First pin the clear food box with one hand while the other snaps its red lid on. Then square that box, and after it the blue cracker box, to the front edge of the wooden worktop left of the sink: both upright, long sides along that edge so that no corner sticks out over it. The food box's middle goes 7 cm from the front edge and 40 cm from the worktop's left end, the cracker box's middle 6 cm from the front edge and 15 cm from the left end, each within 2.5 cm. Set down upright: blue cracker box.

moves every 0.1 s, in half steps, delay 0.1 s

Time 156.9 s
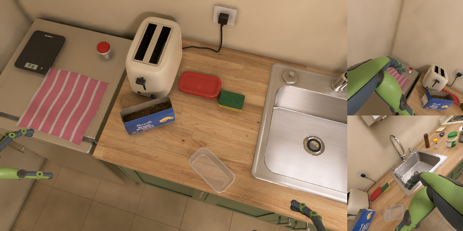C568 R553676254444558559583533545118t515472641i523610644m506610644e518626124 L399682297563564545552509415118t515527641i523390644m506390644e344629163

hold
R497504512501498498500 L507504500501504498500
R492514531504494493500 L519510503500510496500
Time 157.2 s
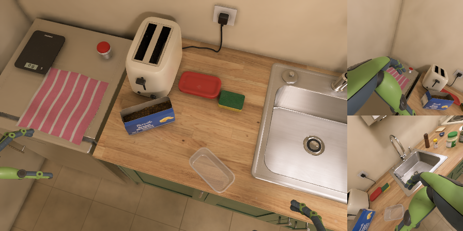C568 R553676254444558559583533545118t515472641i523610644m506610644e518626124 L399682297563563545552509415118t515527641i523390644m506390644e344629163

R485526560505488489500 L538520508500518493500
R478538581508482484500 L553526510498524492500
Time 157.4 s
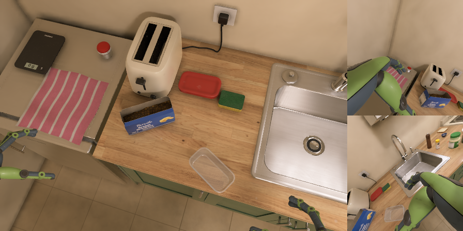C568 R552677258444558559582531548118t515472641i523610644m506610644e519626126 L402683297565562543549508413118t515527641i523390644m506390644e344628164

R475544598509478482500 L563532512499530490500
R473548604511478479500 L570536514500534488500e534476569
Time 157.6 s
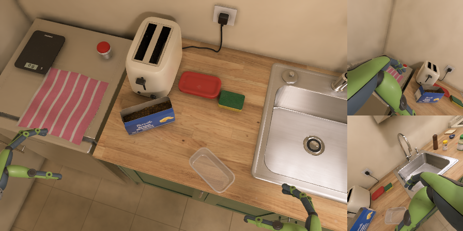C568 R550681266444560557580525554118t515472641i523610644m506610644e522625132 L408686298570561537542507409118t515527641i523390644m506390644e345627168

R474548607511478479500 L573538516500534486500e536476580
R472548606511478479500 L574538514500534486500
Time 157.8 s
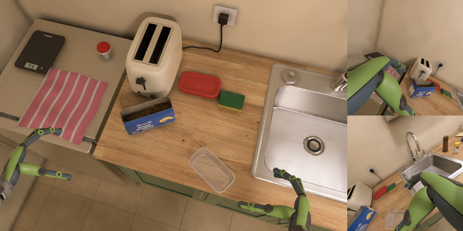C568 R547686276444562554578517561118t515472641i523610644m506610644e527625140 L415689299576558529531505405118t515527641i523390644m506390644e347625174

R472548606510478480500 L577538514500536486500
R471548607510478480500 L578538515500536486500
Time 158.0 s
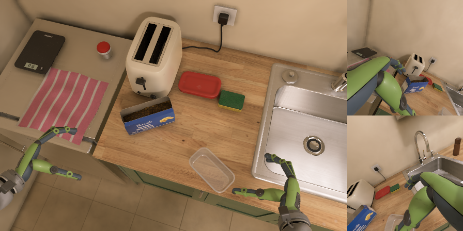C568 R545691286444564552574510567118t515472641i523610644m506610644e529625150 L422693300582554520521504402118t515527641i523390644m506390644e350623182

R471548607509482482500 L583540515500534486500
R472548606507484485500 L588544514501532487500
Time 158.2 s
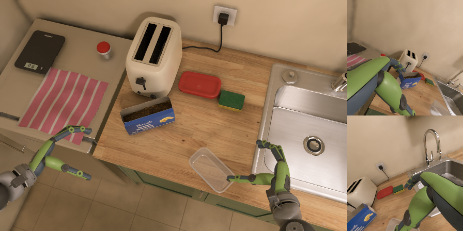C568 R542696296444566550569504572118t515472641i523610644m506610644e531626161 L430696301586551509509503400118t515527641i523390644m506390644e349623193

R471546603504488486500 L593544515501530487500
R471546603502490489500 L596544514500528488500
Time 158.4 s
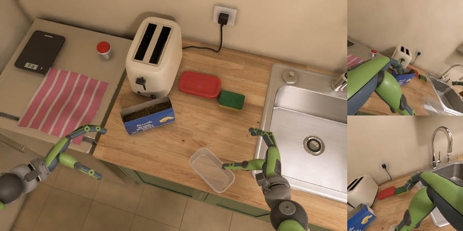C568 R540701306445568548565500576118t515472641i523610644m506610644e533628171 L439701302588547500499503400118t515527641i523390644m506390644e350624204

R470546605501494491500 L596544514499524490500
R470546605499496494500 L594544513499520490500
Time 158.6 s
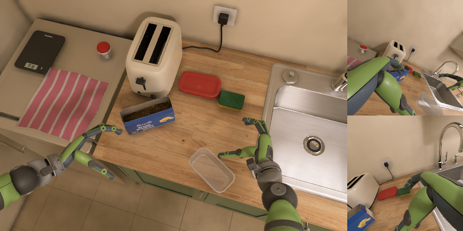C568 R537706316446570547563497578118t515472641i523610644m506610644e534631181 L448705303590544492490503401118t515527641i523390644m506390644e352626216

R472546606499498494500 L595544511498518492500
R472546606498498496500 L595544511500516493500
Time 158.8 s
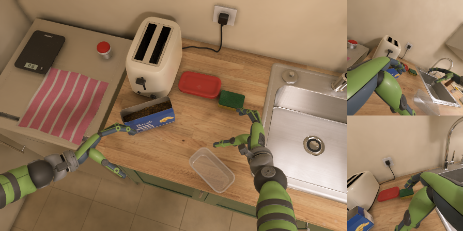C568 R535710327446571545562497579118t515472641i523610644m506610644e534635191 L457709304590541486483503401118t515527641i523390644m506390644e354630227

R472546606498498496500 L597544513500514496500
R470546605498498496500 L597544513500514496500
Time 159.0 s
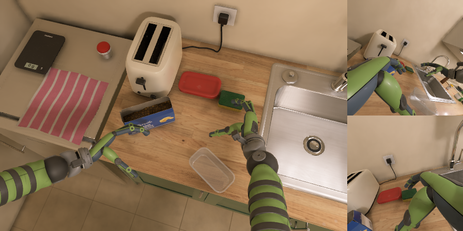C568 R532715337447572544561497579118t515472641i523610644m506610644e532639202 L467713305590539481478503403118t515527641i523390644m506390644e358633236

R471548603499500494500 L598542511499516497500
R471548603 L597542513500518500500
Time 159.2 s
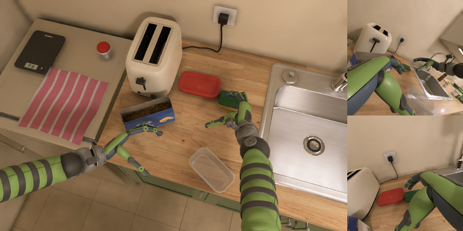C568 R529720347447574543560497580118t515472641i523610644m506610644e528645212 L476718306590538477473503404118t515527641i523390644m506390644e362638245

R471548603499500497500 L598540514502520504500
R473546604 L598542514504522505500
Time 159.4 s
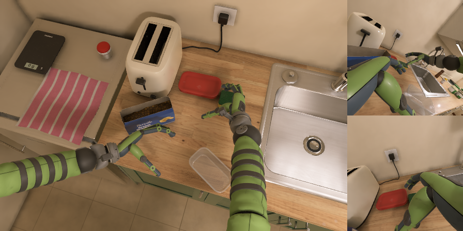C568 R527725357448574542560497580118t515472641i523610644m506610644e524651222 L485722307588538471467503406118t515527641i523390644m506390644e367643253

R474546600 L594538513504524505500
R474542595501502498500 L586536510503522507500
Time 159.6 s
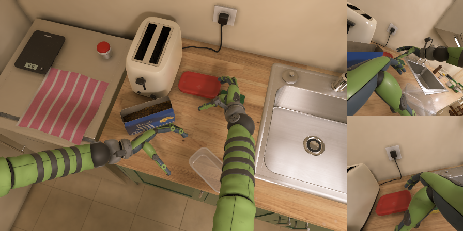C568 R524729367448575541560497580118t515472641i523610644m506610644e519660231 L495726308584540464460504409118t515527641i523390644m506390644e372649260

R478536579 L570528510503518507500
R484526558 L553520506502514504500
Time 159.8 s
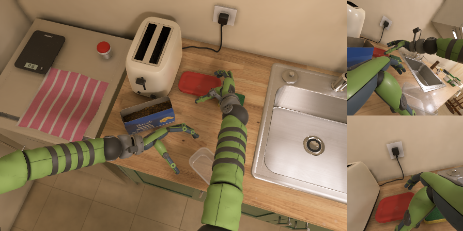C568 R522734376449575541560497580118t515472641i523610644m506610644e515670239 L502730309581542459453503412118t515527641i523390644m506390644e378655266

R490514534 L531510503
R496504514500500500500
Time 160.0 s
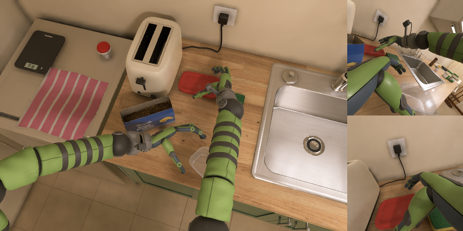C568 R521736381449575542560496580118t515472641i523610644m506610644e512679244 L507732310578543455449503414118t515527641i523390644m506390644e382658268

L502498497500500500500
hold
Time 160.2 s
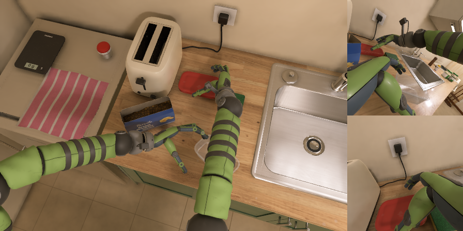C568 R520737383449575541560497580118t515472641i523610644m506610644e512683246 L508732310578543455449503414118t515527641i523390644m506390644e384659269

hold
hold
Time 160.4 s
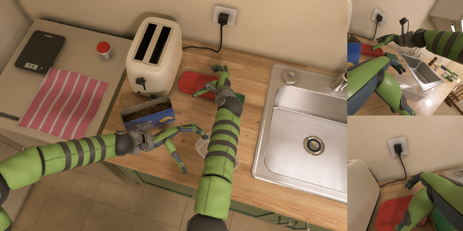C568 R520737383449576541560497580118t515472641i523610644m506610644e512683246 L508732310578543455449503414118t515527641i523390644m506390644e384659269

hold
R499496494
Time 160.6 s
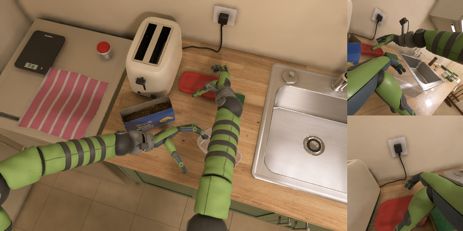C568 R520737383449575541560497580118t515472641i523610644m506610644e512683246 L508732310578543455449503414118t515527641i523390644m506390644e384659269

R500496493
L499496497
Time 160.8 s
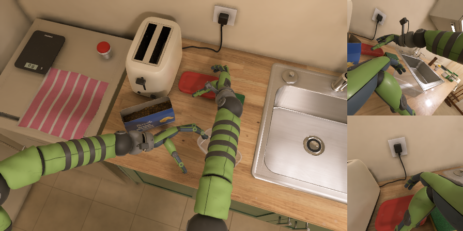C568 R520737382449575542560497580118t515472641i523610644m506610644e512683246 L508732310578543455449503414118t515527641i523390644m506390644e384659269

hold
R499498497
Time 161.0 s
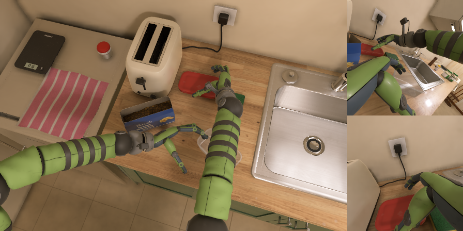C568 R520736382449575542560497580118t515472641i523610644m506610644e512682245 L508732310578543455449503414118t515527641i523390644m506390644e384659269

hold
R497498498t500501500i500499500 L502498501
R488496497501498498500m500499500 L511498519500494500500
R480498501499496497500 L523498539500490500500
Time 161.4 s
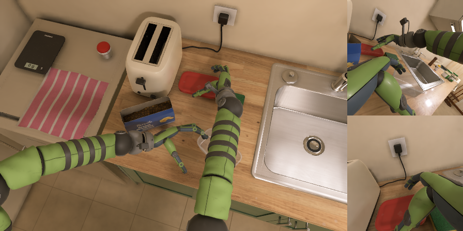C568 R520736382449575542560497580118t515473641i523610644m506610644e512682245 L508732310578543455449503414118t515527641i523390644m506390644e384659269

R477506506499494497500 L535498561500484500500
R481518514 L539500568500482500500
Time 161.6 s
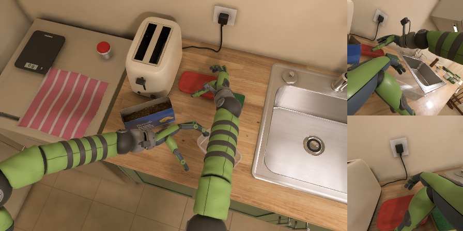C568 R519736382449576541559496580118t515474641i523609644m506610644e511682245 L510732313579543457451503413118t515527641i523390644m506390644e386660270

R489524517 L534514558499484497500
R496528517 L525528538498488492500
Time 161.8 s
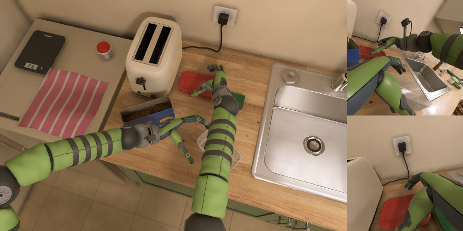C568 R517738384449576540558496582118t515473641i523609644m506610644e510686247 L514732320581543462456503410118t515527641i523390644m506390644e389663271

R500526512500500500500 L515544514496494488500
R502524508 L511554498495498485500
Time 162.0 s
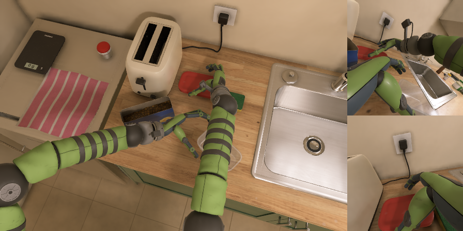C568 R516741386449576540558496582118t515473641i523609644m506610644e510691248 L516734325584542465460503409118t515527641i523390644m506390644e391667274

R500520504 L510556488495500485500
R500520500 L513550484494500487500
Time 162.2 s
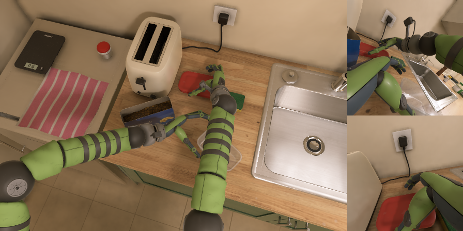C568 R516743387449577539558496582118t515473641i523609644m506610644e511695250 L518739325586537465461503408118t515527641i523390644m506390644e392672276

R501520498 L518538483
R499518497 L525526480
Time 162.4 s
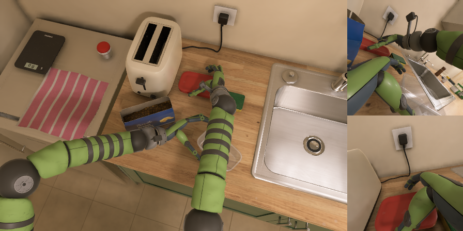C568 R516745387449577539558496582118t515473641i523609644m506610644e511697250 L519744324587533464461503408118t515527641i523390644m506390644e393676278

R499518497 L529518478
R499514494 L525514480
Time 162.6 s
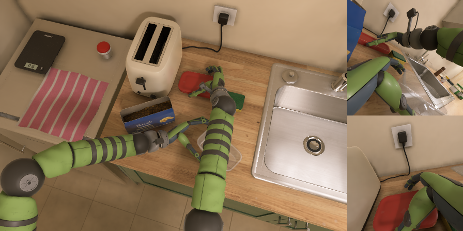C568 R517748388449577539558496582118t515473641i523609644m506610644e511699250 L521747322588531464461503408118t515527641i523390644m506390644e394679279

R500508496 L514510485
hold
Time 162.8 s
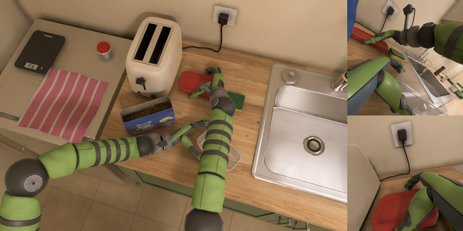C568 R517749388449577539558496582118t515473641i523609644m506610644e511699250 L524748321588531464461503408118t515527641i523390644m506390644e396680279

L499498497
hold
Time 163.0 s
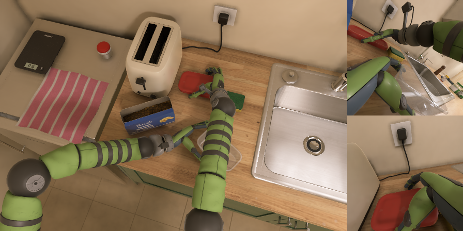C568 R517750388449576540558496582118t515473641i523609644m506610644e511700250 L525749320588531464461503408118t515527641i523390644m506390644e397680279

hold
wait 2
R497498493
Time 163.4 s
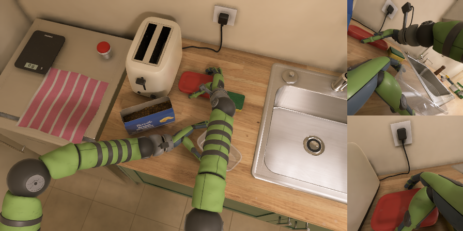C568 R517750388449577540558496582118t515473641i523609644m506610644e511700250 L524749320588531464461503408118t515527641i523390644m506390644e397680279

hold
hold
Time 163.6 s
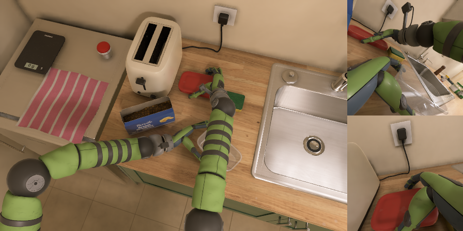C568 R517750387449576540558496582118t515473641i523609644m506610644e511699250 L524749320588531464461503408118t515527641i523390644m506390644e397680279

hold
hold
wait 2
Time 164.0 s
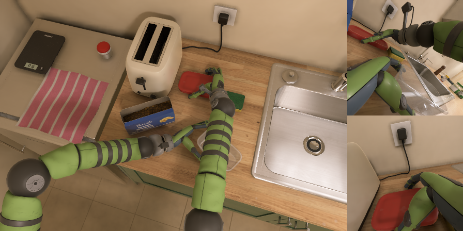C568 R516750387449576540558496582118t515473641i523609644m506610644e511699250 L524749320588531464461503408118t515527641i523390644m506390644e397680279

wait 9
Rt500506502i500497500m500497500 Lt500498501i500503500m500503500
Rt500512504i500492500m500492500 Lt500496502i500505500m500505500
Rt500513503i500488500m500488500 Li500505500m500505500
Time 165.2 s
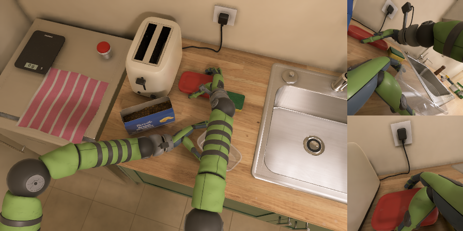C568 R516750387449576540558496582116t515477642i523607644m506608644e511699250 L524749320588531464461503408118t515527641i523392644m506391644e397680279

Rt500511500i500488500m500488500 Lt500495501i500505500m500505500
Rt500504500i500501500m500501500 Lt500495501i500505500m500505500
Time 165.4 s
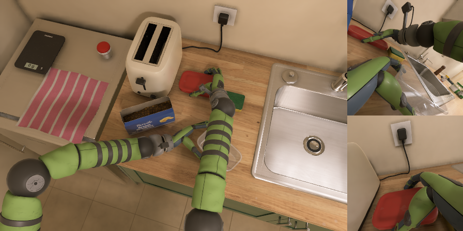C568 R516750387449576540558496582101t515485644i523599644m506602644e511699250 L524749320588531464461503408114t515524642i523395644m506395644e397680279

Rt500500501i500501500m500499500 Lt500494500i500505500m500505500
Rt500506503i500496501m500498500 Lt500493503i500505500m500505500
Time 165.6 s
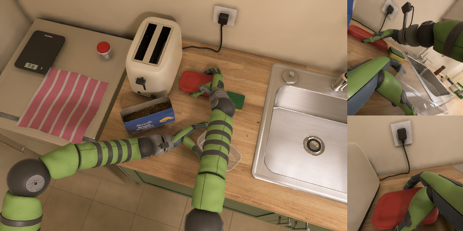C568 R516750387449576540558496582101t515485643i523600644m506602644e511699250 L524749320588531464461503408108t515521643i523398644m506398644e397680279

Rt500509503i499492501m500495500 Lt500490502i500505500m500505500
Lt500491500i500505500m500505500
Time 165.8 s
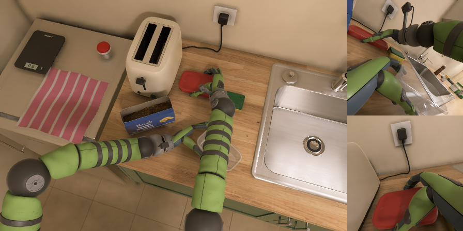C568 R516750387449576540558496582100t515485645i523598644m506602644e511699250 L524749320588531464461503408099t515516645i523401644m506401644e397680279

Rt500513501i499491500m500491500 Li500505500m500505500
Lt499504500i500505500m500505500
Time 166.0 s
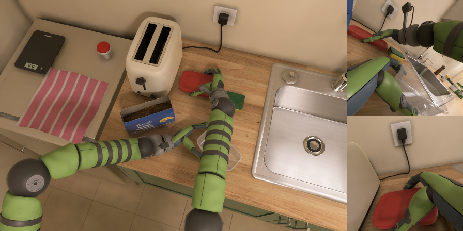C568 R516750387449576540558496582099t515486645i523597644m506601644e511699250 L524749320588531464461503408089t516509645i523405644m506404644e397680279

Ri500491500 Lt499504500i500505500m500505500
Lt500499499i500505500m500505500
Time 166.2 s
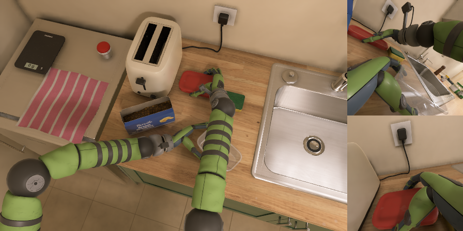C568 R516750387449576540558496582098t515485644i523596644m506600644e511699250 L524749320588531464461503408090t515512645i523408644m506407644e397680279

Li500505500m500505500
Lt500496499i500505500m500505500
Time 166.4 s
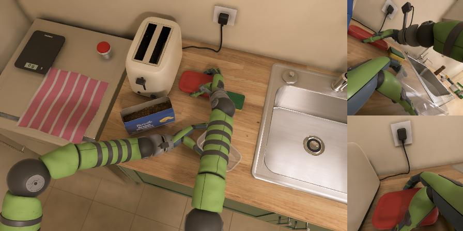C568 R517750387449576540558496582098t515485644i523596644m507600644e511699250 L524749320588531464461503408089t515514643i523410644m506410644e397680279

Lt500496503i500503500m500501500
Lt500490505i500506500m500503500
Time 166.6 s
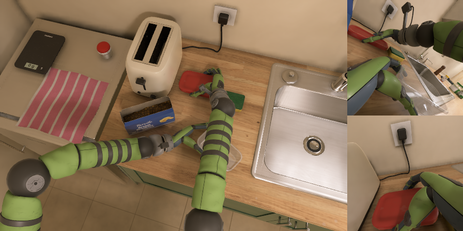C568 R516750387449576540558496582098t515485644i523596644m507600644e511699250 L524749320588531464461503408089t515514642i523410644m506410644e397680279

Lt501485505i499509499m500505499
R498494496 Li499510499m500506499
R498474496
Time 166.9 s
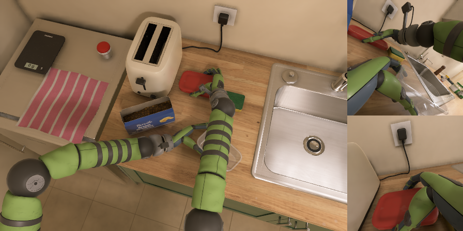C568 R516750387449577540558496582098t515485644i523596644m507600644e511699250 L524749320588531464461503408085t515510645i523411644m506410644e397680279

R499450494 Lt500489502
R506430487
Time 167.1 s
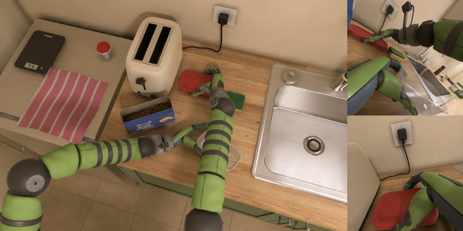C568 R516749387449577539558496582098t515485644i523596644m506600644e511698250 L525749320588531464461503408085t515510645i523411644m506410644e397680279

R514422475
R524414456500502500500
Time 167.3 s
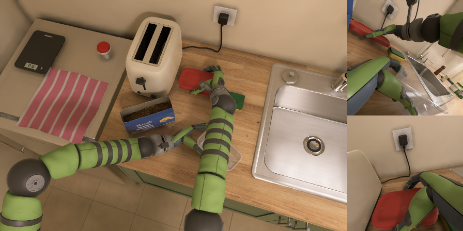C568 R516743387449576540558496582098t515485644i523596644m506600644e511695250 L524749320588531464461503408086t514511644i523411644m506410644e397680279

R529412437500504500500
R529430421500510500500e500368441
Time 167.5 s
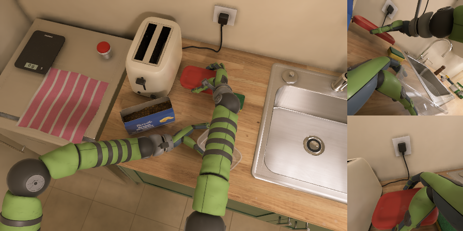C568 R519735384449576540558496581098t515485644i523596644m506600644e511686247 L525749320588531464461503408086t514512644i523411644m506410644e397680279

R528458413499514502500t501514502e497378434
R527480403501520503500e501388429
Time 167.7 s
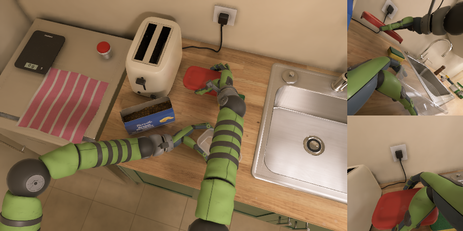C568 R522728377450576541560496580098t515485644i523596644m506600644e512672241 L524749320588531464461503408086t514512644i523411644m506410644e397680279

R529494393501524503500
R528504380501528503500
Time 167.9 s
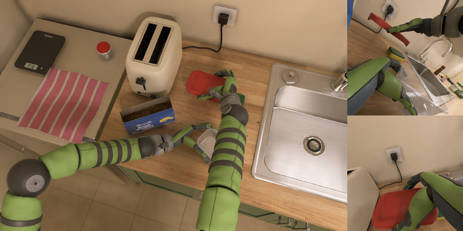C568 R524725369452576545565496576098t515485644i523596644m506600644e512661234 L524749320588531464461503408086t514512644i523411644m506410644e397680279

R528508375501530503500
R527508374501530503500
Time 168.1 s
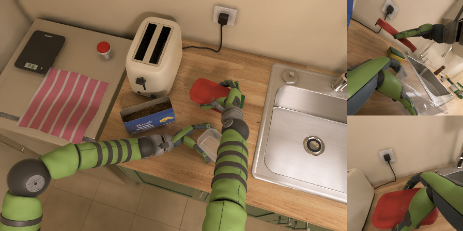C568 R527725359456575550572496570097t515485644i523596644m506600644e514651225 L524749320588531464461503408086t514511644i523411644m506410644e397680279

R527510377501530503500
R525510380499530502500
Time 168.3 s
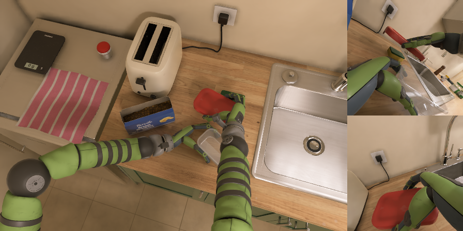C568 R530726347460574555578496562097t515485644i523596644m506600644e516643216 L525749320588531464461503408086t514511644i523411644m506410644e397680279

R525510388499528502500
R521506404499524502500
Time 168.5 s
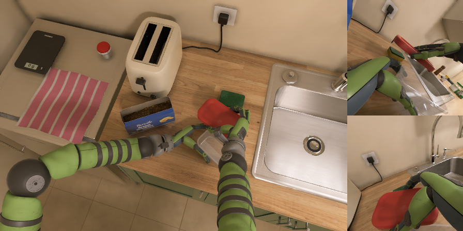C568 R533727336465573559584497554097t515485644i523596644m506600644e518638208 L525749320588531464461503408086t514512644i523411644m506410644e397680279

R518506428501518503500
R510504454499512502500
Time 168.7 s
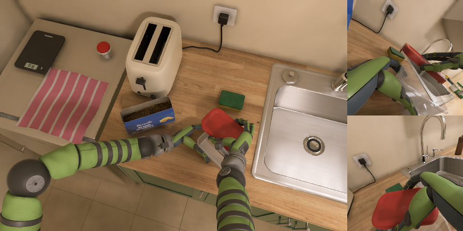C568 R535727326470573562588497546097t515485644i523596644m506600644e518634202 L524749320588531464461503408086t514511644i523411644m506410644e397680279

R505502477
hold
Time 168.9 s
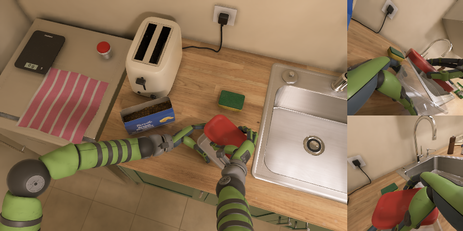C568 R537728322472573563591498542097t515485644i523596644m506600644e519632199 L525749320588531464461503408086t514512644i523411644m506410644e397680279

hold
hold
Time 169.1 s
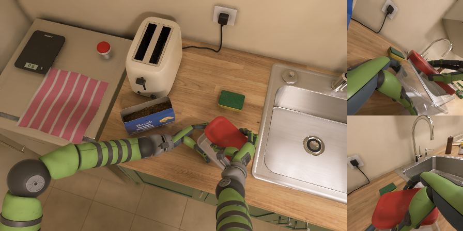C568 R537728321473573563591498542097t515485644i523596644m506600644e518632198 L525749320588531464461503408086t514512644i523411644m506410644e397680279

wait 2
R497498501
hold
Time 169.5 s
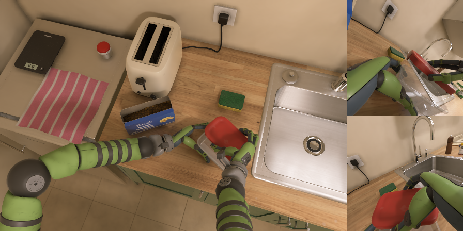C568 R537728321473573563591498542097t515485644i523596644m506600644e518632199 L525749320588531464461503408086t514512644i523411644m506410644e397680279

Lt502488503
hold
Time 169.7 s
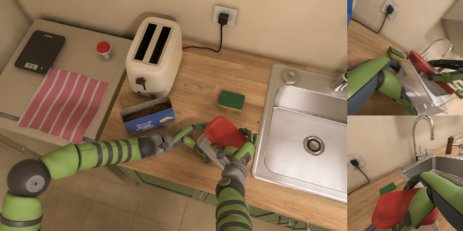C568 R537728321473573563591498542097t515485644i523596644m506600644e518632199 L525749320588531464461503408086t514512644i523411644m506410644e397680279

hold
R493508488497498508500
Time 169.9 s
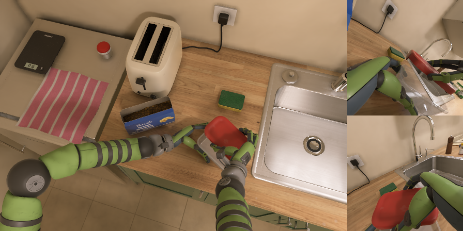C568 R537728321473573563591498542097t515485644i523596644m506600644e518632199 L525749320588531464461503408086t515512644i523411644m506410644e397680279

R488518478495496516500
R483526470493494519500
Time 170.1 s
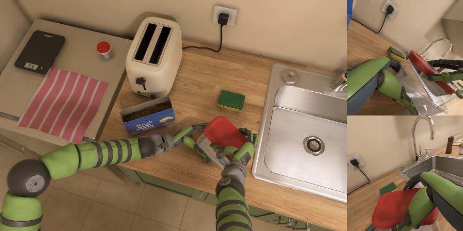C568 R536729321472573562591499542097t515485644i523596644m506600644e518632199 L525749320588531464461503408086t516512644i523411644m506410644e397680279

R485524471494494517500t502515502i499493500
R487522480497496512500
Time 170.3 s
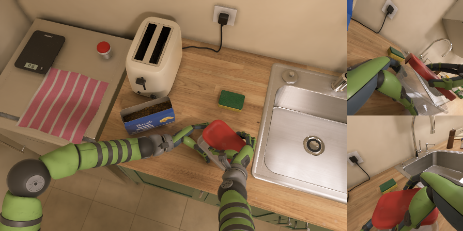C568 R535731318466572560590506544097t515485644i523596644m506600644e520632197 L525749320588531464461503408086t516512644i523411644m506410644e397680279

R490518489498498506500 Lt500488503
R493512496
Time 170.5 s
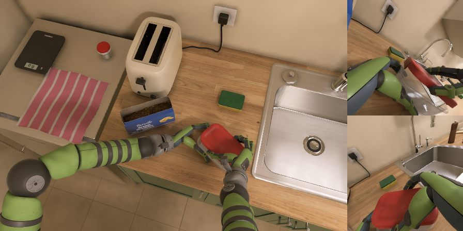C568 R533734316462572558589511545097t516486643i523596644m506600644e523633197 L525749320588531464461503408086t516512644i523411644m506410644e397680279

R493506496
R491502492
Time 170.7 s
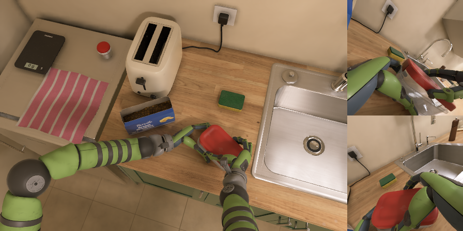C568 R533735316461571558588512545097t517486643i523597644m506600644e524633197 L525749320588531464461503408086t515512644i523411644m506410644e397680279

R488500490t499514502i500492500
R487498491
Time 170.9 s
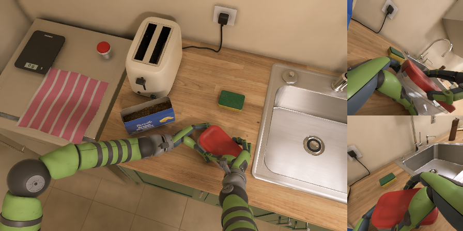C568 R532736315461571558588512545097t517486643i523597644m506600644e524633197 L525749320588531464461503408086t515512644i523411644m506410644e397680279

R488498497
R487500501501500498500
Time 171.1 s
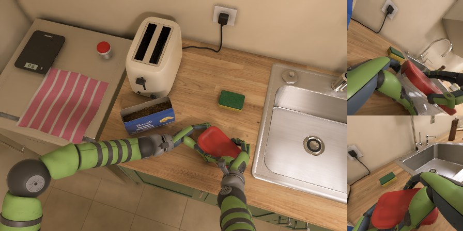C568 R531736314461572558588512545097t515486643i523597644m506600644e524633196 L525749320588531464461503408086t515512644i523411644m506410644e397680279

R486502503500500496500
R489504502504500491500
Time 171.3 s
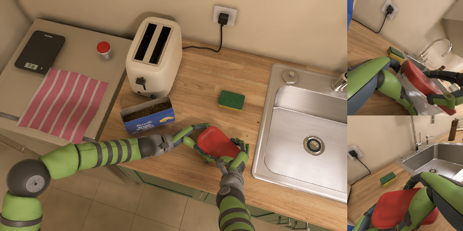C568 R530736315461572558589511545097t515486643i523597644m506601644e524633197 L524749320588531464461503408086t514512644i523411644m506410644e397680279

R491506499504498486500
R495508497505498484500
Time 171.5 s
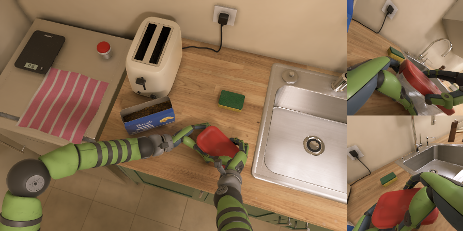C568 R530736315463572559589508545097t515487643i523597644m506601644e523633197 L524749320588531464461503408086t514512644i523411644m506410644e397680279

R497508498504500486500
R499508497504500491500
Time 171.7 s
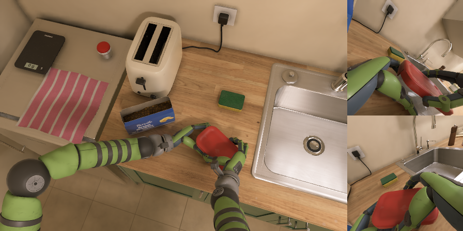C568 R530737315467573560589503546097t515487643i523597644m506601644e523633198 L524749320588531464461503408086t514512644i523411644m506410644e397680279

R501506498504500493500
R504502498502500497500
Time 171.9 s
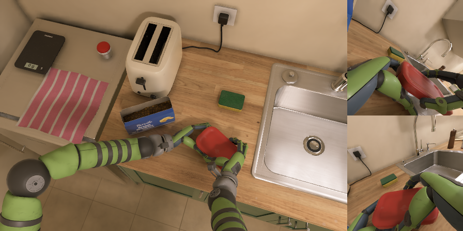C568 R530738315470573561589499545097t515486643i523597644m506601644e523634199 L524749320588531464461503408086t514512644i523411644m506410644e397680279

R501500498
hold
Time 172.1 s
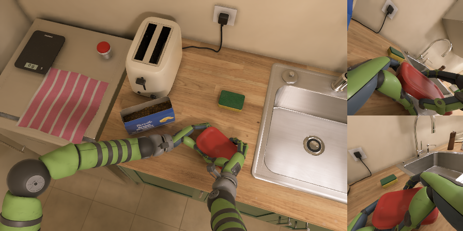C568 R530738315471573562589497546097t515486643i523597644m507600643e524634199 L525749320588531464461503408086t515512644i523411644m506410644e397680279

hold
Rt501507501i499496500m500496500
Rt500499500i499500500m500499500
Ri500501500m500501500
Rt500499500i500502500m500502500
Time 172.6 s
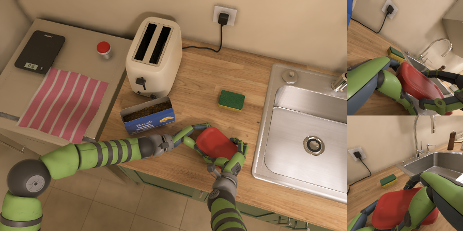C568 R530738315471573562589497545101t516483643i523598644m507601643e524634199 L525749320588531464461503408086t515512644i523411644m506410644e397680279

Rt500499500i500502500m500503500
Rt500498500i500503500m500503500
Rt500493499i500510500m500508500
Rt500491498i500511500
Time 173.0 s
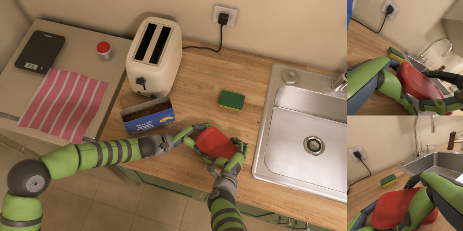C568 R530739315471573561589498545105t516482643i523600644m507604644e524634199 L525749320588531464461503408086t515512644i523411644m506410644e397680279

Rm499505500
Rt500496499
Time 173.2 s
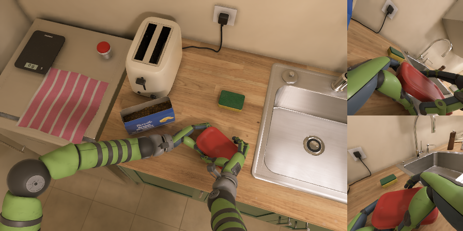C568 R530738315471573561589498545118t515475642i523609644m507610644e524634199 L525749320588531464461503408086t515512644i523411644m506410644e397680279

hold
Rt500499500
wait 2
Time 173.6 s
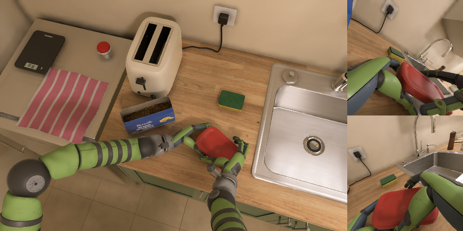C568 R530738315471573561589498545118t515472641i523610644m506610644e524634199 L525749320588531464461503408086t515512644i523411644m506410644e397680279

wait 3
R498496499
hold
hold
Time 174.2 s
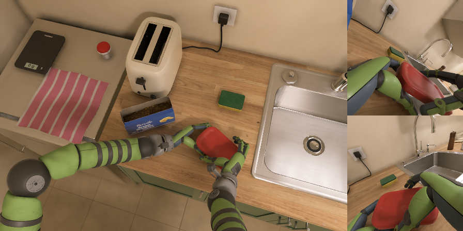C568 R530738315471573561589498545118t515472641i523610644m506610644e524634199 L525749320588531464461503408086t515512644i523411644m506410644e397680279

R499486497
R499468497
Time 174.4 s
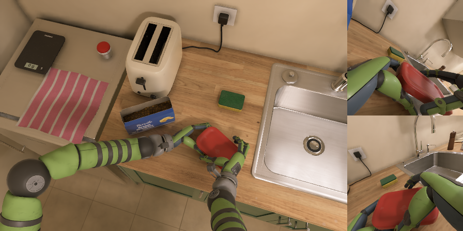C568 R530738315471573561589498545118t515472641i523610644m506610644e524634199 L525749320588531464461503408086t515512644i523411644m506410644e397680279

R499456497
R499458497
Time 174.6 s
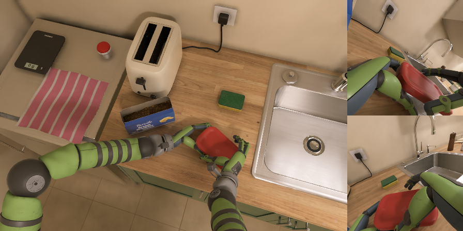C568 R530735315471573562589498545118t515472641i523610644m506610644e523633197 L525749320588531464461503408086t515512644i523411644m506410644e397680279

R488468492
R473482483
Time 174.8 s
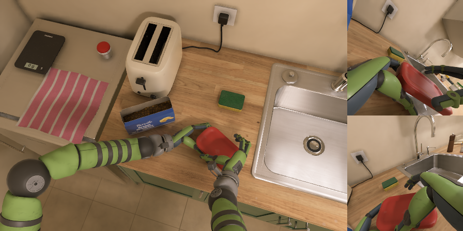C568 R530731315471573561589498545118t515472641i523610644m506610644e522632195 L525749320588531464461503408086t515512644i523411644m506410644e397680279

R455494473
R447502468
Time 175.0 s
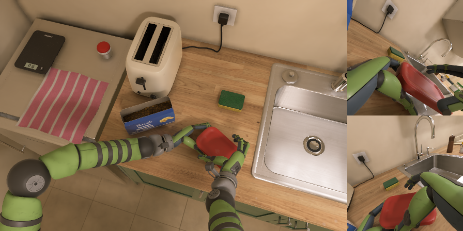C568 R527730313471573561589498546118t515472641i523610644m506610644e520630193 L525749320588531464461503408086t515512644i523411644m506410644e397680279

R452506471
R465512477
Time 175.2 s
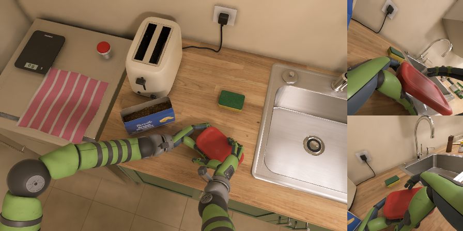C568 R522730310471573562589497545118t515472641i523610644m506610644e519629192 L525749320588531464461503408086t515512644i523411644m506410644e397680279

R480520487
R490526493
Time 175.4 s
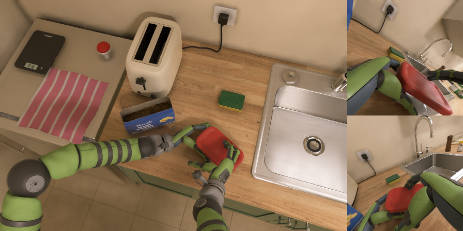C568 R519732309471573562589497545118t515472641i523610644m506610644e518629191 L525749320588531464461503408086t515512644i523411644m506410644e397680279

R497528498
R499530497
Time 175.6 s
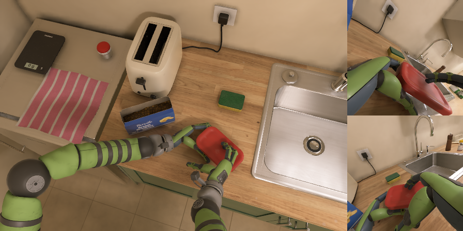C568 R519734308471573562589497545118t515472641i523610644m507610643e518629192 L525749320588531464461503408086t514512644i523411644m506410644e397680279

R498534499
R498538499
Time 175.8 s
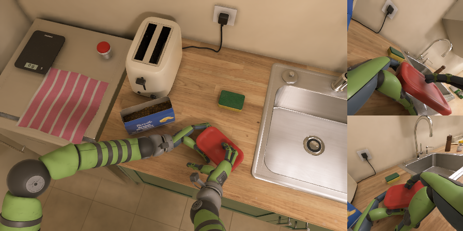C568 R519735308472573563589495545118t515472641i523610644m510610642e519630194 L524749320588531464461503408086t514511644i523411644m506410644e397680279

R497536498m496501503
Rm493501504
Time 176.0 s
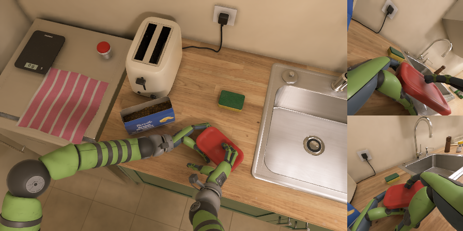C568 R519736308474572564589493544118t515472641i524610644m512610641e519631195 L524749320588531464461503408086t514511644i523410644m506410644e397681280

R497528501m490501504
Rm489500505
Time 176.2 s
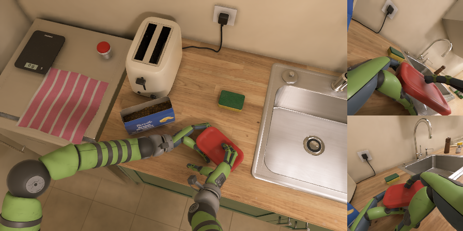C568 R519737308475572565589491544118t515472641i524611644m513611641e519631196 L524749320588531464461503408086t514511644i523410644m506410644e397681280

Rm488500505
R499522502m488500505
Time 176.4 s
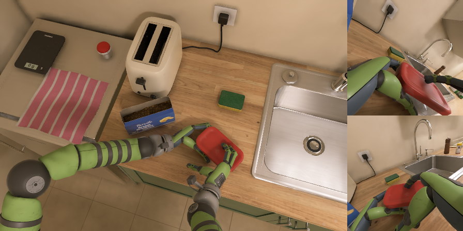C568 R519736308476572565589490544118t515472641i524611644m512611642e519631196 L524749320588531464461503408086t514511644i523410644m506410644e397681280

R499504502m487500505
R502478501m487500504
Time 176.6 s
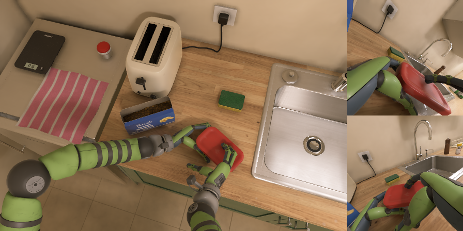C568 R519736308476572565589490544118t515472641i524611644m511611643e519631196 L524749320588531464461503408086t514511644i523410644m506410644e397681280

R507448493
R516422475m491500501 L498496496
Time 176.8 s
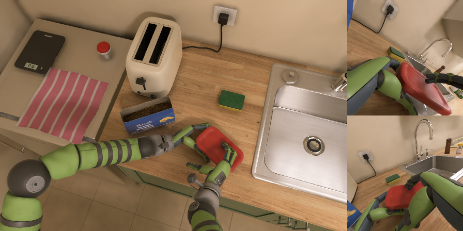C568 R519734308474573563589493545118t515472641i523611644m503611646e518630194 L525749320588531464461503408086t515511644i523411644m506410644e397681280

R529412447m500500499 L493490488500494500500
R543422423m506500498 L484484480501488498500
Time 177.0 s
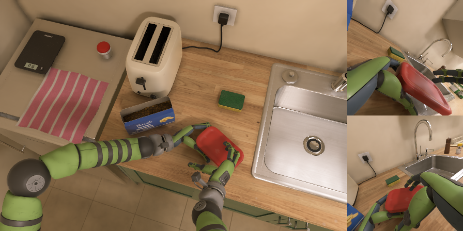C568 R521726306472573562589496545118t515472641i523611644m498611646e518628188 L524749320588531464461503408086t515511644i523410644m506410644e397680279

R555440407m508500498 L474484467501480498500
R559448402 L463492457500472500500
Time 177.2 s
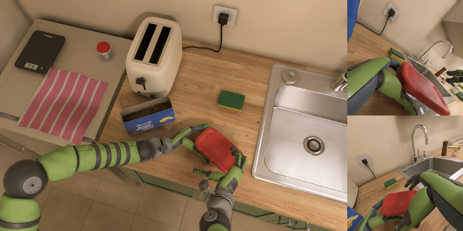C568 R525719298471573562589497545118t515472641i523611644m503610645e521625177 L523747318590531468465504406086t515511644i523410644m506410644e397677278

R555456404m502500499 L456498450499466502500
R549460413 L452498450500462500500
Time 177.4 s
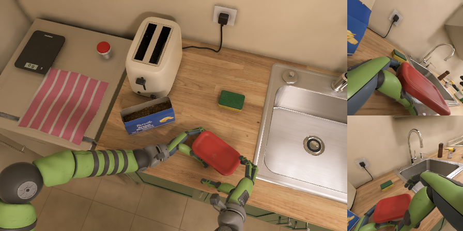C568 R531714289471573562589497545118t515472641i523611644m506610644e525624165 L520747315592531477475504403086t515511644i523410644m506410644e397671275

R539468432 L450500449500462500500
R527478451 L452500450500464500500
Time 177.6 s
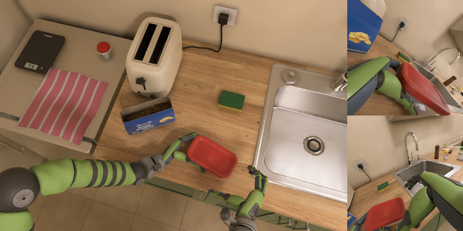C568 R535711281471573562589497545118t515472641i523611644m506610644e528624153 L515747310594531489487504401086t515511644i523410644m506410644e399664271

R515488474 L458500454500468500500
R505494489 L466500461500474500500
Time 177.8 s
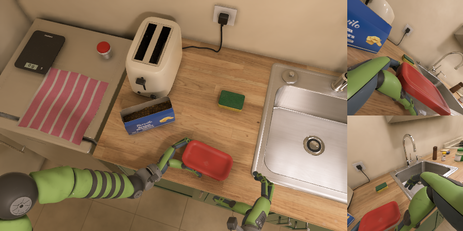C568 R538709277470573562589498545118t515472641i523611644m506610644e530625146 L511747307595531500499504400086t515511644i523410644m506410644e401659267

L477506473498482499500
L485510483498488499500
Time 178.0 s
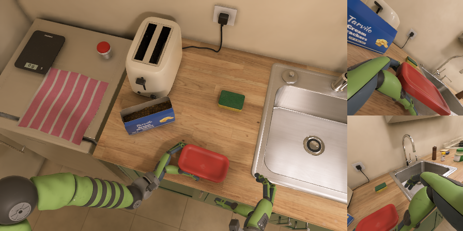C568 R538709276470573561589498546118t515472641i523611644m506610644e530626145 L507747304595531508507504400086t515511644i523410644m506410644e403657264

L492508490
hold
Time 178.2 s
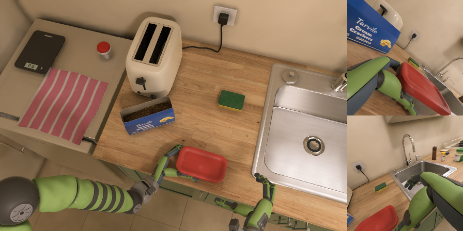C568 R538709276471573561589498545118t515472641i523611644m506610644e530626145 L506749303594531511510503401086t515511644i523410644m506410644e404657264

hold
hold
Lt500494502i500505500m500503500
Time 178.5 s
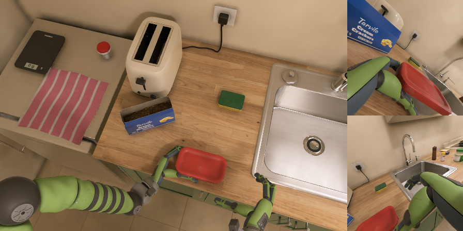C568 R538709276471573561589498545118t515472641i523611644m506610644e530626145 L506749302594531511510503401086t515511644i523410644m506410644e405657264

Lt500499500i500500501m500501500
Lt500501502i500499500m500499500
Lt500502500i500499500m500498500
Lt501497500i500498499m500498500
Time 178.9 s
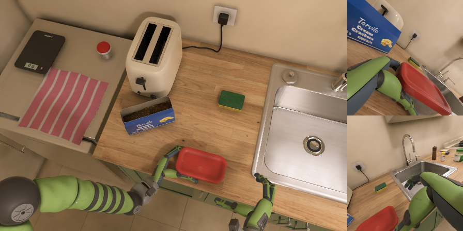C568 R538709276471573561589498545118t515472641i523611644m506610644e530626145 L506749302594531511510503401088t515512645i523409644m506409644e405657264

Lt500506497i500492500m500493500
Lt500511498i500487500m500488500
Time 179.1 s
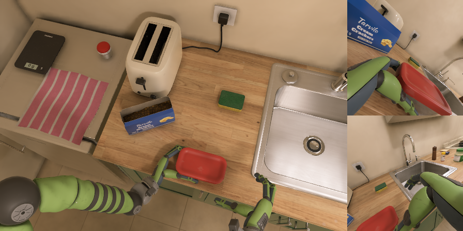C568 R538709276471573561589498545118t515472641i523611644m506610644e530626145 L506749302594531511510503401090t515513645i523409644m506408644e405657264

Lt500516496i500486500m500486500
Lt500509498
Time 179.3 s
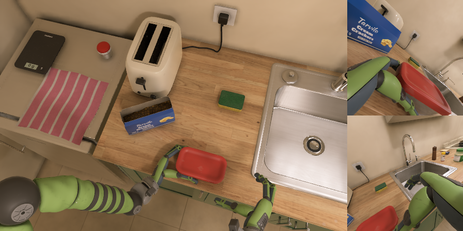C568 R538709276471573561589498545118t515472641i523611644m506610644e530626145 L506749302594531511510503401100t515517644i523401644m506402644e405657264

hold
hold
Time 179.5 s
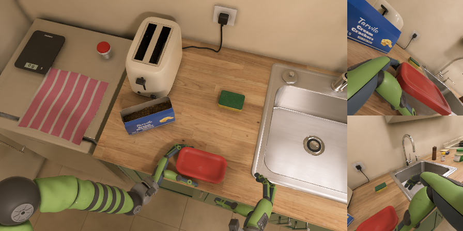C568 R538709276471573561589498545118t515472641i523611644m506610644e530626145 L506749302594531511510503401117t515526642i523393644m506393644e405657264

hold
hold
L498498496
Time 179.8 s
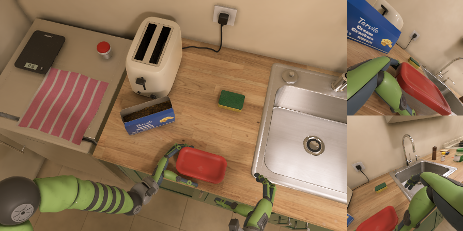C568 R538709276471573561589498545118t515472641i523611644m506610644e530626145 L506749302594531511510503401118t515525642i523392644m506392644e405657264

hold
hold
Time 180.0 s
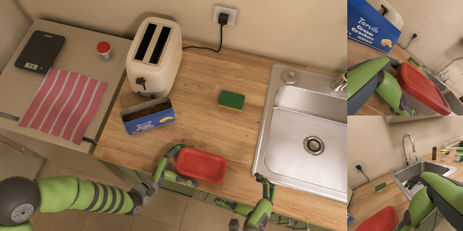C568 R538709276471573561589498545118t515472641i523611644m506610644e530626145 L506749302594531511510503401118t515525642i523392644m506392644e405657264

L487498499
L461496501e482490498
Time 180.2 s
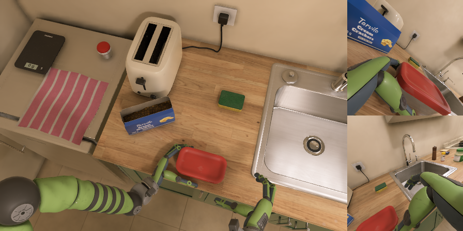C568 R538709276471573561589498545118t515472641i523611644m506610644e530626145 L506749302594531511510503401118t515525642i523392644m506392644e405657264

L436496504
L416494501
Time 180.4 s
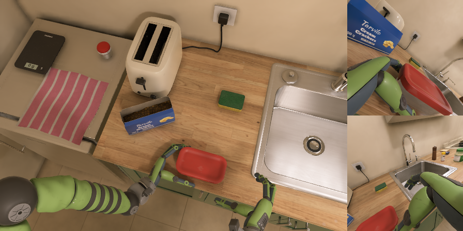C568 R538709276471573561589498545118t515472641i523611644m506610644e530626145 L502749302594531511511503401118t515525642i523392644m506392644e403656263

L411486497
L412472496
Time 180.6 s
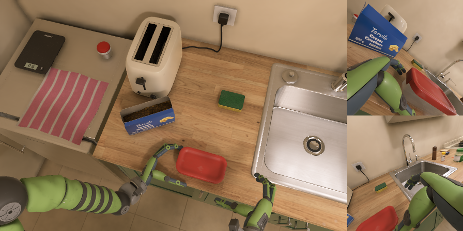C568 R538709276471573561589498545118t515472641i523611644m506610644e530625145 L494748302594531511511503401118t515525642i523392644m506392644e399654263

L427446491
L448414485
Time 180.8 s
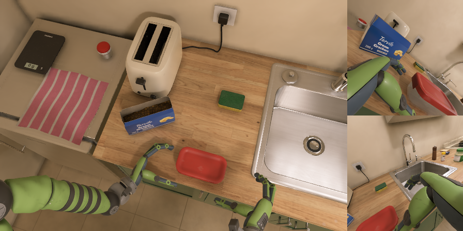C568 R538709276471573561589498545118t515472641i523611644m506610644e530625145 L486745302594531511511503401118t515526642i523392644m506392644e392651262

L466388483
L472376484501498503500
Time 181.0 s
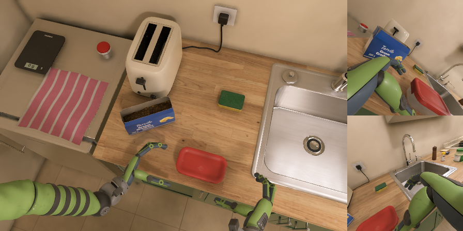C568 R538709276471573561589498545118t515472641i523611644m506610644e530625145 L482737301594531511511503401118t515525642i523392644m506392644e385645257

L472384503499494509500
L469400533497486519500
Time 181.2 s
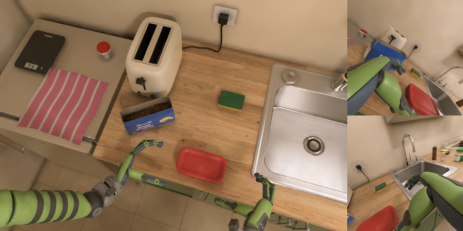C568 R538709276470573561589498546118t515472641i523611644m506610644e530625145 L479725300594532512511503401118t515526642i523392644m506392644e379638248

L467428562496480528500
L471456581495476533500
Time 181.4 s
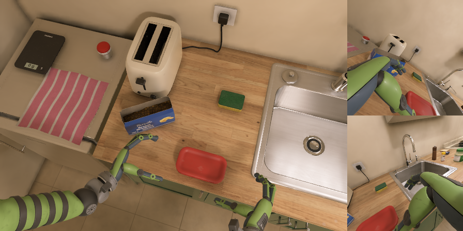C568 R538709276471573561589498546118t515472641i523611644m506610644e530625145 L476717304591539516516503401118t515526642i523392644m506392644e374631238

L475480591494476534500
L478492593494474534500
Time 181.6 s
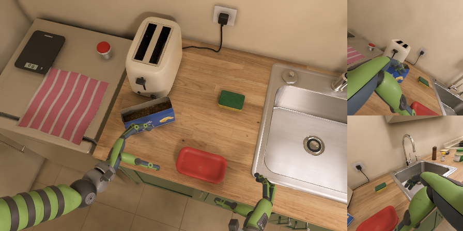C568 R538709276471573561589498545118t515472641i523611644m506610644e530625145 L473714313585549522524504403118t515526642i523392644m506392644e373629233

L479494591494474534500
L480494587495474533500e585496486
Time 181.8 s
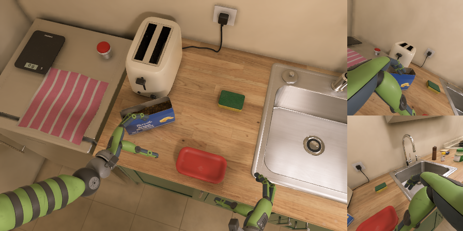C568 R538709276471573561589498545118t515472641i523611644m506610644e530625145 L471714322577558528531504405118t515526642i523392644m506392644e377628232

L481496585495476533500
L481496581497478531500
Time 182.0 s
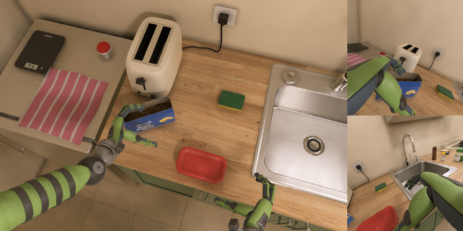C568 R538709276471573561589498545118t515472641i523611644m506610644e530625145 L468714331568566532538506408118t515526642i523392644m506392644e384627231

L484496573497480527500e581514504
L487496556498484522500e549518517
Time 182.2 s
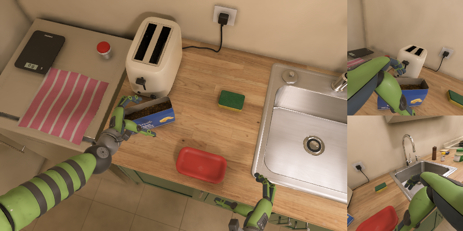C568 R538709276471573561589498545118t515472641i523611644m506610644e530626145 L466714339559573535543509410118t515526642i523392644m506392644e394628229

L489500538497488515500
L493500519499492509500
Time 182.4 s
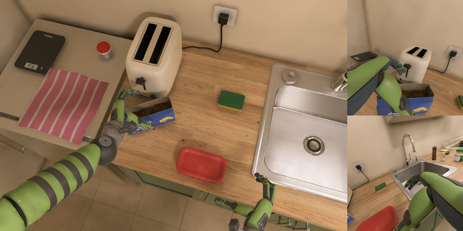C568 R538709276471573561589498545118t515472641i523611644m506610644e530626145 L465714344552577537546511412118t515526642i523392644m506392644e399629231

hold
hold
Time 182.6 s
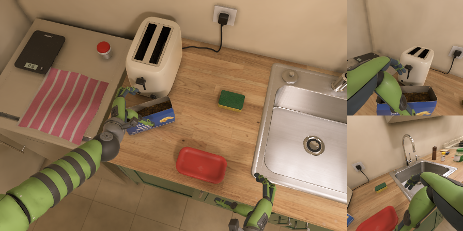C568 R538709276471573561589498545118t515472641i523611644m506610644e530626145 L464715346549578538548512413118t515526642i523392644m506392644e400630232

L501516498t500497501i500502500m500501500
L504534500t500493501i500506500m500505500
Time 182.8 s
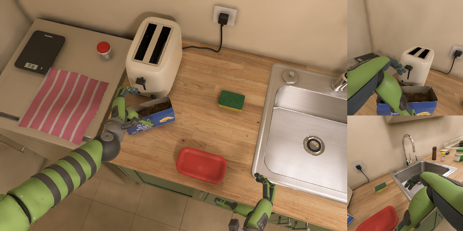C568 R538709276471573561589498545118t515472641i523611644m506610644e530626145 L465715346549578538548512413118t515525642i523392644m506392644e400630232

L506548502t500493501
L508552503t500495500i500506500m500505500
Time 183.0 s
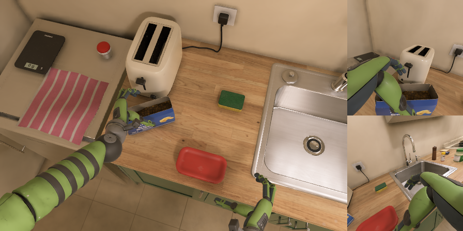C568 R538709276471573561589498545118t515472641i523611644m506610644e530626145 L465719346549578538548512413109t515520643i523396644m506395644e402631233

L508554503t500496501i500506500m500505500
L509554501t500496502i500506500m500505500
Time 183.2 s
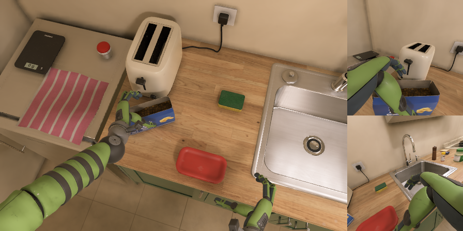C568 R538709276471573561589498545118t515472641i523611644m506610644e530626145 L466724346549578538548512413103t515517643i523400644m506398644e405633235

L507546500t500496500i500506500m500505499
L504536500t500499501i500506500m500505499
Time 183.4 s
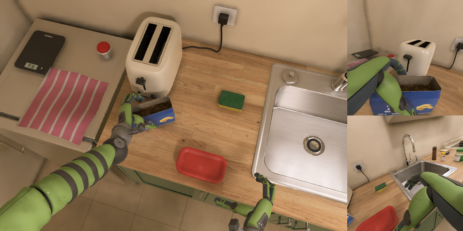C568 R538709276471573561589498545118t515472641i523611644m506610644e530626145 L467729347549578538548512413097t515515644i523404643m506401644e407635237

L502520501i500506500m500505500
Lt500499500i500506500m500505500
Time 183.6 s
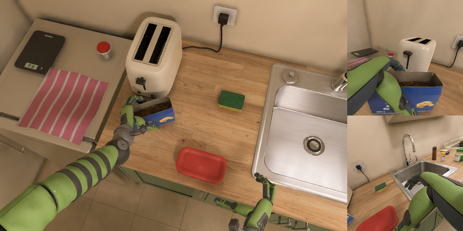C568 R538709276471573561589498545118t515472641i523611644m506610644e530626145 L468732347549578538548512413093t515514644i523408643m506405643e409636239

Lt500494498i500505500m500505500
Lt500493498i500505500m500505500
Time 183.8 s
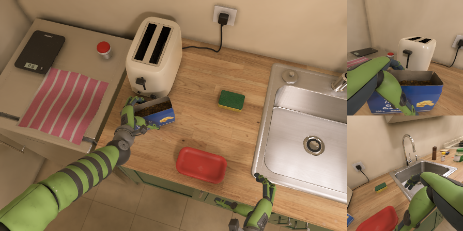C568 R538709276471573561589498545118t515472641i523611644m506610644e530626145 L468733347549578538548512413091t515516645i523411643m506408643e409637239

Li500505500m500505500
Lt500495500i500505500m500505500
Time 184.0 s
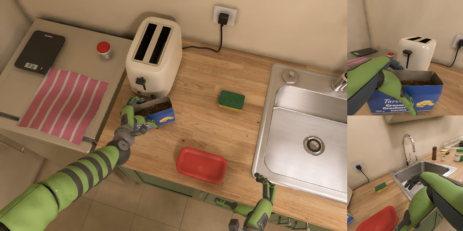C568 R538709276471573561589498545118t515472641i523611644m506610644e530626145 L468733347549578538548512413082t515510643i523414643m506411643e409637239

Lt500495501i500505500m500505500
Lt500495501i500500501m500505500
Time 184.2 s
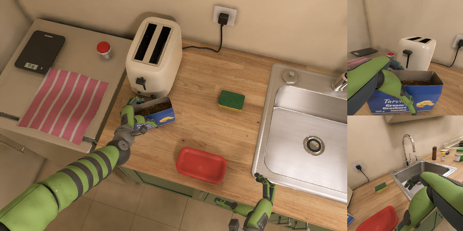C568 R538709276471573561589498545118t515472641i523611644m506610644e530626145 L468733347549578538548512413076t515507643i523417644m506414643e409637239

Lt500501499i500499500m500500501
Lt500497501i500503500
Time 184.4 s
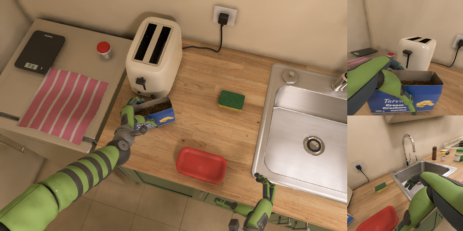C568 R538709276471573561589498545118t515472641i523611644m506610644e530626145 L468733347549578538548512413074t515505644i523416644m506415644e409637239

Lt500494502i500506499m500502500
Lt500491502i500508499m500504499
hold
L498496499t500492502i499508499m500504499
L496482495500502500500
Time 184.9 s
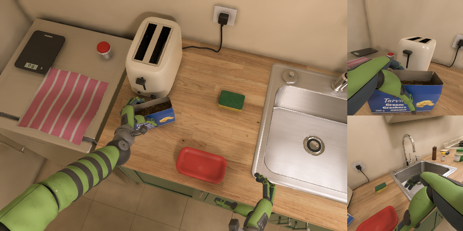C568 R538709276471573561589498545118t515472641i523611644m506610644e530626145 L468733347549578538548512413071t515503645i523418644m506416644e409637239

L493466488500506500500
L486466474500514500500
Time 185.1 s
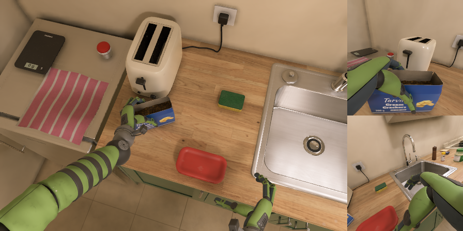C568 R538709276471573561589498545118t515472641i523611644m506610644e530626145 L468732347549578538548512413070t515502645i523418644m506416644e409637239

L476476460500524500500
L466490445500532500500
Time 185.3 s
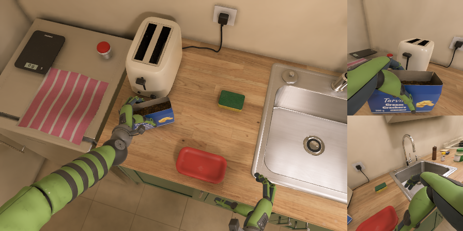C568 R538709276471573561589498545118t515472641i523611644m506610644e530626145 L467729345550578536545512412070t515502645i523418644m506416644e406634237

L464496438500538500500
L464498434498540499500
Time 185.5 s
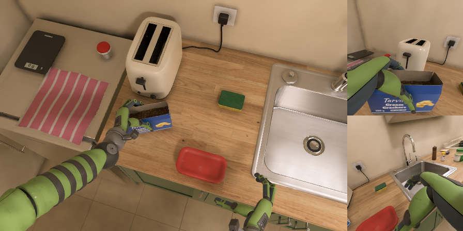C568 R538709276470573561589498545118t515472641i523611644m506610644e530626145 L465728340553579531536512408070t515502645i523418644m506416644e398632236

L463498436498540499500
L464496434499540497500
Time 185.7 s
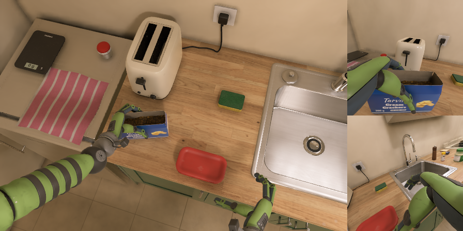C568 R538709276471573561589498545118t515472641i523611644m506610644e530626145 L462728334557579524524512404070t515502645i523418644m506416644e388631236

L465496437501538498500
L469498444500534500500
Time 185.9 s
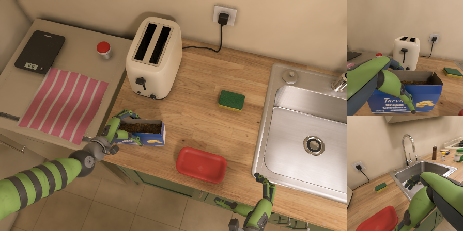C568 R538709276471573561589498545118t515472641i523611644m506610644e530626145 L459728327560578516511512401070t515502645i523418644m506416644e377630236

L475500453500528500500
L483508468500522500500
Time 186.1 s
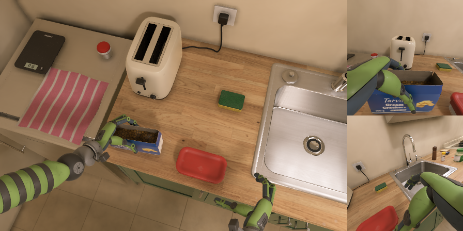C568 R538709276471573561589498545118t515472641i523611644m506610644e530626145 L456728321561578510500512401070t515502645i523419644m506416644e368631236

L488514478498514499500
L495520490
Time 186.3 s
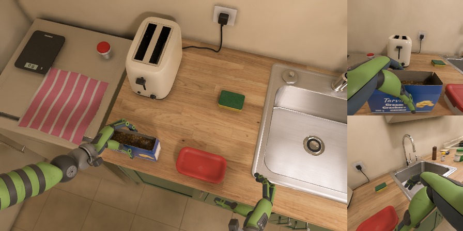C568 R538709276471573561589498545118t515472641i523611644m506610644e530626145 L454729318562578505492513401070t515502645i523419644m506416644e363632236

L499520494
L499514497t501495501m500503500
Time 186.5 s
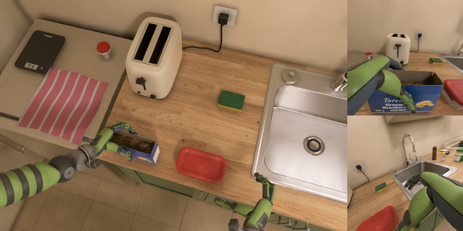C568 R538709276471573561589498545118t515472641i523611644m506610644e530626145 L453731316562578503490512401070t515502645i523419644m506416644e360633237

hold
hold
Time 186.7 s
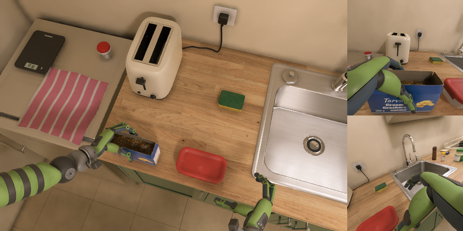C568 R538709276471573561589498545118t515472641i523611644m506610644e530626145 L453733316562578503490512401070t515502645i523419644m506416644e360634239

Lt501496501i500505500m500502500
Lt500498500i500502500m500501500
Lt499500500i500499500m500499500
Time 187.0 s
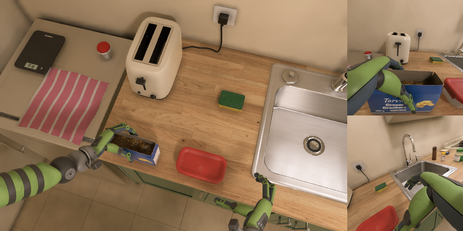C568 R538709276471573561589498545118t515472641i523611644m506610644e530626145 L453733316562578503490512401070t515503645i523418644m506416644e360634239

L498492499t500501500i500499500m500498500
L496474500t500501500i500498500m500498500
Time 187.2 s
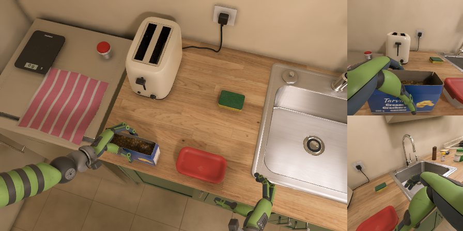C568 R538709276471573561589498545118t515472641i523611644m506610644e530626145 L453733316562578503490512401073t515504644i523417644m506415644e360634239

L493454500t500502500i500498500m500498500
L491436499t500505499i500493499m500494499
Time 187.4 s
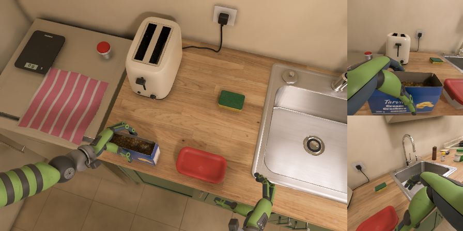C568 R538709276471573561589498545118t515472641i523611644m506610644e530626145 L453730316562578503490512401075t515505645i523416644m506414644e360634238

L487426499t500509501i500487500m500489500
L483420494t501508501i500485500m500487500
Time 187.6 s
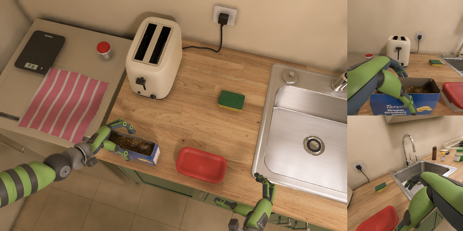C568 R538709276471573561589498545118t515472641i523611644m506610644e530626145 L452724316562578503490512401082t515508644i523412644m506410644e359632234

L477418488t501505500
L471416479t500507497
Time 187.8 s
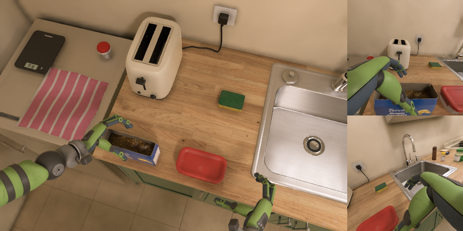C568 R538709276471573561589498545118t515472641i523611644m506610644e530626145 L450717316562578503490512401096t515513646i523401644m506402644e358630229

L467418474
L470432476
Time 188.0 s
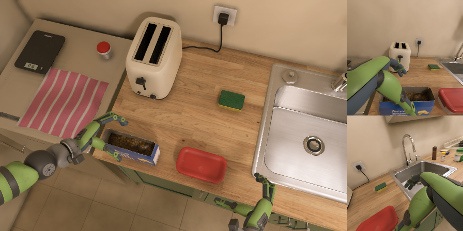C568 R538709276471573561589498545118t515472641i523611644m506610644e530626145 L448709314562578503490512401102t515517644i523399644m506400644e356628223

L479450481
L490472489
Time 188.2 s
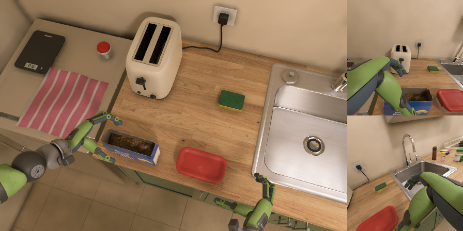C568 R538709276471573561589498545118t515472641i523611644m506610644e530626145 L445703312562578503490512401103t515518644i523399644m506399644e353626216

L496488495
hold
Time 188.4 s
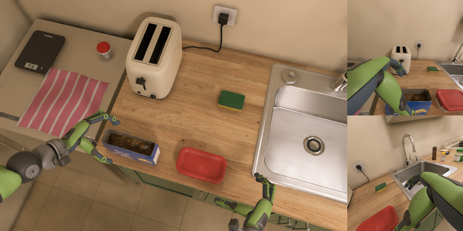C568 R538709276471573561589498545118t515472641i523611644m506610644e530626145 L444701311562578503490512401104t515519643i523399644m506399644e353625214

hold
hold
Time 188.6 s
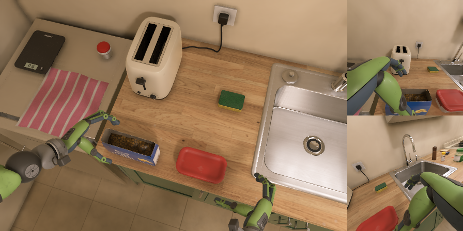C568 R538709276471573561589498545118t515472641i523611644m506610644e530626145 L444701311562578503490511401105t515519643i523399644m506399644e353625214

hold
hold
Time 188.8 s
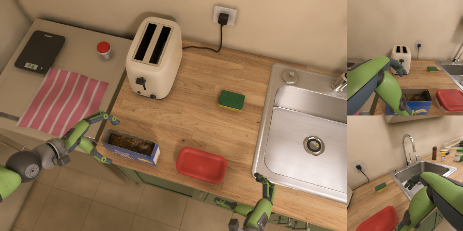C568 R538709276471573561589498545118t515472641i523611644m506610644e530626145 L444701311562578503490511401105t515519643i523399644m506399644e353625214

hold
hold
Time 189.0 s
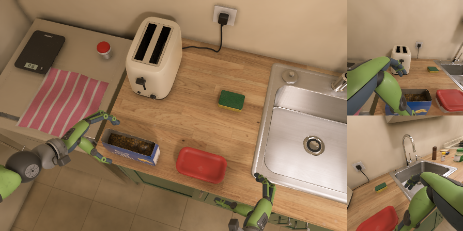C568 R538709276471573561589498545118t515472641i523611644m506610644e530626145 L444701311562578503490511401105t515519643i523399644m506399644e353625214

hold
hold
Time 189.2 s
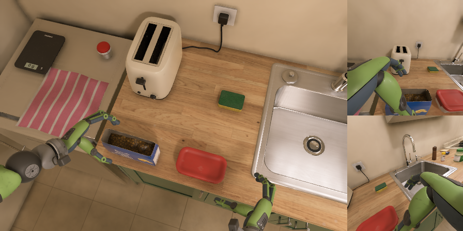C568 R538709276471573561589498545118t515472641i523611644m506610644e530626145 L444701311562578503490512401105t515519643i523399644m506399644e353626214

done
